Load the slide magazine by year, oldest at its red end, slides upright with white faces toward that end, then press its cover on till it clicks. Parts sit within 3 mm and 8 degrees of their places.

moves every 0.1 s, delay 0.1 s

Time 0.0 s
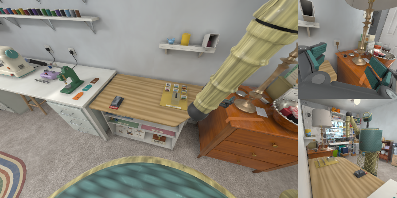C545 R597594359577507563561520423112e567473300

hold
B498500505
B491500517
B483499534
R497498499 B475499549
B470498559
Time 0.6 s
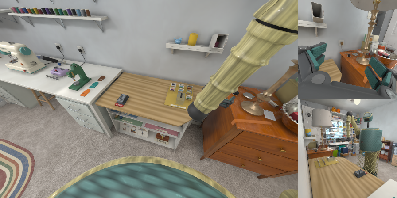C545 R597595359577507563561520423112e569473300

B467498565
R499500500 B465498567
B467498563
B471498556
B477499542
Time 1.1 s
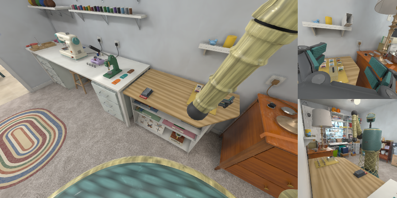C545 R596594359577507563561520423112e569473300

R502501501 B485499528
R502500499 B494500512
R502501500
hold
hold
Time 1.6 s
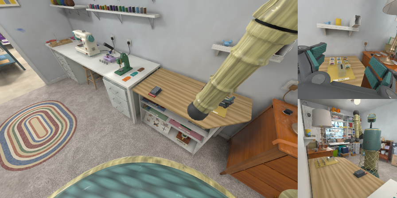C545 R597595358577507563561520423112e567473300

hold
hold
hold
hold
hold
R503502504500500500460
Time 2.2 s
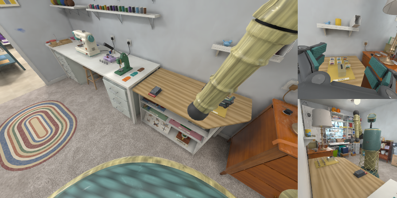C545 R597595358577507563561520423112e567473300

R508505509499500500460
R516510516498499502460
R522514523496497503468e522507505
R527518528494496504500e529508503
R531521532492495506500e533508500
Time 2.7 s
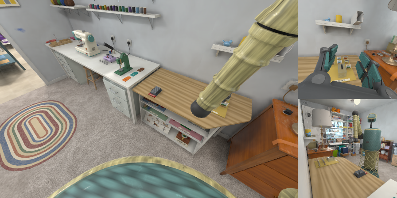C545 R603599365576510564562519424058e572476302

R532521534490494507500e535506497
R531520533489493507500e534506495
R531521533489493507500e533508495
R532522533489493507500e532509496
R532521534489493507500e530510498
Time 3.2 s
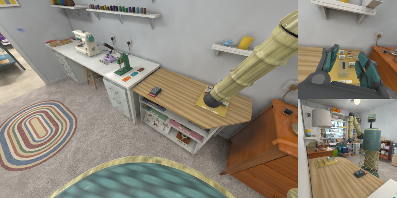C545 R620610383567530568568513427057e589480302

R532521534488493507500e526512501
R531521534488493507500
R531521533488494507500
R531522533488494506500
R531522534489493506500
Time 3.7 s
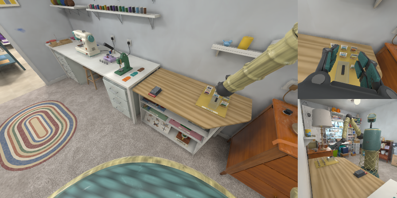C545 R637622402554552566574507433057e601488304

R530523534489493505500
R530523532489494505500
R527523532491495504500
R526523532493496503500
R523524528
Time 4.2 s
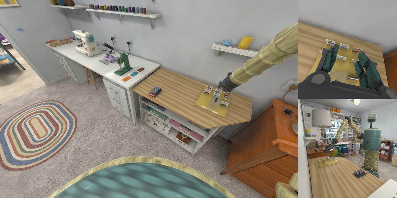C545 R654635420542569559581501441057e601501316

R518521523498499500500
R512515515
R505508509
R501503504501500500500
R500501501
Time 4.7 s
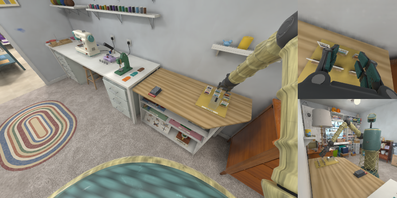C545 R662645431540572557582500443057e600515326

R500500500
hold
hold
hold
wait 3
R494503507500502500500
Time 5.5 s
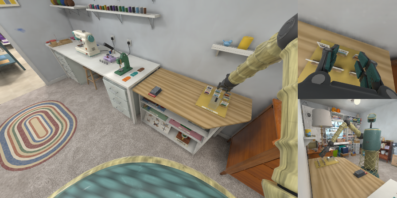C545 R662645431540572557582500443057e601515326

R490507515500504500500
R493511516
R502513513
R512518514
R514524517
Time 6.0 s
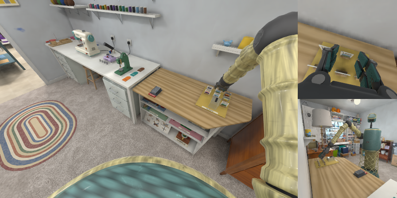C545 R661650437542572556580500440057e593522333

R510519515
R505509508
R502501502
R501501500
hold
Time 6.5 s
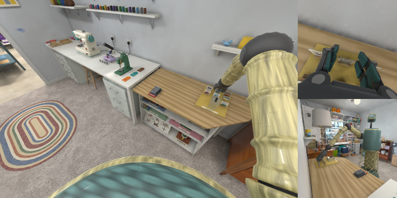C545 R665658443541572556580500440057e593534338

hold
hold
hold
hold
R500500500500500500487
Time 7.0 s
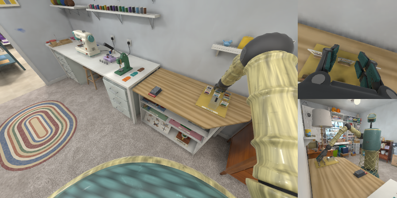C545 R665658443541572556580500440057e593534338

hold
R499499500
hold
R500497500
R500494500500500500493
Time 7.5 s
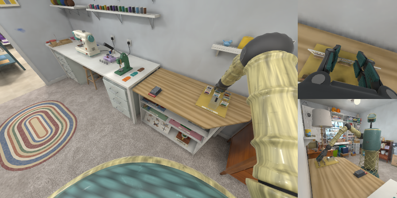C545 R665658443541572556580500440049e593534338

R500488500500500500504
R499482500
R499478499
R499476499
R500478500
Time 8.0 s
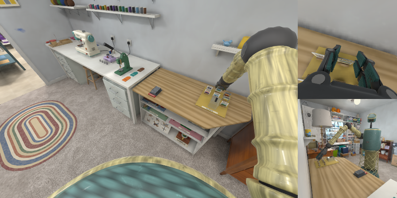C545 R665651443541572556580500440049e591529337

R500485500
R500492501
hold
hold
hold
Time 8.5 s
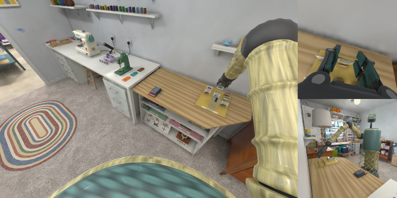C545 R666644443541572556580500440049e587525336

hold
R497497500
R493495500
R482493501
R470492502
R458492504
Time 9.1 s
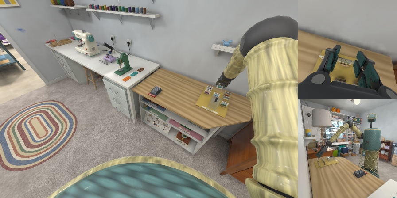C545 R662643443541572556580500440049e584523336

R450493504
R446495505
R446498505
R445499505
R445498505
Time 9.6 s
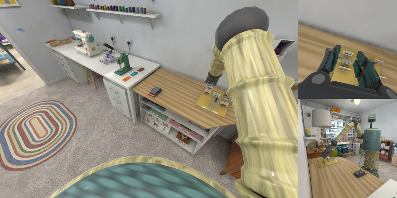C545 R636640445541572556580500440049e561519338

R455499503
R476499502
R495501501500500500500
R502501500
hold
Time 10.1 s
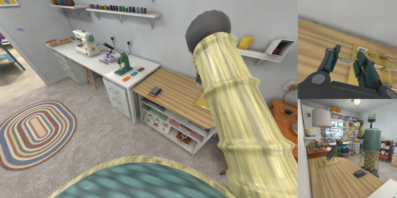C545 R618640447542572556580500440049e542521338

hold
hold
hold
R500501500
hold
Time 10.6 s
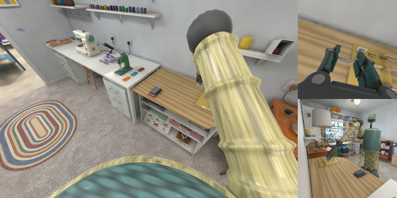C545 R618640447542572556580500440049e542521338

hold
hold
R497498500501499499500
R492497501501498499500
R482496502503495498500e520481492
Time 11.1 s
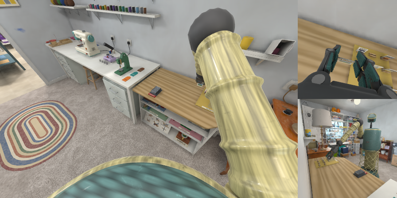C545 R617639447542571557581500441049e543520338

R469496503505491497500e534474488
R458495504507488496500e541474487
R450498505507487497500e546481488
R445498506507487497500e541488491
R444499506507489498500e525495496
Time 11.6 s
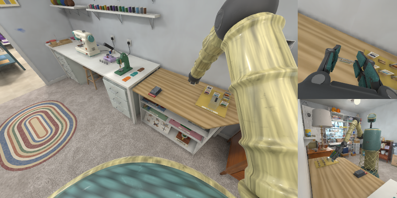C545 R597638449535562570590500456049e558510333

R445499506505491498500
R445501505504493499500e495503502
R445502505e491505503
R447502505e488505503
R447501505498502501500e480505504
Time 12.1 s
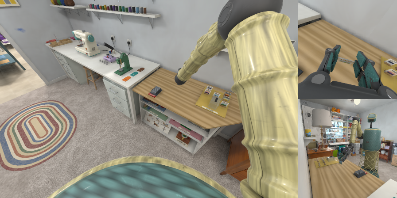C545 R567638451527556578594500467049e559510333

R445501505497505501500e482508505
R445502504496507502500e491512507
R447504504494509503500e503518510
R449504505493511504500e502523512
R451504504493512504500e489524512
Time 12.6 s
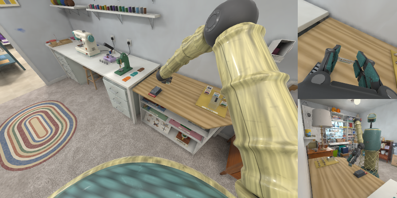C545 R538639453535563569589500455049e553515336

R457506503494511504500e483522510
R466507502495509503500e491523510
R480506501497506502500e503521509
R492504500499503502500e508512505
R498501500e506506503
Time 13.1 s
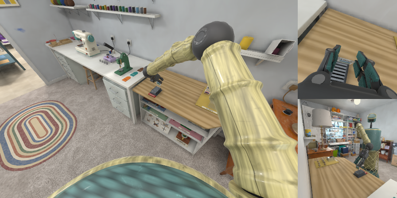C545 R520642454542572556581499441049e549528342

R499500500
R499501500500500500500
R499501500
hold
hold
hold
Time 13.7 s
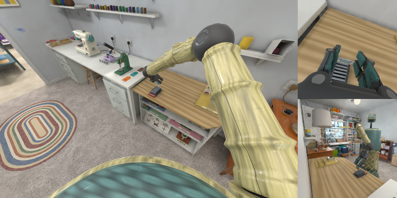C545 R520642454541572556580500441049e551529342

hold
R502502504499500500500
R503505507
R502510505
R500513502
R499514500
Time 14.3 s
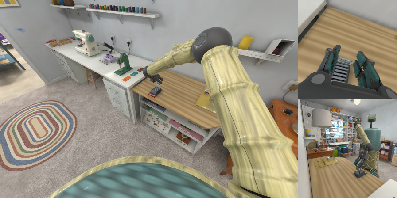C545 R521645456541572555580499440049e551532343

R500515500
R501515500
R500512500e500509503
R499511499e501509503
R500512499
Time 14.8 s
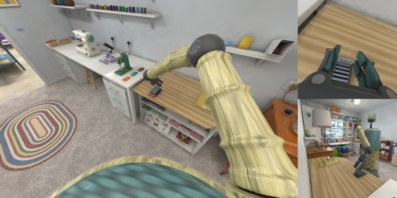C545 R521652457541572555580500441049e550537345

R500510500
R500506500
hold
hold
hold
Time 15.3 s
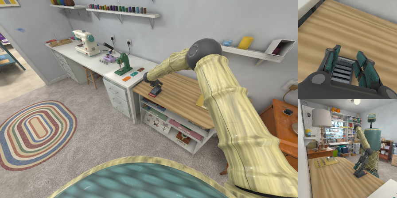C545 R521657456541572555580500441049e549540346

R500500500500500500510
R500500499500500500509
hold
hold
R499497499
R498492498
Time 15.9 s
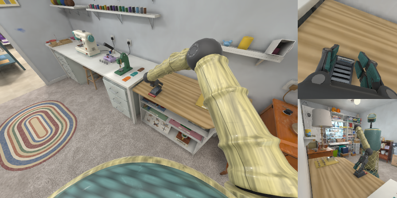C545 R521657456541572555580500441058e549540346

R499484496
R502478494e506481494
R512477494e513480494
R524481493e520480493
R537488493e525481493
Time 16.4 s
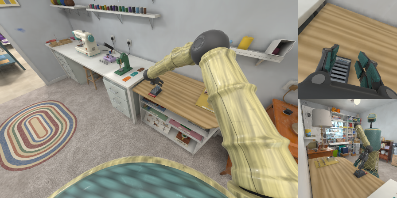C545 R522648454541572556580500441058e552532344

R545494492e529484493
R550497491e532485492
R552499490e532487491
R552499490e532489491
R551500490e532491491
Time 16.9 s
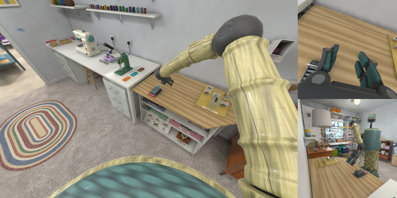C545 R546645450541572556581500441058e567523339

R551499491e531491491
R551500491e531493490
R551500491e531494490
R552500491e531495489
R552500490e531495488
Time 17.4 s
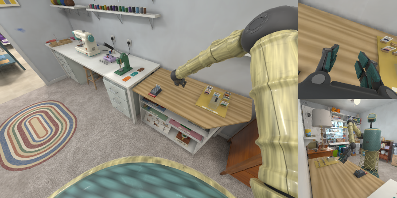C545 R574645445541572556581500441058e584519334

R551500490e530497488
R551499491e530497487
R551500491e530499487
R550501490e529500487
R551501490e529501487
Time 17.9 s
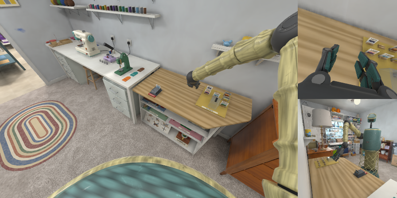C545 R602645440541572556580500441058e601517327

R550503491e528503487
R549505491e527505488
R542507492e522507491
R532508494e516507494
R521507496e511507497
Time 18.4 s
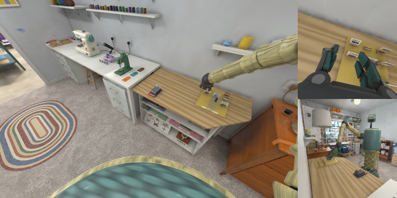C545 R628647436541572556580500441058e615519320

R509505498e506505499
R503502499e502503500
R501501500e500502501
Re500501501
hold
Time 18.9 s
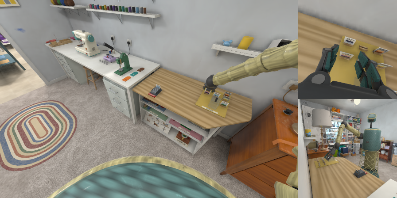C545 R634650435541572556580500441058e619521319

hold
hold
hold
hold
R499499500
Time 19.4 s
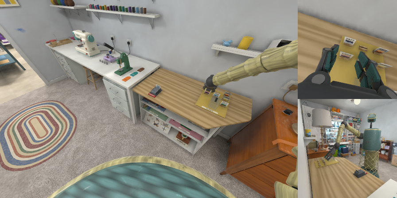C545 R634650435541572556580500441058e619521319

hold
R499499500
R499499500
hold
R500500500
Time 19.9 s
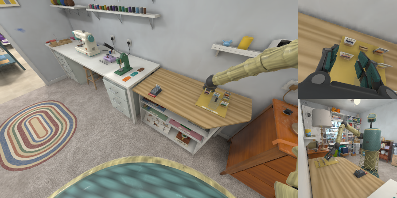C545 R634650435541572556580500441058e619521319

R503506504500501500500
R507511508
R509515511
R509515511
R506511508
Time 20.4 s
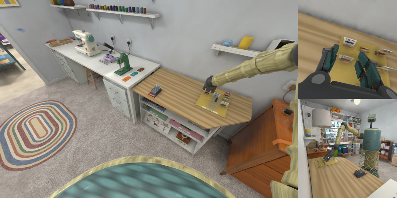C545 R637655438542572555580500440058e618525322

R504507505e503510503
R502503503500500500500
R501501501
hold
hold
R500500500500500500486
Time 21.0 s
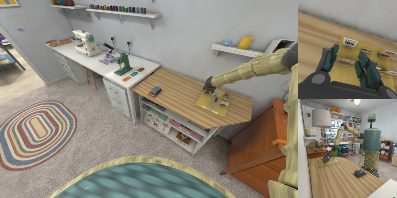C545 R639658441542572555580500440058e618530324

R500500500
hold
hold
hold
hold
hold
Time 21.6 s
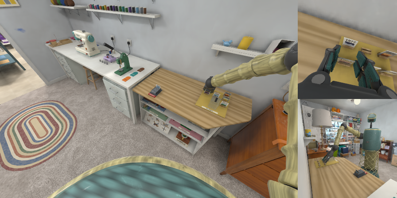C545 R639658441542572555580500440049e618530324

hold
R500499500500500500493
R500496500500500500504
R499492500
R499485500
R500479500
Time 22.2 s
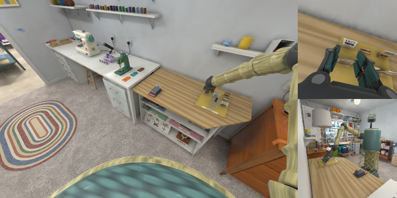C545 R639656441542572555580500440049e618529324

R500475500e500484492
R499476499
R500482500
R500490500
R500495501
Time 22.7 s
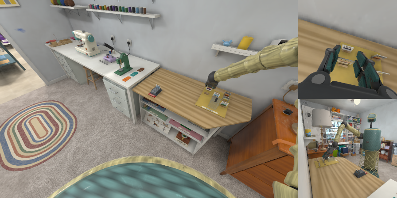C545 R639645441542572555580500440049e617521321

hold
hold
hold
R497498500
R492496500
R481493502
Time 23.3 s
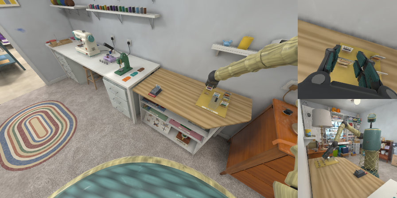C545 R639644441542572555580500440049e617520320

R470493503e487494504
R459494505e482494507
R451495506e476494510
R446496507e471494512
R446498506e471497512
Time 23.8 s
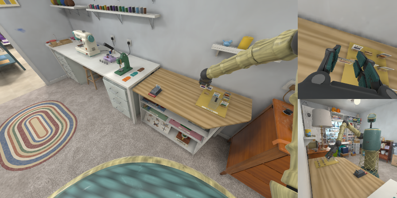C545 R621641443542572555580500440049e608517323

R446498507e471498512
R446499506e471499512
R446499506e470499511
R447500506e470501511
R447500507e469503511
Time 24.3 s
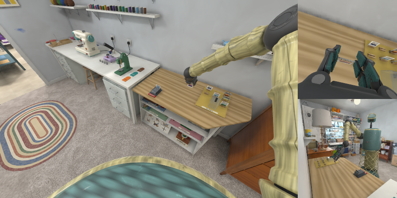C545 R592640446542572555580500440049e592516330

R447500507e469504511
R446500506e469504510
R446500506e469505509
R445500506501499500500e468507509
R447499507e468507508
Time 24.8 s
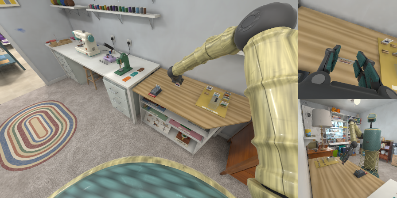C545 R563640449542572555580500440049e575518336

R447499506e468508508
R446500506e467510508
R447502506e467513508
R450503506e469515508
R457504505e473514506
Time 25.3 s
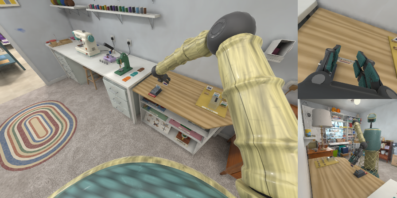C545 R534641452542572555580500440049e558523340

R468506504e479512505
R481506502e488509504
R492503501
R498501500
R499501500
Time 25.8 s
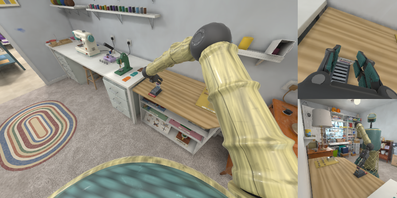C545 R519643454542572555580500440049e548528342

hold
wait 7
R500500499
hold
hold
hold
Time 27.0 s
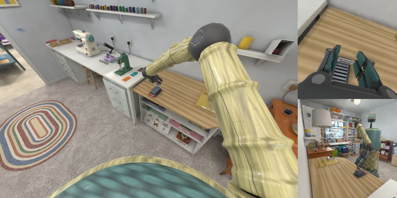C545 R519644454541572556580500440049e548529342

R500507500
R500514500e506515506
R500517500500500499500e514521508
R501516501
R501514500500500500500
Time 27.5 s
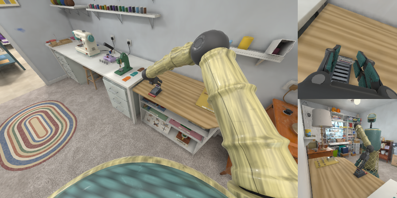C545 R519649454542572555580499440049e551534344

R499512499
R500512499
R500512500
R500509500
R500505500
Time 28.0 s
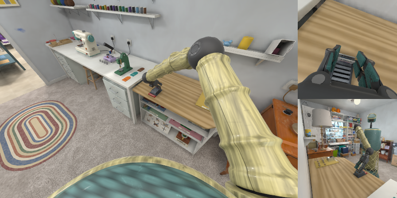C545 R519656454542572555580499440049e550539345

hold
R500501500
hold
hold
R500501500500500500510
R500501500500500500509
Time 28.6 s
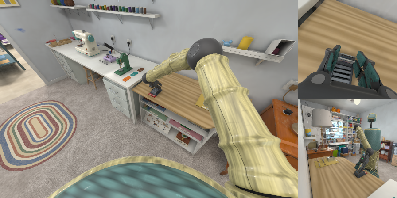C545 R519657454542572555580499440049e549540346

hold
hold
R499496498
R498490497e503493498
R500483496e506487496
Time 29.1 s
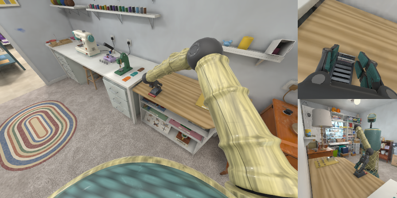C545 R519656453542572555580499440058e549539346

R503477494e508481494
R513476493499500501500
R526480492
R539486491498500502500e532479491
R548493489496500503500e542484491
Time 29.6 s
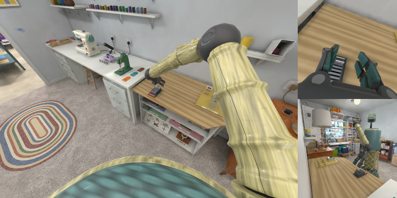C545 R526645450541573555580500440058e556529342

R552497489495500503500e546489491
R554499489494500504500e548491489
R553500488494500504500e548493488
R555500488494501505500e549496487
R553501488494501505500e548499486
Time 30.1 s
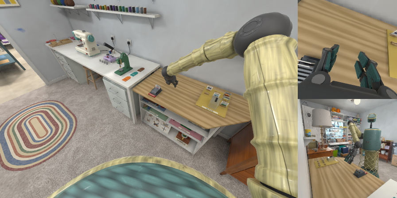C545 R555644444536580548580499441058e580522337

R553501489493500504500e547501485
R553500489493500504500e546503484
R553500489494500505500e545504482
R554501488494500505500e545506481
R554500488494500504500e544508480
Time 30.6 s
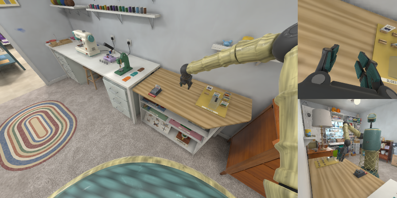C545 R584644438528588538580500441058e606523328

R553500488494500504500e542511480
R553501488494500504500e540513480
R554501488494500505500e538514480
R554501488494500505500e535514480
R553500489494501504500e531515481
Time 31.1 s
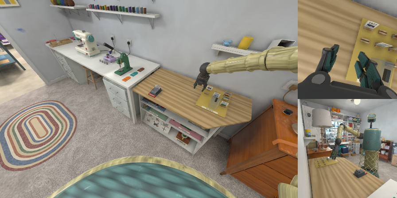C545 R613645432520594528581500441058e628529317

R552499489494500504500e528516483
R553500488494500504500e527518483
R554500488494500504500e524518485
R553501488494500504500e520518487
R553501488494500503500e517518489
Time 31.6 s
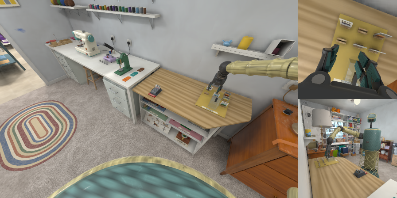C545 R642645426512598517581500441058e643538307

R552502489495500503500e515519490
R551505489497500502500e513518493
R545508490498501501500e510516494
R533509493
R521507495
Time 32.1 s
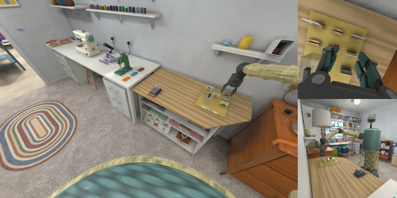C545 R668647420507599510580500441058e651548302

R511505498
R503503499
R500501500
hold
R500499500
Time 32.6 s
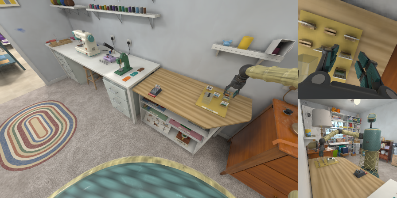C545 R673650419507599510580500440058e652550302

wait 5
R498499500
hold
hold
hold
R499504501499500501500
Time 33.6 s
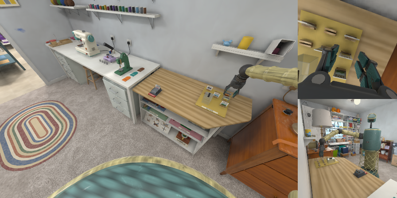C545 R673650420508599510580500440058e652550302

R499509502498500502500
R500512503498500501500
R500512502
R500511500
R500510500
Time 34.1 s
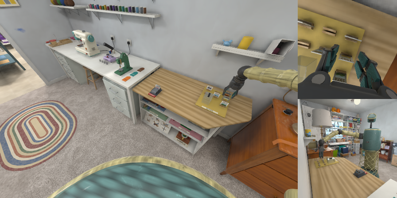C545 R673655420506600507580500440058e651554305

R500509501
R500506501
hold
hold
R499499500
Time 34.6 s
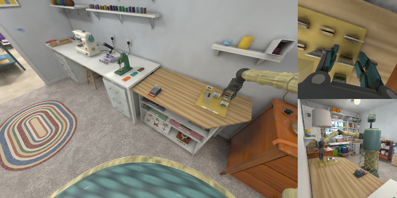C545 R673659421506600508580500440058e650556306

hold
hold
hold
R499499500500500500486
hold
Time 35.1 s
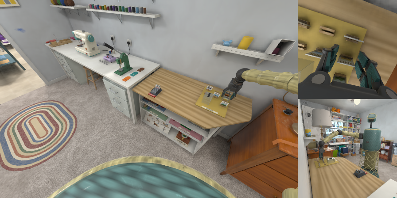C545 R673659421506600508580500440058e650556306

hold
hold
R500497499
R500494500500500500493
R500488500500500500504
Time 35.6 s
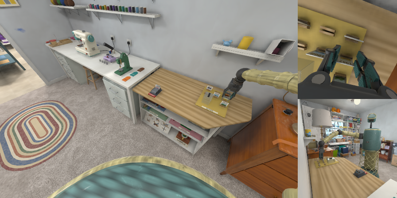C545 R673658421506600508580500440049e650556306

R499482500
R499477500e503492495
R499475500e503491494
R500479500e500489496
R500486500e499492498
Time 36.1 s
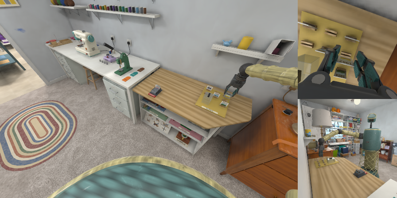C545 R673648421506600508580500440049e651552304

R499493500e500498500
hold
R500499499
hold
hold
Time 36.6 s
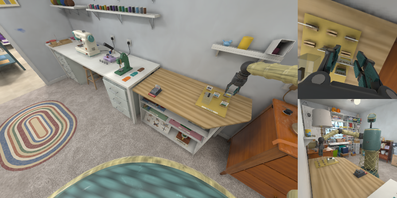C545 R673645421506600508580500441049e651550303

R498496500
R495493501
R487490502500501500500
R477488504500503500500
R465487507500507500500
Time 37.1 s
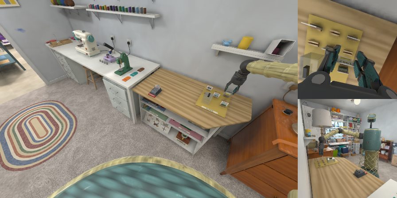C545 R669642421506600508580500439049e651548303

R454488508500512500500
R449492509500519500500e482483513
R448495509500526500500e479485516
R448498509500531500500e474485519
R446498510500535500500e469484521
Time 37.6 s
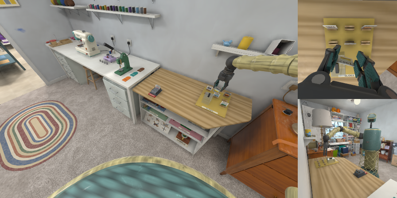C545 R644638426509600505555500416049e642539309

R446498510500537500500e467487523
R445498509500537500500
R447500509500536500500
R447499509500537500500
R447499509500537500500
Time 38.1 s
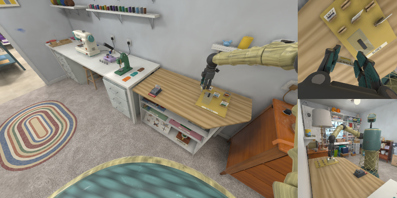C545 R615638430510599498489499401049e624532321

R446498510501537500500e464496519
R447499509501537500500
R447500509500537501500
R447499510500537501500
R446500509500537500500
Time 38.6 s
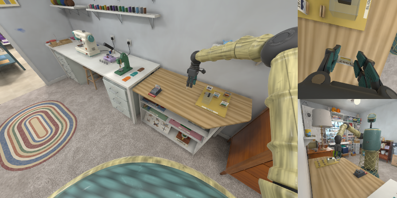C545 R586638435507599491428499431049e604529332

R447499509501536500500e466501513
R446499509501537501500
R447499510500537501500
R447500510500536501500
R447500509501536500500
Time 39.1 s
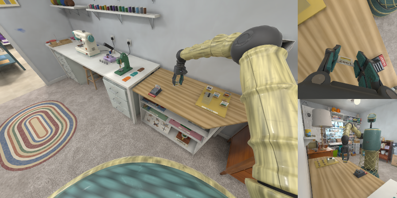C545 R557638440500599488400499493049e583530339

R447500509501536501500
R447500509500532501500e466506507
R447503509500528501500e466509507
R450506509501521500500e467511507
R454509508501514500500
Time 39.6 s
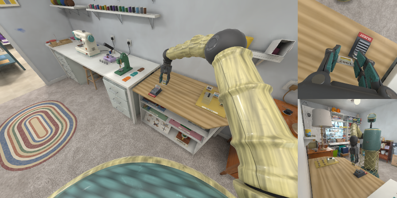C545 R529639445493599490414499550049e563533343

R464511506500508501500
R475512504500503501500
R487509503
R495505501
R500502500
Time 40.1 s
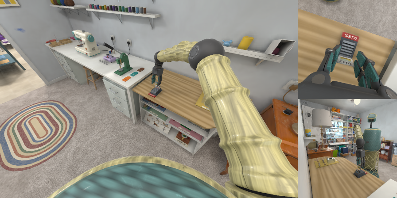C545 R514644448492599491419499559049e551540346

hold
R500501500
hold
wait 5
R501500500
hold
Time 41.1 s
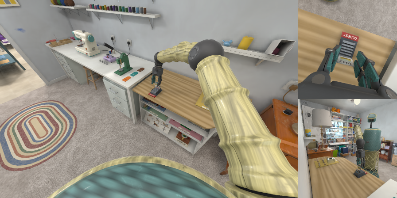C545 R514645448492599491419499559049e551541346

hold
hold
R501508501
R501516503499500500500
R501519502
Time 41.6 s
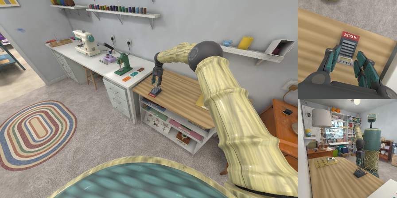C545 R515647448492599491419499559049e551542347

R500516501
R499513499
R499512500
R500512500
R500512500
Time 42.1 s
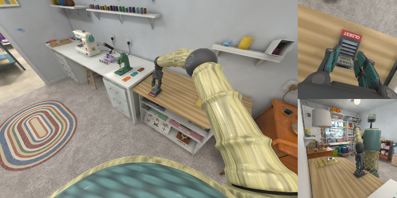C545 R515655448492599490419499559049e550549348

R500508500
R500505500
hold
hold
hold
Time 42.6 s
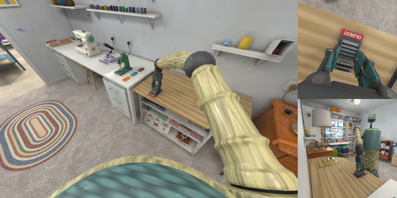C545 R515659448492599490419499559049e550551349

hold
hold
R500501500500500500510
R500501500500500500509
hold
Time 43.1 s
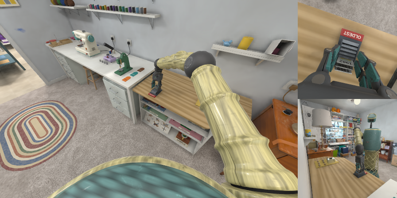C545 R515659448492599490419499559059e550551349

hold
R500497500
R501492500
R505485500
R511479500
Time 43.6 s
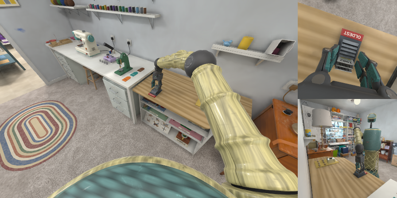C545 R515657448492599490419499559058e550550348

R522478499499496500500
R534481499498490501500
R543484500496482502500e530503500
R547489499494474502500
R548495498493468501500
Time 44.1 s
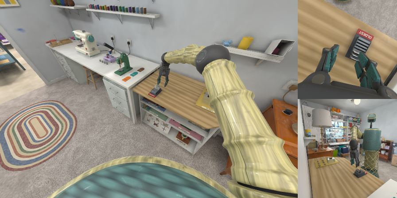C545 R532646449493599485409499541058e560545347

R546498498492464501500
R545499498492463500500
R545500498492462498500
R544500498492462497500
R544500498492462496500
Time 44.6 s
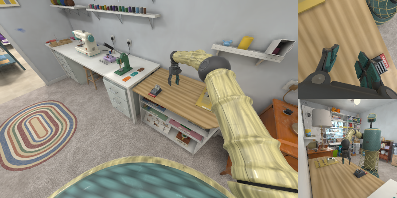C545 R557645448507596471403499475058e567556349

R544499499492462495500
R545499500493462494500
R545500500494462493500
R545499500495462492500e516475493
R545498500496461492500
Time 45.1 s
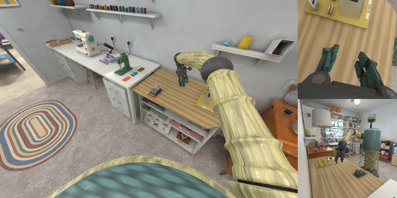C545 R581645448535590475442499418058e570556349

R545499500497462492500
R545499500498462492500
R543499500500462492500
R544498500501462492500e527462482
R543499500502462492500e530467481
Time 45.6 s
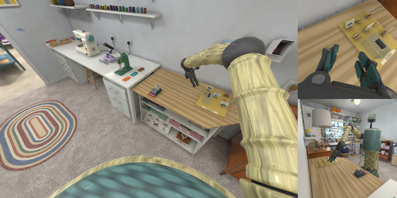C545 R606645448556583506510500400058e581538342

R544500501503462493500
R545501501503462494500
R546502500504466495500
R547504499504472496500e531492484
R542508498503480497500e529501488
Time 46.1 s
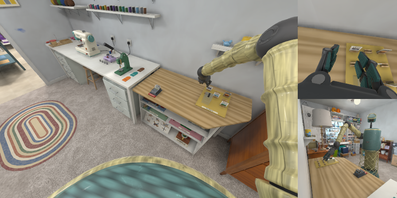C545 R631646449548574547569500428058e597524332

R535509499502488499500
R524508499501494499500
R512505500
R503503500500500500500
R501501500
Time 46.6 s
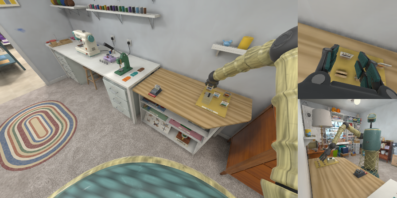C545 R644649449542572556580500440058e607526329

hold
R500500500
hold
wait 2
R503506504
R506513509
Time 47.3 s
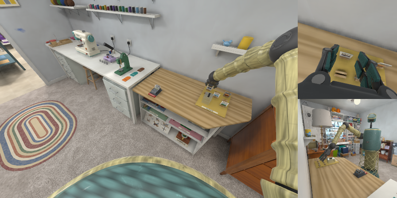C545 R645650449542572555580500440058e607526329

R508517511
R509515511
R507510509
R504506506
R502503503
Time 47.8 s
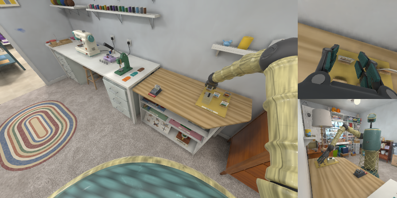C545 R649657454541572555580500440058e608536332

R501502501
hold
hold
hold
hold
R500499500500500500486
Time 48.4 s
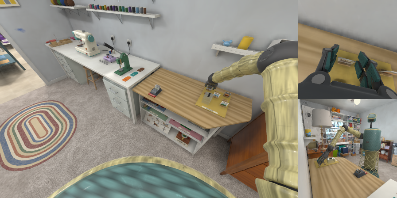C545 R649658455542572555580500440058e608538333

hold
hold
hold
R499499500
R499496500500500500493
R499492500500500500504e503495497
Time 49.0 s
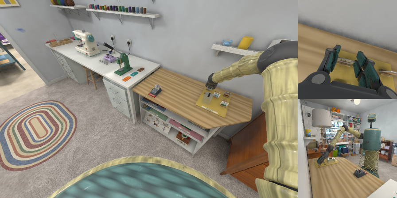C545 R649658455541572555580500440049e608538333

R500485500e504491495
R500479499e504487493
R500476500e504485492
R499476500e504486493
R499483500e503490494
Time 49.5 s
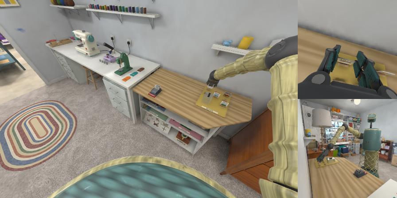C545 R649650455542572555580500440049e610532330

R500490500e501494496
R500495500e501497498
Re500499500
hold
hold
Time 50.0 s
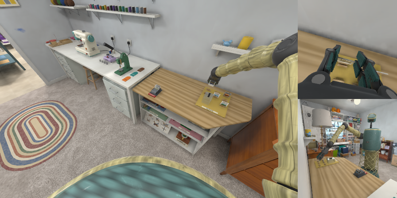C545 R649644455541572555580500440049e611529328

R497498500
R493495500
R482493499e490490501
R470492499e483486502
R457492499e475484504
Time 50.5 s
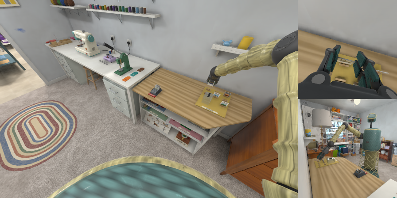C545 R646643455541572555580500440049e608527328

R449494498e471484505
R447496498e468485506
R446498498500500500500e468487506
R444500498e469490506
R445499498e469492505
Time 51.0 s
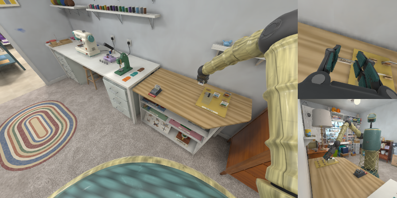C545 R620641453542572556580500440049e593519331

R445499498e469493505
R445500498e469494505
R445500499e469496505
R445500498e469497504
R445499498e469497503
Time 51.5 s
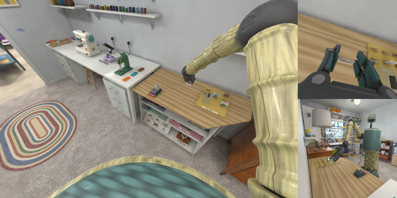C545 R590641452542572555580500440049e575515334

R445499499e469498503
R446500498e470500503
R445500498e470501502
R445500498e470502502
R444500498e473504502
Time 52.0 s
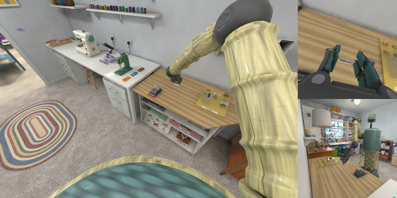C545 R560640451542572555580500440049e559515336

R445501499500499500500e486508504
R446502498e498514507
R448502498e497515508
R450503499e494517508
R456505499e494518508
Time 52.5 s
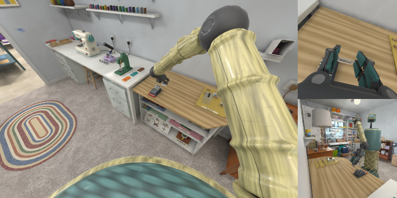C545 R531641450542572555580499440049e551520338

R467507499e491515506
R482506499e492508503
R492504499e497505502
R497502500e504505502
R499501500e508506503
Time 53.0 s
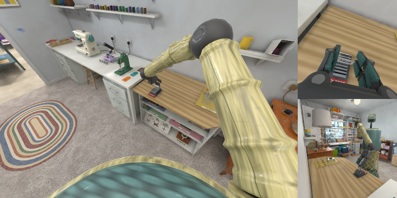C545 R516644449541572556580500440049e548526341

Re510505503
R500500500e509505502
Re506504502
hold
hold
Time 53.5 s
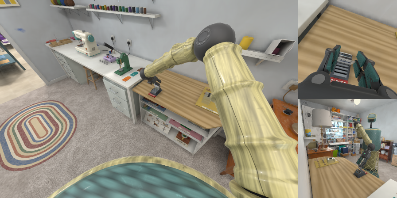C545 R515644449541572555580500441049e552529342

hold
hold
R500507500
R500513500
R500516501
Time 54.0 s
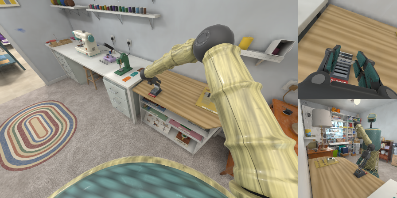C545 R515646449541572555580500440049e551530343

R500515501
R500514499e501511504
R500513499
R501511500
R500511500
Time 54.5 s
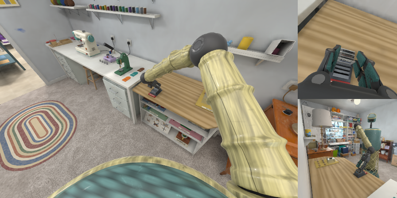C545 R515654449541572556580500441049e550535345

R500509500
R500506500
hold
R499500499
hold
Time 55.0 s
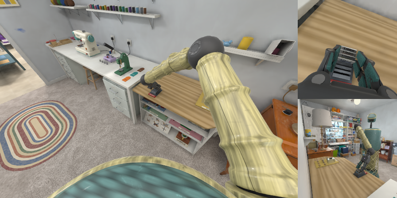C545 R515657449541572556580500441049e550538345

hold
R500500500
R500500500499500500510
R500500500500500500509
hold
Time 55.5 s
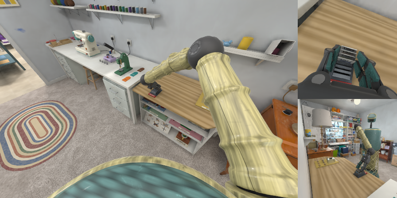C545 R515658449541572555580499440058e549538345

R500500500500500500500
R500499499
R499494498
R498486496
R500478494e507483494
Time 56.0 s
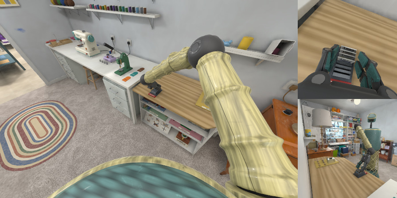C545 R515656449541572555580500441058e549537345

R506474492
R519476489
R531482486e526474489
R542489483e533477489
R550495482e535479488
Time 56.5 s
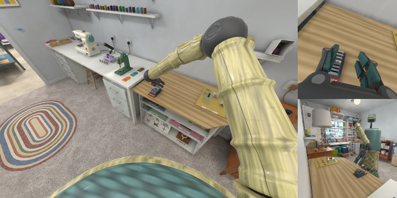C545 R525644443541572556581500441058e557525341

R553498480499500501500e536480487
R553499479e537483487
R552499480e536486487
R553500480499501500500e535487486
R553500480e535488485
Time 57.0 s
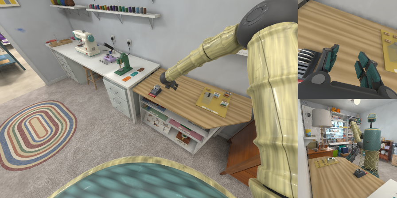C545 R553643433540573556581500441058e576515334

R552500480e535490484
R552501480e536491483
R552500480e536492482
R553500479499501500500e536492480
R552500479e536494479
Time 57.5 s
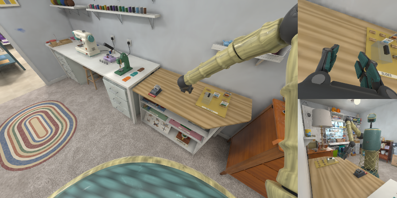C545 R582643422541573555580500440058e596509324

R551500480e535494478
R552500480e535496477
R552500480499500501500e535497476
R552500481e534497475
R552500480e533499475
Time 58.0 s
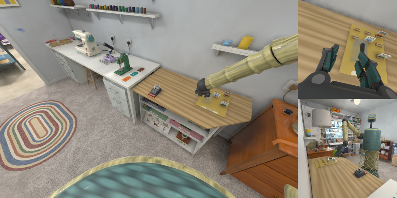C545 R610643411540574554580500440058e616507312

R552501479e532501474
R552501480e531501473
R552502480e530503474
R551505480e529505475
R547507481e527508477
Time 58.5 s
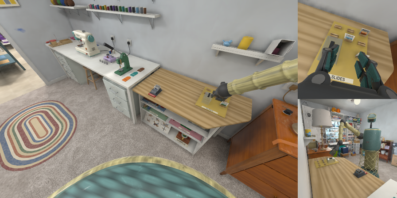C545 R639644400540574554580500440058e633507298

R537509485e522509482
R528510489e517510488
R515508494e510508495
R505504498e504504499
R501501500e501502500
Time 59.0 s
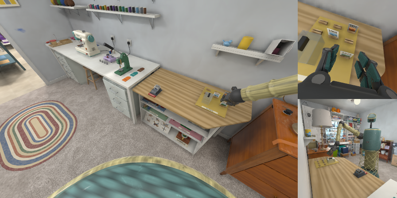C545 R654649394540574554580500440058e644512289

R500501500e500501500
Re500501501
hold
hold
hold
hold
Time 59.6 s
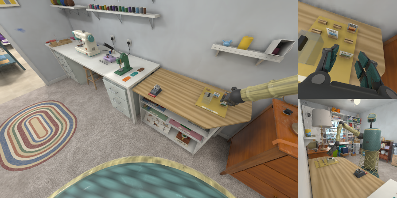C545 R655649395540574554580500440058e645512289

R503505505499500500500
R507510511
R508514513
R508515512
R506512508
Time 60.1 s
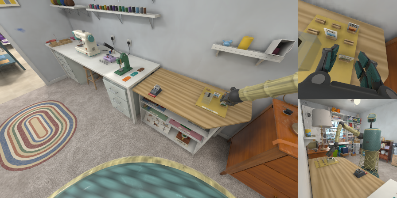C545 R658654399540575553580500440058e643515293

R504507505
R502503502
R501500501
R500500501
hold
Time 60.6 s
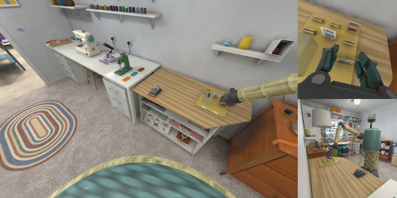C545 R660657401540574553580500440058e644519296

hold
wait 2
R499499500500500500486
Re503502498
hold
hold
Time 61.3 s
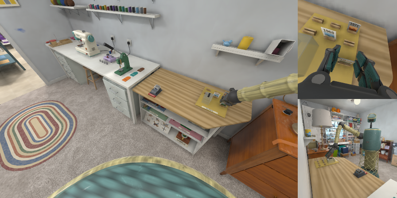C545 R659657401540574553580500440049e644520296

hold
R499496500500500500493
R500492500500500500504
R500485500
R499479500
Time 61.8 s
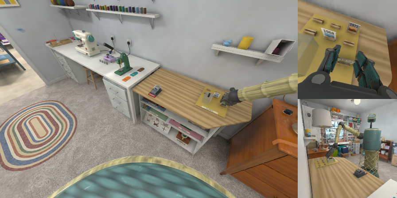C545 R659656401540575553580500440049e644519295

R499476500
R500476500
R500482500
R499489500
R499495500
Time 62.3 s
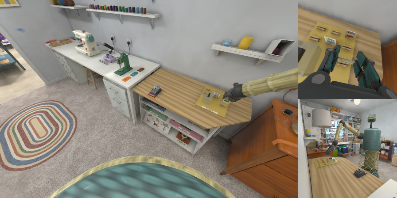C545 R660645401540574553580500440049e639510293

hold
hold
hold
R498496500
R496491501
R488486504e492490500
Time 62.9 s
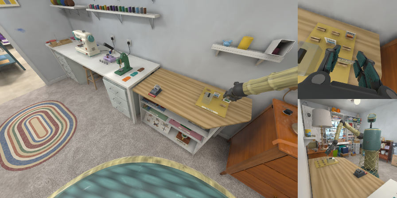C545 R659643401540575553580500440049e638508293

R478483507
R466482511
R456484514
R450489516e471490518
R448494517
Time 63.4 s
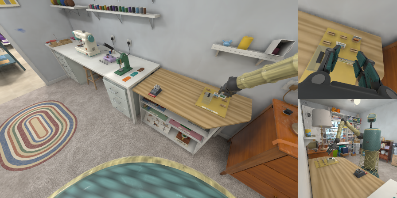C545 R645635406540575553580500440049e629501296

R447497517
R447498517e471498521
R446499517
R447499518
R446499518e468501520
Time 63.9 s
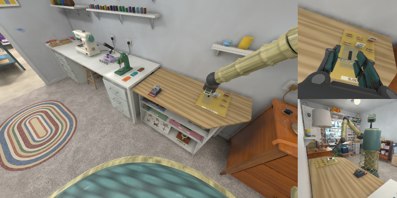C545 R617633414540575553580500440049e612498308

R446499517e470503519
R447500517501499500500e468503519
R447499517e466504518
R447499517e467505517
R447500517e466507517
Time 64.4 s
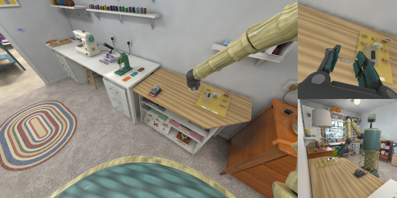C545 R588633424540574554580500440049e594500319

R447500517e467508516
R446499517e467509515
R447499517e467510515
R447500517e467511514
R447500517e467513514
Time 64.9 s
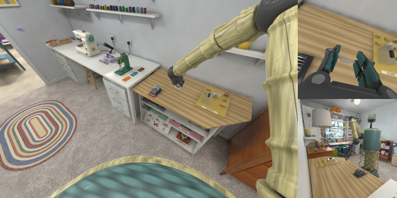C545 R559633433540575553580500440049e575504327

R447500517e468514513
R447502517e468517513
R447504517e467520513
R451510516e468522513
R456513514e470523513
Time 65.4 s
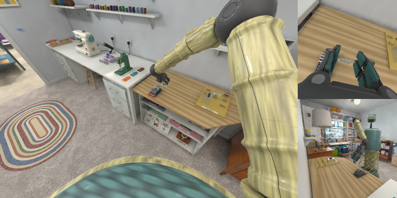C545 R530634442540575553580499440049e558513335

R466517510e478523511
R477517507e491523510
R489513504e502518508
R496508501e508513506
R500504500e507507503
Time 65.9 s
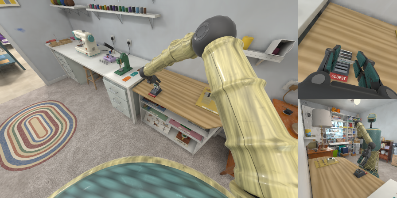C545 R514643447540575553580500440049e549525341

R500502500
R500500500
hold
hold
R500500500
hold
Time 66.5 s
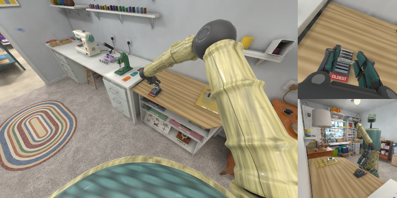C545 R514644447540575553580500441049e550527341

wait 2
R500506500
R500513501
R500516501499500500500
R500515500
R500514499e501510504
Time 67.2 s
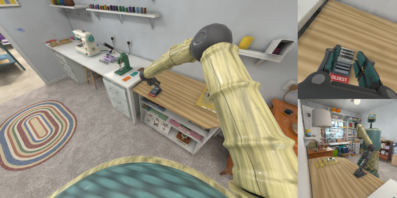C545 R514648447540575553580499441049e549530342

R500513500
R501512500
R500512499
R499508500
R500505500
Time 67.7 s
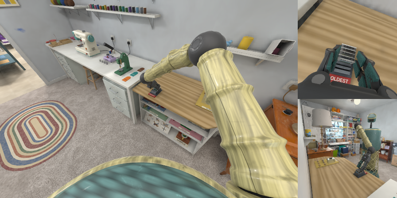C545 R514656447540575553580499440049e549535344

R500503500
hold
hold
hold
hold
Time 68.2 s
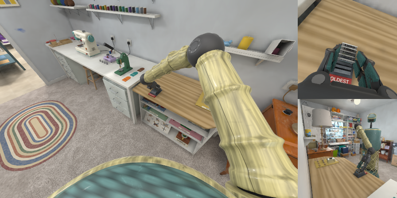C545 R514657447540575553580499440049e548536345

hold
hold
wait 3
R500500500500500500510
R500500500500500500509
hold
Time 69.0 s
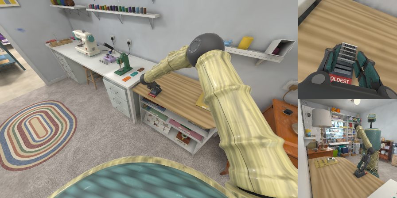C545 R514657447540575553580500440056e548536345

hold
R500498499
R498493498
R498486497
R501478495e507484495
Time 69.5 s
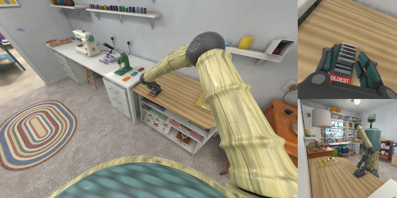C545 R513655446540575553580500441058e548535344

R508475494
R521477496499500501500
R534483496e529482492
R545490496498500502500e537486493
R552495496497500502500e541489492
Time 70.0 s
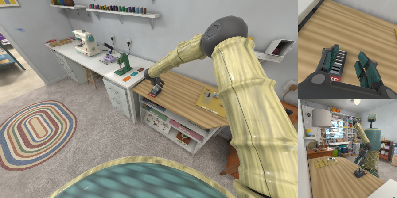C545 R524644444539576552581500441058e557524341

R555498496496500503500e543492492
R555500495496501503500e545495491
R555500495496501503500e545497490
R555500495495500503500e545499489
R554500496495500503500e544500488
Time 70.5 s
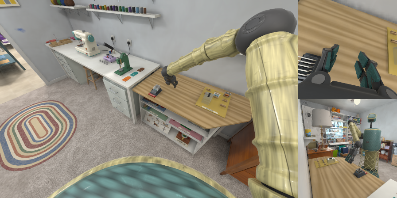C545 R554643442535581547580500440058e580520336

R555500496496500503500e543502487
R555501495496500503500e543504486
R555500495495500503500e543506485
R554500495495500503500e541508485
R554500495496500503500e539509484
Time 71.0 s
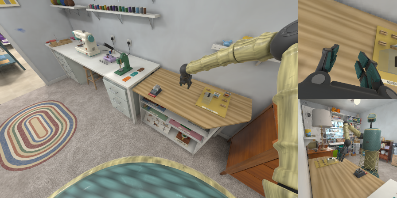C545 R583644440529587539581500441058e603522329

R555500496496501503500e538511484
R554500496496500503500e536512484
R554501495496500503500e535514484
R555500495496500503500e533515484
R554499496496500503500e530516485
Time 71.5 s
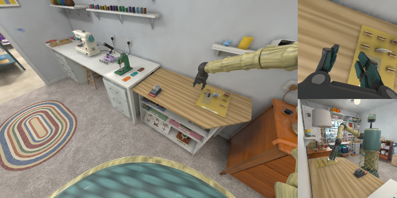C545 R613644437524592532580500441058e624528320

R554500496496500503500e528518485
R555501495495501503500e526521487
R554500495496501503500
R554500495496500503500
R553500495496500503500
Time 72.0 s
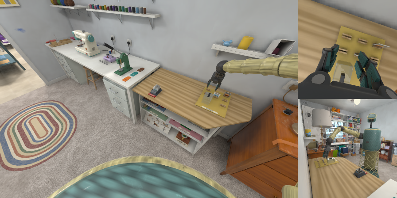C545 R643644435518595525580500440058e639538312

R554501496496500502500
R554502496497500502500e512524497
R553504495498500501500e511524497
R548506496499500500500e507522499
R539508497499500500500e504522502
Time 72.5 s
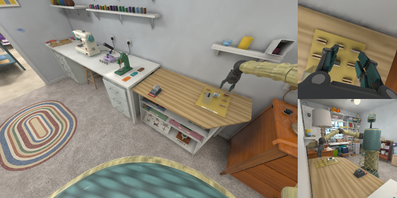C545 R672645433513597519580500441058e646550309

R527509498
R514507499
R505503499
R501501500
R500501500
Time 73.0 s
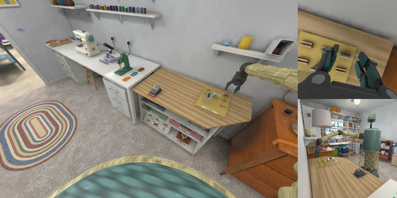C545 R683649432513597518580500441058e647558310

hold
hold
hold
hold
hold
R499499500
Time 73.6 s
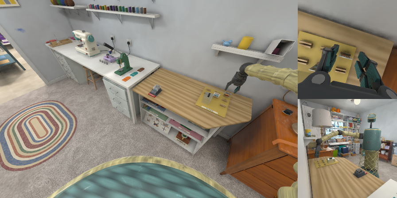C545 R683650432513597518580500441058e647558310

hold
hold
R499499500
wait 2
R499502501
R500507502
R501512503
R501512503500501500500
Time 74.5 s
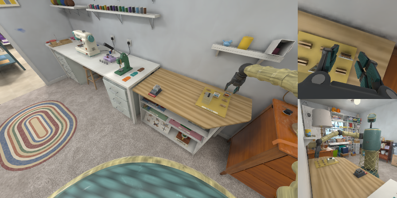C545 R683652433513597518580500441058e646559311

R501512502
R501511502
R501509502
R500506502
R500503501
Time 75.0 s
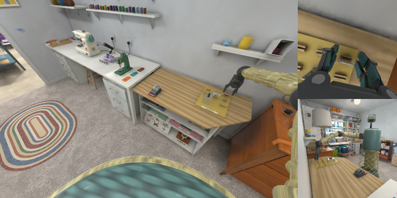C545 R683658434513597518580500440058e644564313

hold
hold
R499499499500500499486
hold
R500499500500500500500
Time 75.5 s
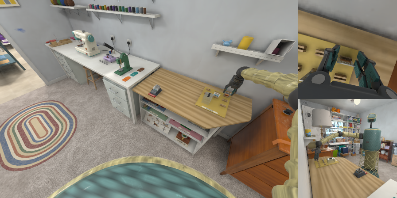C545 R683659435514597518580500440049e644565314

hold
R499499500
R499496500500500500494
R499491500
R500484500
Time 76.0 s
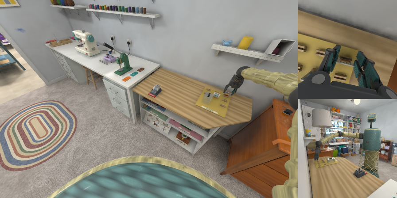C545 R683658435514597518580500440049e644565314

R500478499
R499475500
R499476500
R499483500
R499489500
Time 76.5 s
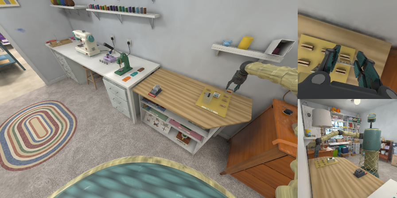C545 R684646435514597518580500440049e645558312

hold
hold
R499499500
R498496500
R495493500
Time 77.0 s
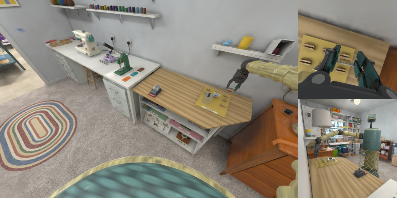C545 R683645435514597518580500440049e645557312

R487489501e502493496
R477486501500502500500e501487496
R464487502500506500500
R454489502500511500500
R447491503500517500500
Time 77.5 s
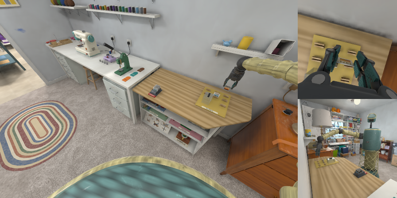C545 R671639435515597517576500435049e644551311

R446494502500523500500
R446497502500528501500e474481517
R446499502500532501500e470484519
R445499502500534500500e466487522
R444499502500535500500e464490523
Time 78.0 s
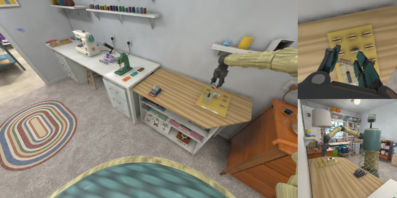C545 R642637436521597508536500407049e632538318

R446499502500534500500e463492523
R446499503500534500500e463495521
R445499503500535500500
R446500502500534500500
R446499502500534501500
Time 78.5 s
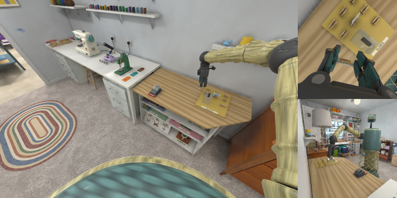C545 R613637437523597493472500404049e612534329

R446499502500534501500
R446500502500534500500e469506515
R445500502500534500500
R444500502500535501500
R446500503500534501500
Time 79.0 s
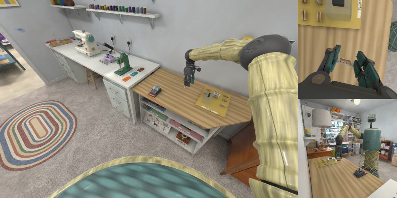C545 R583637438514597481420500440049e594535338

R445500503500534500500
R445500503500534500500e475505507
R445499502501534501500
R446499502501534501500
R446500502500534501500
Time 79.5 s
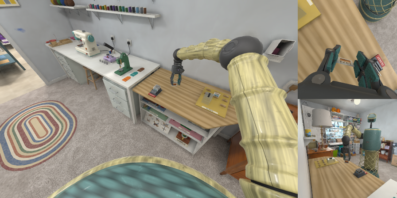C545 R553637439500597476400500500049e578537343

R444501503500533501500
R445501503500529501500
R447502503501525501500e478501503
R449506503501519501500
R454510503501512501500
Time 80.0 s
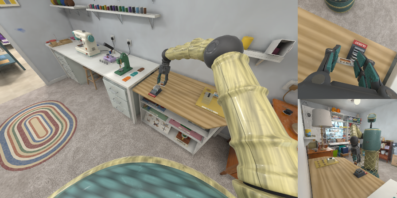C545 R523638440487597479415500552049e564537345

R464512502500507500500
R475513501500503500500
R487511500
R496506500
R499502500
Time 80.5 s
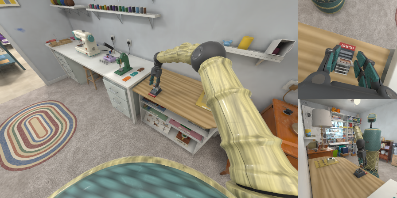C545 R509644441485597481420500559049e554542347

hold
hold
R500500500
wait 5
R501500499
hold
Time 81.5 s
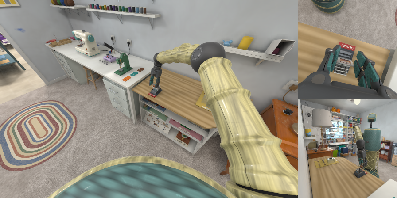C545 R509645441485597481420499559049e554543347

hold
hold
R500506501
R500512501499500500500
R500516501
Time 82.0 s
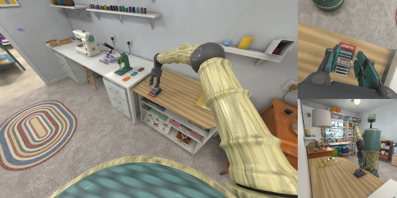C545 R509646441485597480420499559049e554543347

R500516500
R500514499
R500512499
R500512500
R500512500
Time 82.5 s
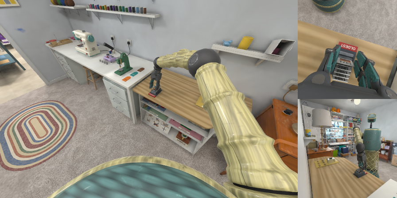C545 R509654441485597480420500559049e553549348

R500509500
R500505500
hold
hold
R500501500500500500510
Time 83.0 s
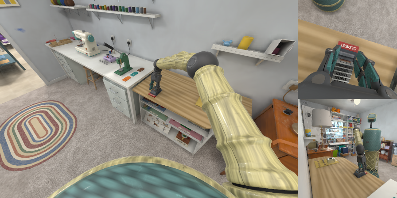C545 R509658441485597480420500559049e553552349

R500501500500500500509
hold
R500499499
R500498499
R500494500
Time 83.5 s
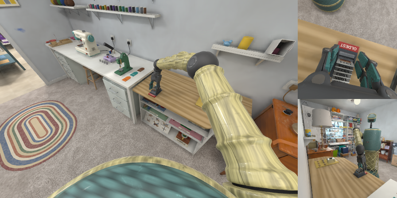C545 R509658441485597480420500559058e553552349

R502489500
R509481500
R517476499500498500500e517484496
R529477497499494501500e523485496
R540482495498488501500e525488495
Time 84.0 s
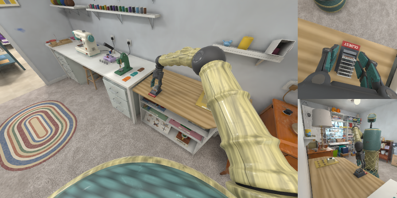C545 R515649441485597480418500557058e557547348

R547486493497479501500
R551491492496472501500
R552496492495466501500
R550499492494463500500
R551500492494461499500
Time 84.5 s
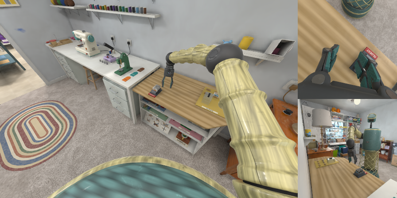C545 R541644437495595469401499513058e569544346

R551499492494460498500e512503499
R551499492494461497500e513498497
R550500493495461497500e513491496
R550499493495461496500e514485493
R551499493496461495500e517480491
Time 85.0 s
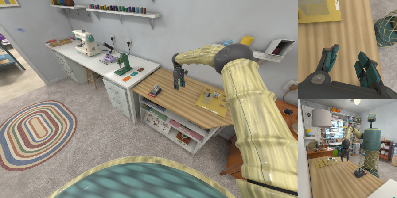C545 R568644433522592466417499444058e577544345

R550500493497461495500e520477489
R551499494497460495500
R550499493497461494500
R550498494498462494500
R549499494499461495500e531472478
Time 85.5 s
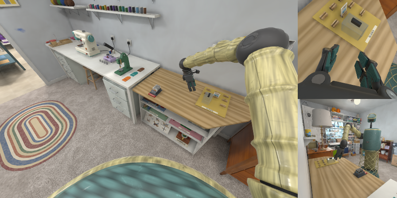C545 R596644430548587488476500403058e588531338

R549499494500461495500e536474475
R549500493501462495500e536475473
R549500494502462495500e537478471
R548500494502463496500e540482469
R549501493503465496500e543488468
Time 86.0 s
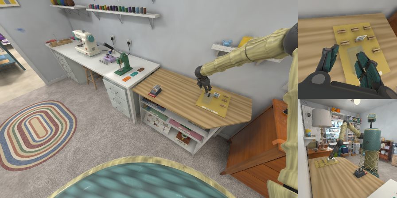C545 R623644427551582527546500411058e607517325

R551504492503470497500e542495470
R549507492502477498500e539503474
R542508494501486499500e531508481
R531509495501493500500
R517507498
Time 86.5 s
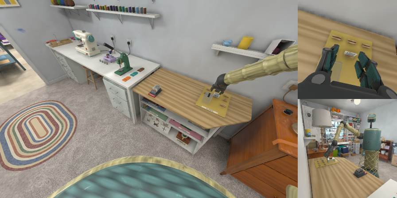C545 R647647424538579549579500439058e627516311

R507503499
R501501500
R501501500
hold
hold
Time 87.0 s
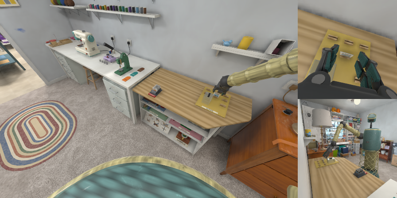C545 R651649424537578550580500440058e630518310

hold
hold
hold
R499500500
hold
R498499500
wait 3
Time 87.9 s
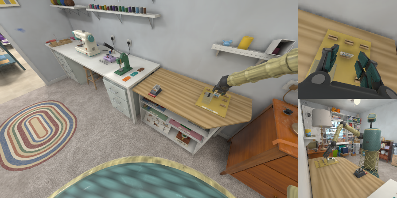C545 R651649424537578550580500440058e629518310

R503506504
R506512508500500499500
R508517510
R508515510
R506511507
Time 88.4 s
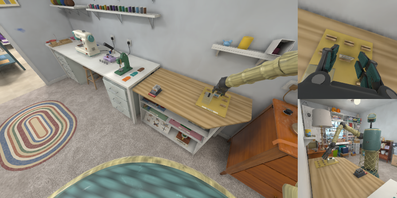C545 R653654427538578549580500440058e629522313

R503507505e504511503
R501504503e504507501
R501502501e502503500
hold
hold
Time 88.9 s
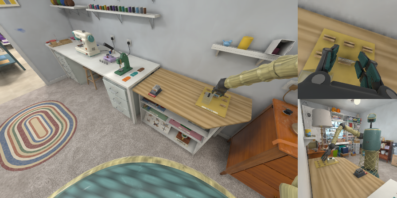C545 R655658429538578550580500440058e629527315

hold
hold
R500499500500500500486
hold
hold
hold
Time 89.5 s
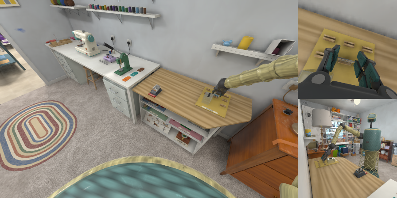C545 R655657429538578550580500440049e630527315

hold
R500496500500500500493
R500492500500500500504
R499485500
R499479500
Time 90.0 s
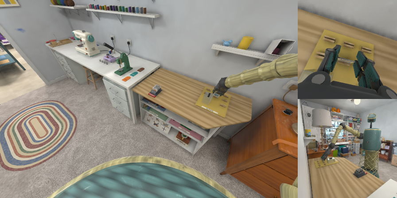C545 R655655429538578550580500440049e629526314

R499476500
R499477500
R500482500e502490492
R500489500
R500495500
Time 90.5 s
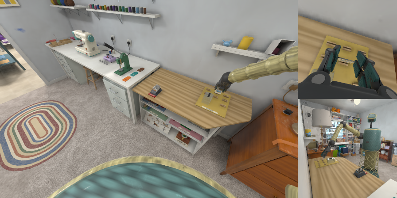C545 R655644429538578550580500440049e629519311

hold
hold
hold
R499497500
R496494500
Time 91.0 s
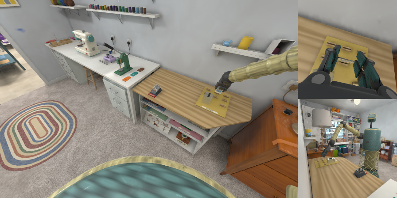C545 R655644429538578550580500440049e629519310

R488489501
R478486502
R466485503e486486502
R456488504500500500500e482487505
R450491505e476488509
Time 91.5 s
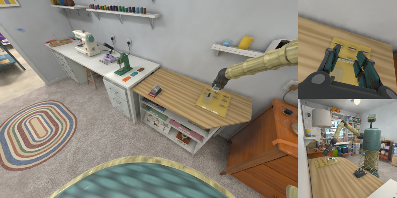C545 R644638430538578550580500440049e625514311

R448494505e473489511
R447497505e473492512
R447499505e473494513
R447500505e472495514
R447500505e471496513
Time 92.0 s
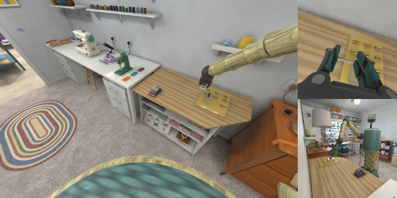C545 R615635433538578550580500440049e611508316

R446500505e470498513
R446500505e470499513
R447499506e470499512
R447500505e470500512
R447500505e469501512
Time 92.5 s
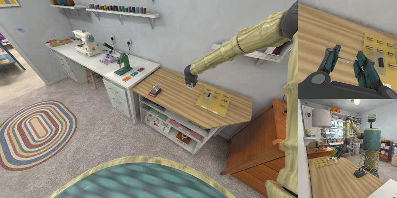C545 R586635435538578550580500440049e594507323

R448499505501500500500e469501511
R447499505e468502510
R447499505e468504510
R447499506e468505510
R447499506e469506509
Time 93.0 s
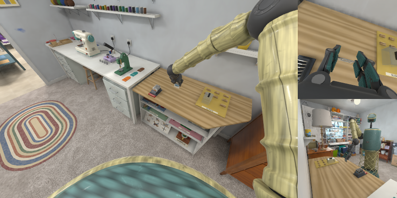C545 R558635438538578550580500440049e577508329

R447500505e468508509
R446501505e467509509
R448502505e468510509
R448503505e467512509
R451507505e468515508
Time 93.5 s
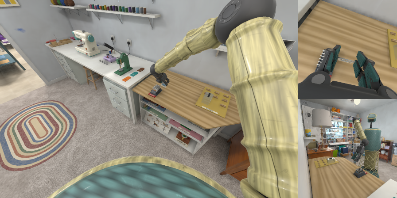C545 R529636440538578550580500440049e559512334

R455511504e472518509
R466514503e486521510
R477513502501499500500e499521510
R489510501e503516508
R497505500
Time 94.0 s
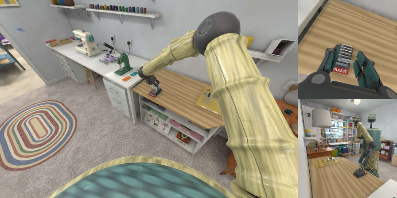C545 R510642442538578550580500440049e549522339

R499502500500500500500
hold
R500501500
hold
hold
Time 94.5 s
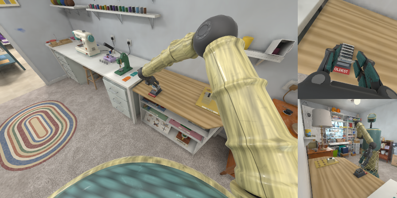C545 R510644442538578550580500440049e549524340

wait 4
R501500500
hold
hold
hold
R500506500499500500500
R501513500
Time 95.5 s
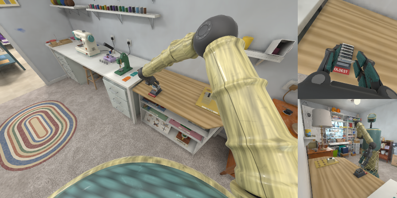C545 R510644442538578550580500440049e549524340

R501516500
R500515500
R499513500e500510504
R499512500
R500512500
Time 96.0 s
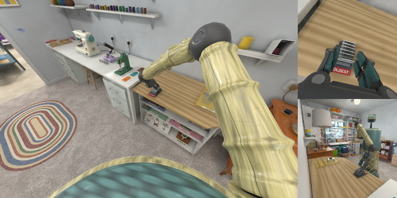C545 R510651442538578550580499440049e548529342

R500512499
R500509499
R500506500
R500503500
hold
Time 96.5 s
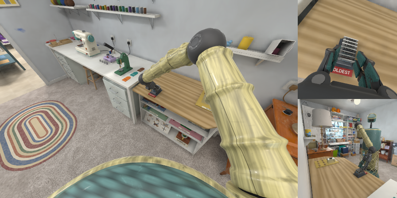C545 R510657442538578550580499440049e547532343

hold
hold
hold
hold
hold
R500500500500500500510
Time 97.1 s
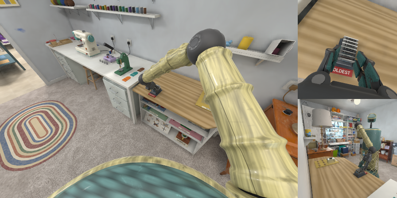C545 R510657442538578550580499440049e547533344

R500500500500500500509
hold
hold
R500499499
R499494498
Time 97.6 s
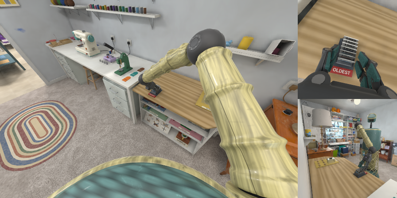C545 R510657442538578550580499440058e547533343

R498487497
R497476496e505484494
R499468496e507479492
R506466496e511476490
R514469494e516476490
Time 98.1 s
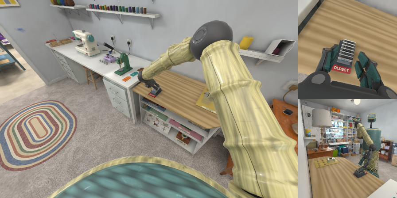C545 R510648441538578550580499440058e548526341

R527477493
R538484491
R546490489e532480488
R550494487e535483488
R551497486e534485488
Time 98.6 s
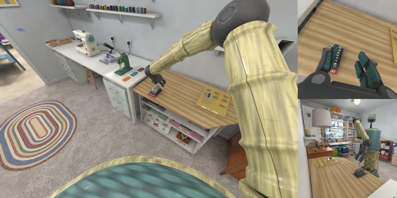C545 R526636436538578550580499440058e561513335

R552499486e533487488
R551499487e533488487
R551500487e532490487
R550500487500500500500e532491487
R551500487e532492486
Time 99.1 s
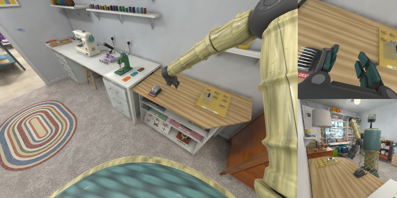C545 R553635429538578550580500440058e579506328

R551500487500500499500e531494486
R551500487e532495485
R551500487e532495484
R551500487501500500500e532496483
R551500487e531497482
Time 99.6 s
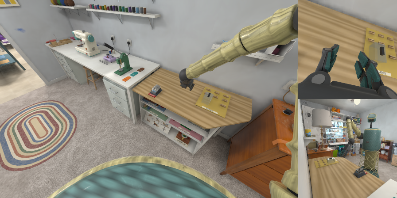C545 R581635423538577551581499441058e597503320

R551500487e531498482
R551500487e531499482
R550502486e531501482
R550505486500500499500e530504482
R546506488e527506484
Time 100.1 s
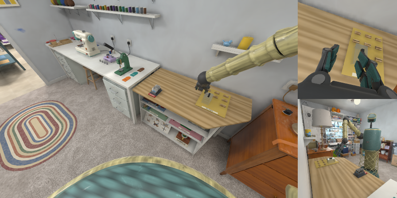C545 R609636416538577552581500441058e614502310

R538508491
R528508493
R515507496
R506504498
hold
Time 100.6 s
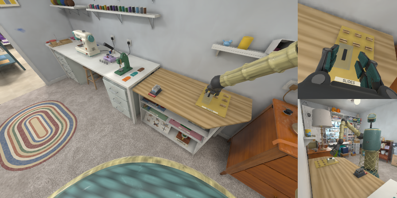C545 R627640411538577552581500441058e624505304

R500501500
hold
hold
hold
R500499499
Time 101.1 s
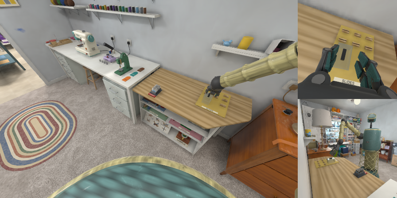C545 R628640411538577552581500441058e625505304

hold
hold
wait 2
R500507508500499500474
R501515515500498500500
R504520517500498500500
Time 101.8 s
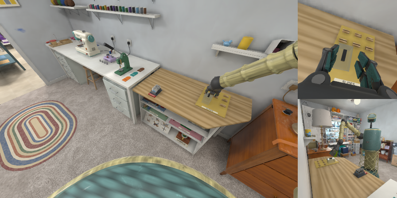C545 R628642414538577552581500442052e625506306

R506518514e505519511
R506510509e505513506
R503505504
R500502502
R500501501
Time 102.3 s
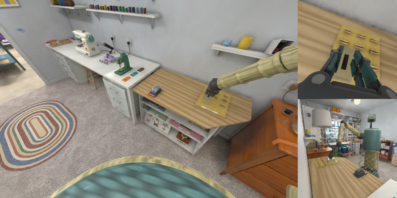C545 R630649419537577553582500443032e625514311

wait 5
R499500500
hold
hold
hold
R499500500500500500468
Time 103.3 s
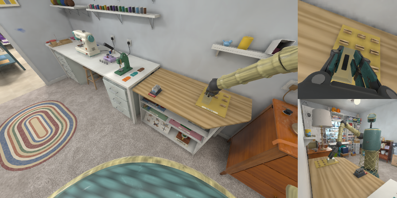C545 R630650419537577553582500443032e625515311

hold
hold
R500499500
hold
hold
R500498500
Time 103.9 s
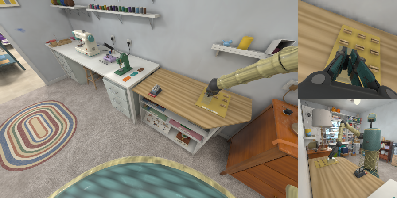C545 R630650419537577553582500443013e625515311

R500495500
R499490500
R499483500
R499479500
R499478500
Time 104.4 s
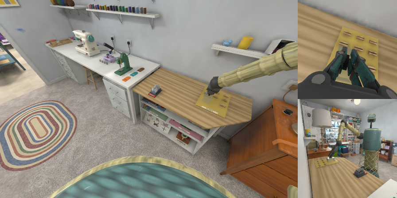C545 R630644419537576553582500443013e624512310

R500482499e499489492
R500487500e501493494
R501494500e500496497
R500497501e499498499
Re500500499
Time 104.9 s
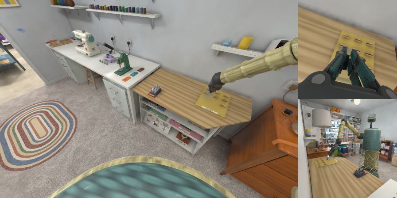C545 R630638419537577553582500443013e622506307

hold
hold
R499497500
R496493501
R488488503
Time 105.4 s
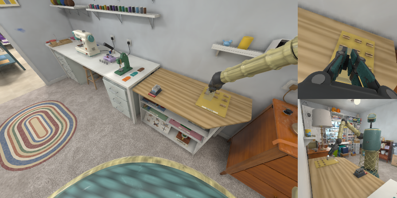C545 R630637419537577553582500443013e622506306

R478485506
R466484510
R457486513e475492511
R451490515499500501500e473495514
R449494516e471499517
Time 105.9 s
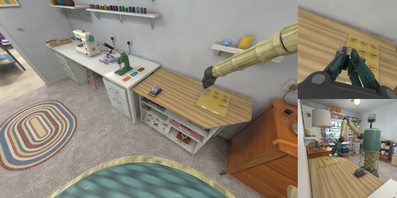C545 R614630424537577552582500443013e613501309

R447497517499500501500e470501518
R448499516499501501500e471504518
R448499516499501501500e471505518
R448500516499500501500e471506517
R449499516499500501500e472507516
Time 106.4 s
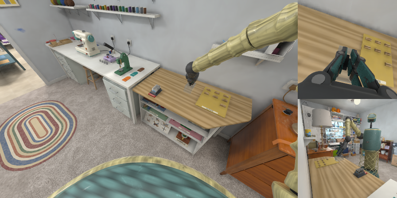C545 R586629433536579550581500442013e597502319

R448500515499500501500e472509516
R448499516499500501500e471509516
R447499516499500501500e470511516
R448499516499500501500e471512515
R448500516499500501500e470514515
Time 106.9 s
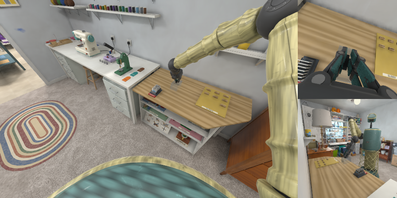C545 R558629441535581547581499441013e581507328

R448500516499500501500e470515515
R449502515499500501500e470517514
R449502515e468518514
R451504515500500501500e468519513
R460505513e473518511
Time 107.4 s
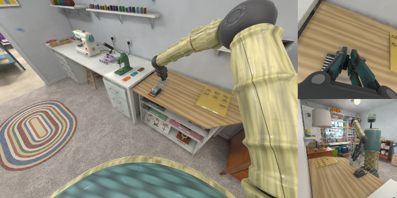C545 R529630449534582545581499441013e564516336

R469507509
R482505505
R493503502
R498501500
hold
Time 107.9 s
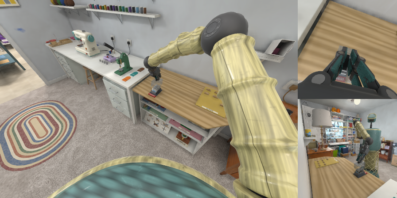C545 R518633453534582546581500441013e555522340

R500500500
hold
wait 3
R499506499
R498514499
R498520499
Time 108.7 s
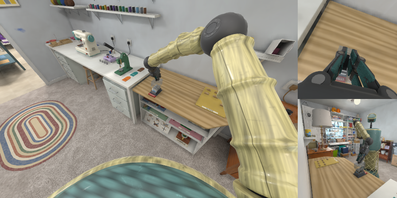C545 R518634453533582546581500441013e554523340

R499521500
R500517500e500512505
R501511499
R500506499
hold
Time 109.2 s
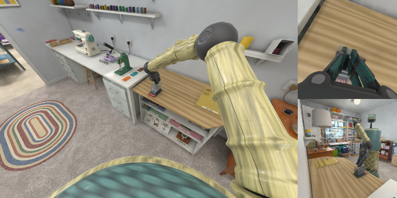C545 R518643452534582546581500441013e553528342

R498500498
R498500497
R497500496502500498500
R496501495503500497500
R496502495504500497500e491497499
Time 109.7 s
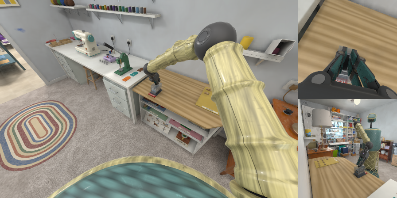C545 R517644452535581547581500441013e551528342

R497503495503500498500e499501501
R498505497e505506503
R499507499e507510505
R500508500499500500500e506509504
R500508500
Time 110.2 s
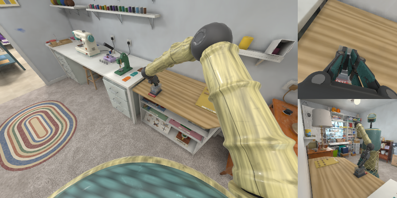C545 R516647450538577551581500441013e549529342

hold
R500500500
hold
hold
R500502500
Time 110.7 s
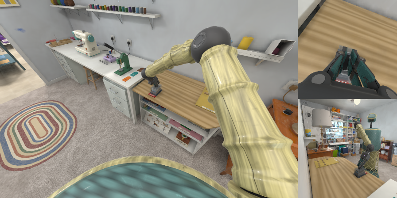C545 R516649450538577551581499441013e550531343

R500504500
R501506501
R501506501
R501508501
R501510502
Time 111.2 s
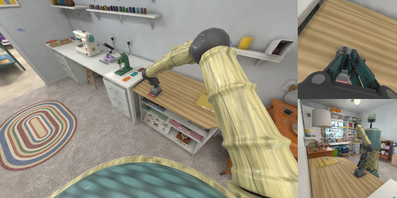C545 R516650451537578550581500441013e550532344

R502512502
R501512502
R501512502
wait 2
R500508501
R500505500
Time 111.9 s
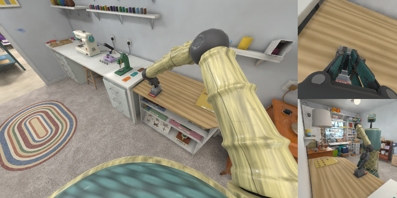C545 R516650451537578551581500441013e550533344

R499502500
R499499499
R499498499
R499497499
hold
hold
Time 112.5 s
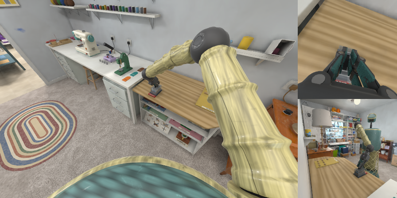C545 R516650450538578551581500441013e549531343

R499497499500500500532
Re502501501
hold
hold
R498496497
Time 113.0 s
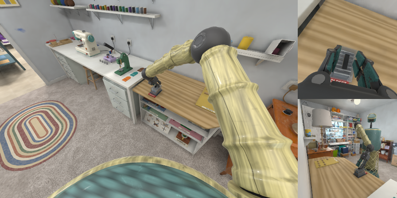C545 R516649450538578551581500441045e550531343

R494487492
R489475486
R486466482e498471488
R486460482e500469486
R488458484e501470485
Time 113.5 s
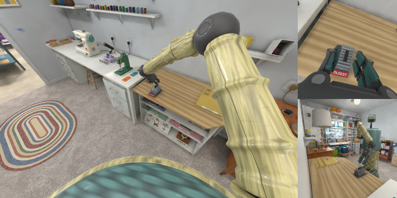C545 R511638444538577551581500441045e549522339

R490462486500501500500e501474486
R492471489e501480489
R495483494e501488493
R498493498
hold
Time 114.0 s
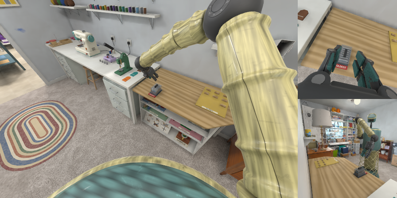C545 R507622438538577551580500440045e549510333

hold
hold
hold
hold
hold
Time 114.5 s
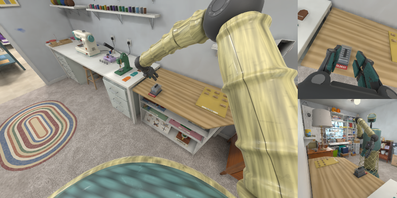C545 R507622438538577551580500440045e549509333

hold
hold
hold
hold
hold
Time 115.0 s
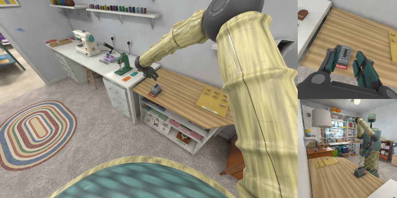C545 R507622438538577551580500440045e549509333

done
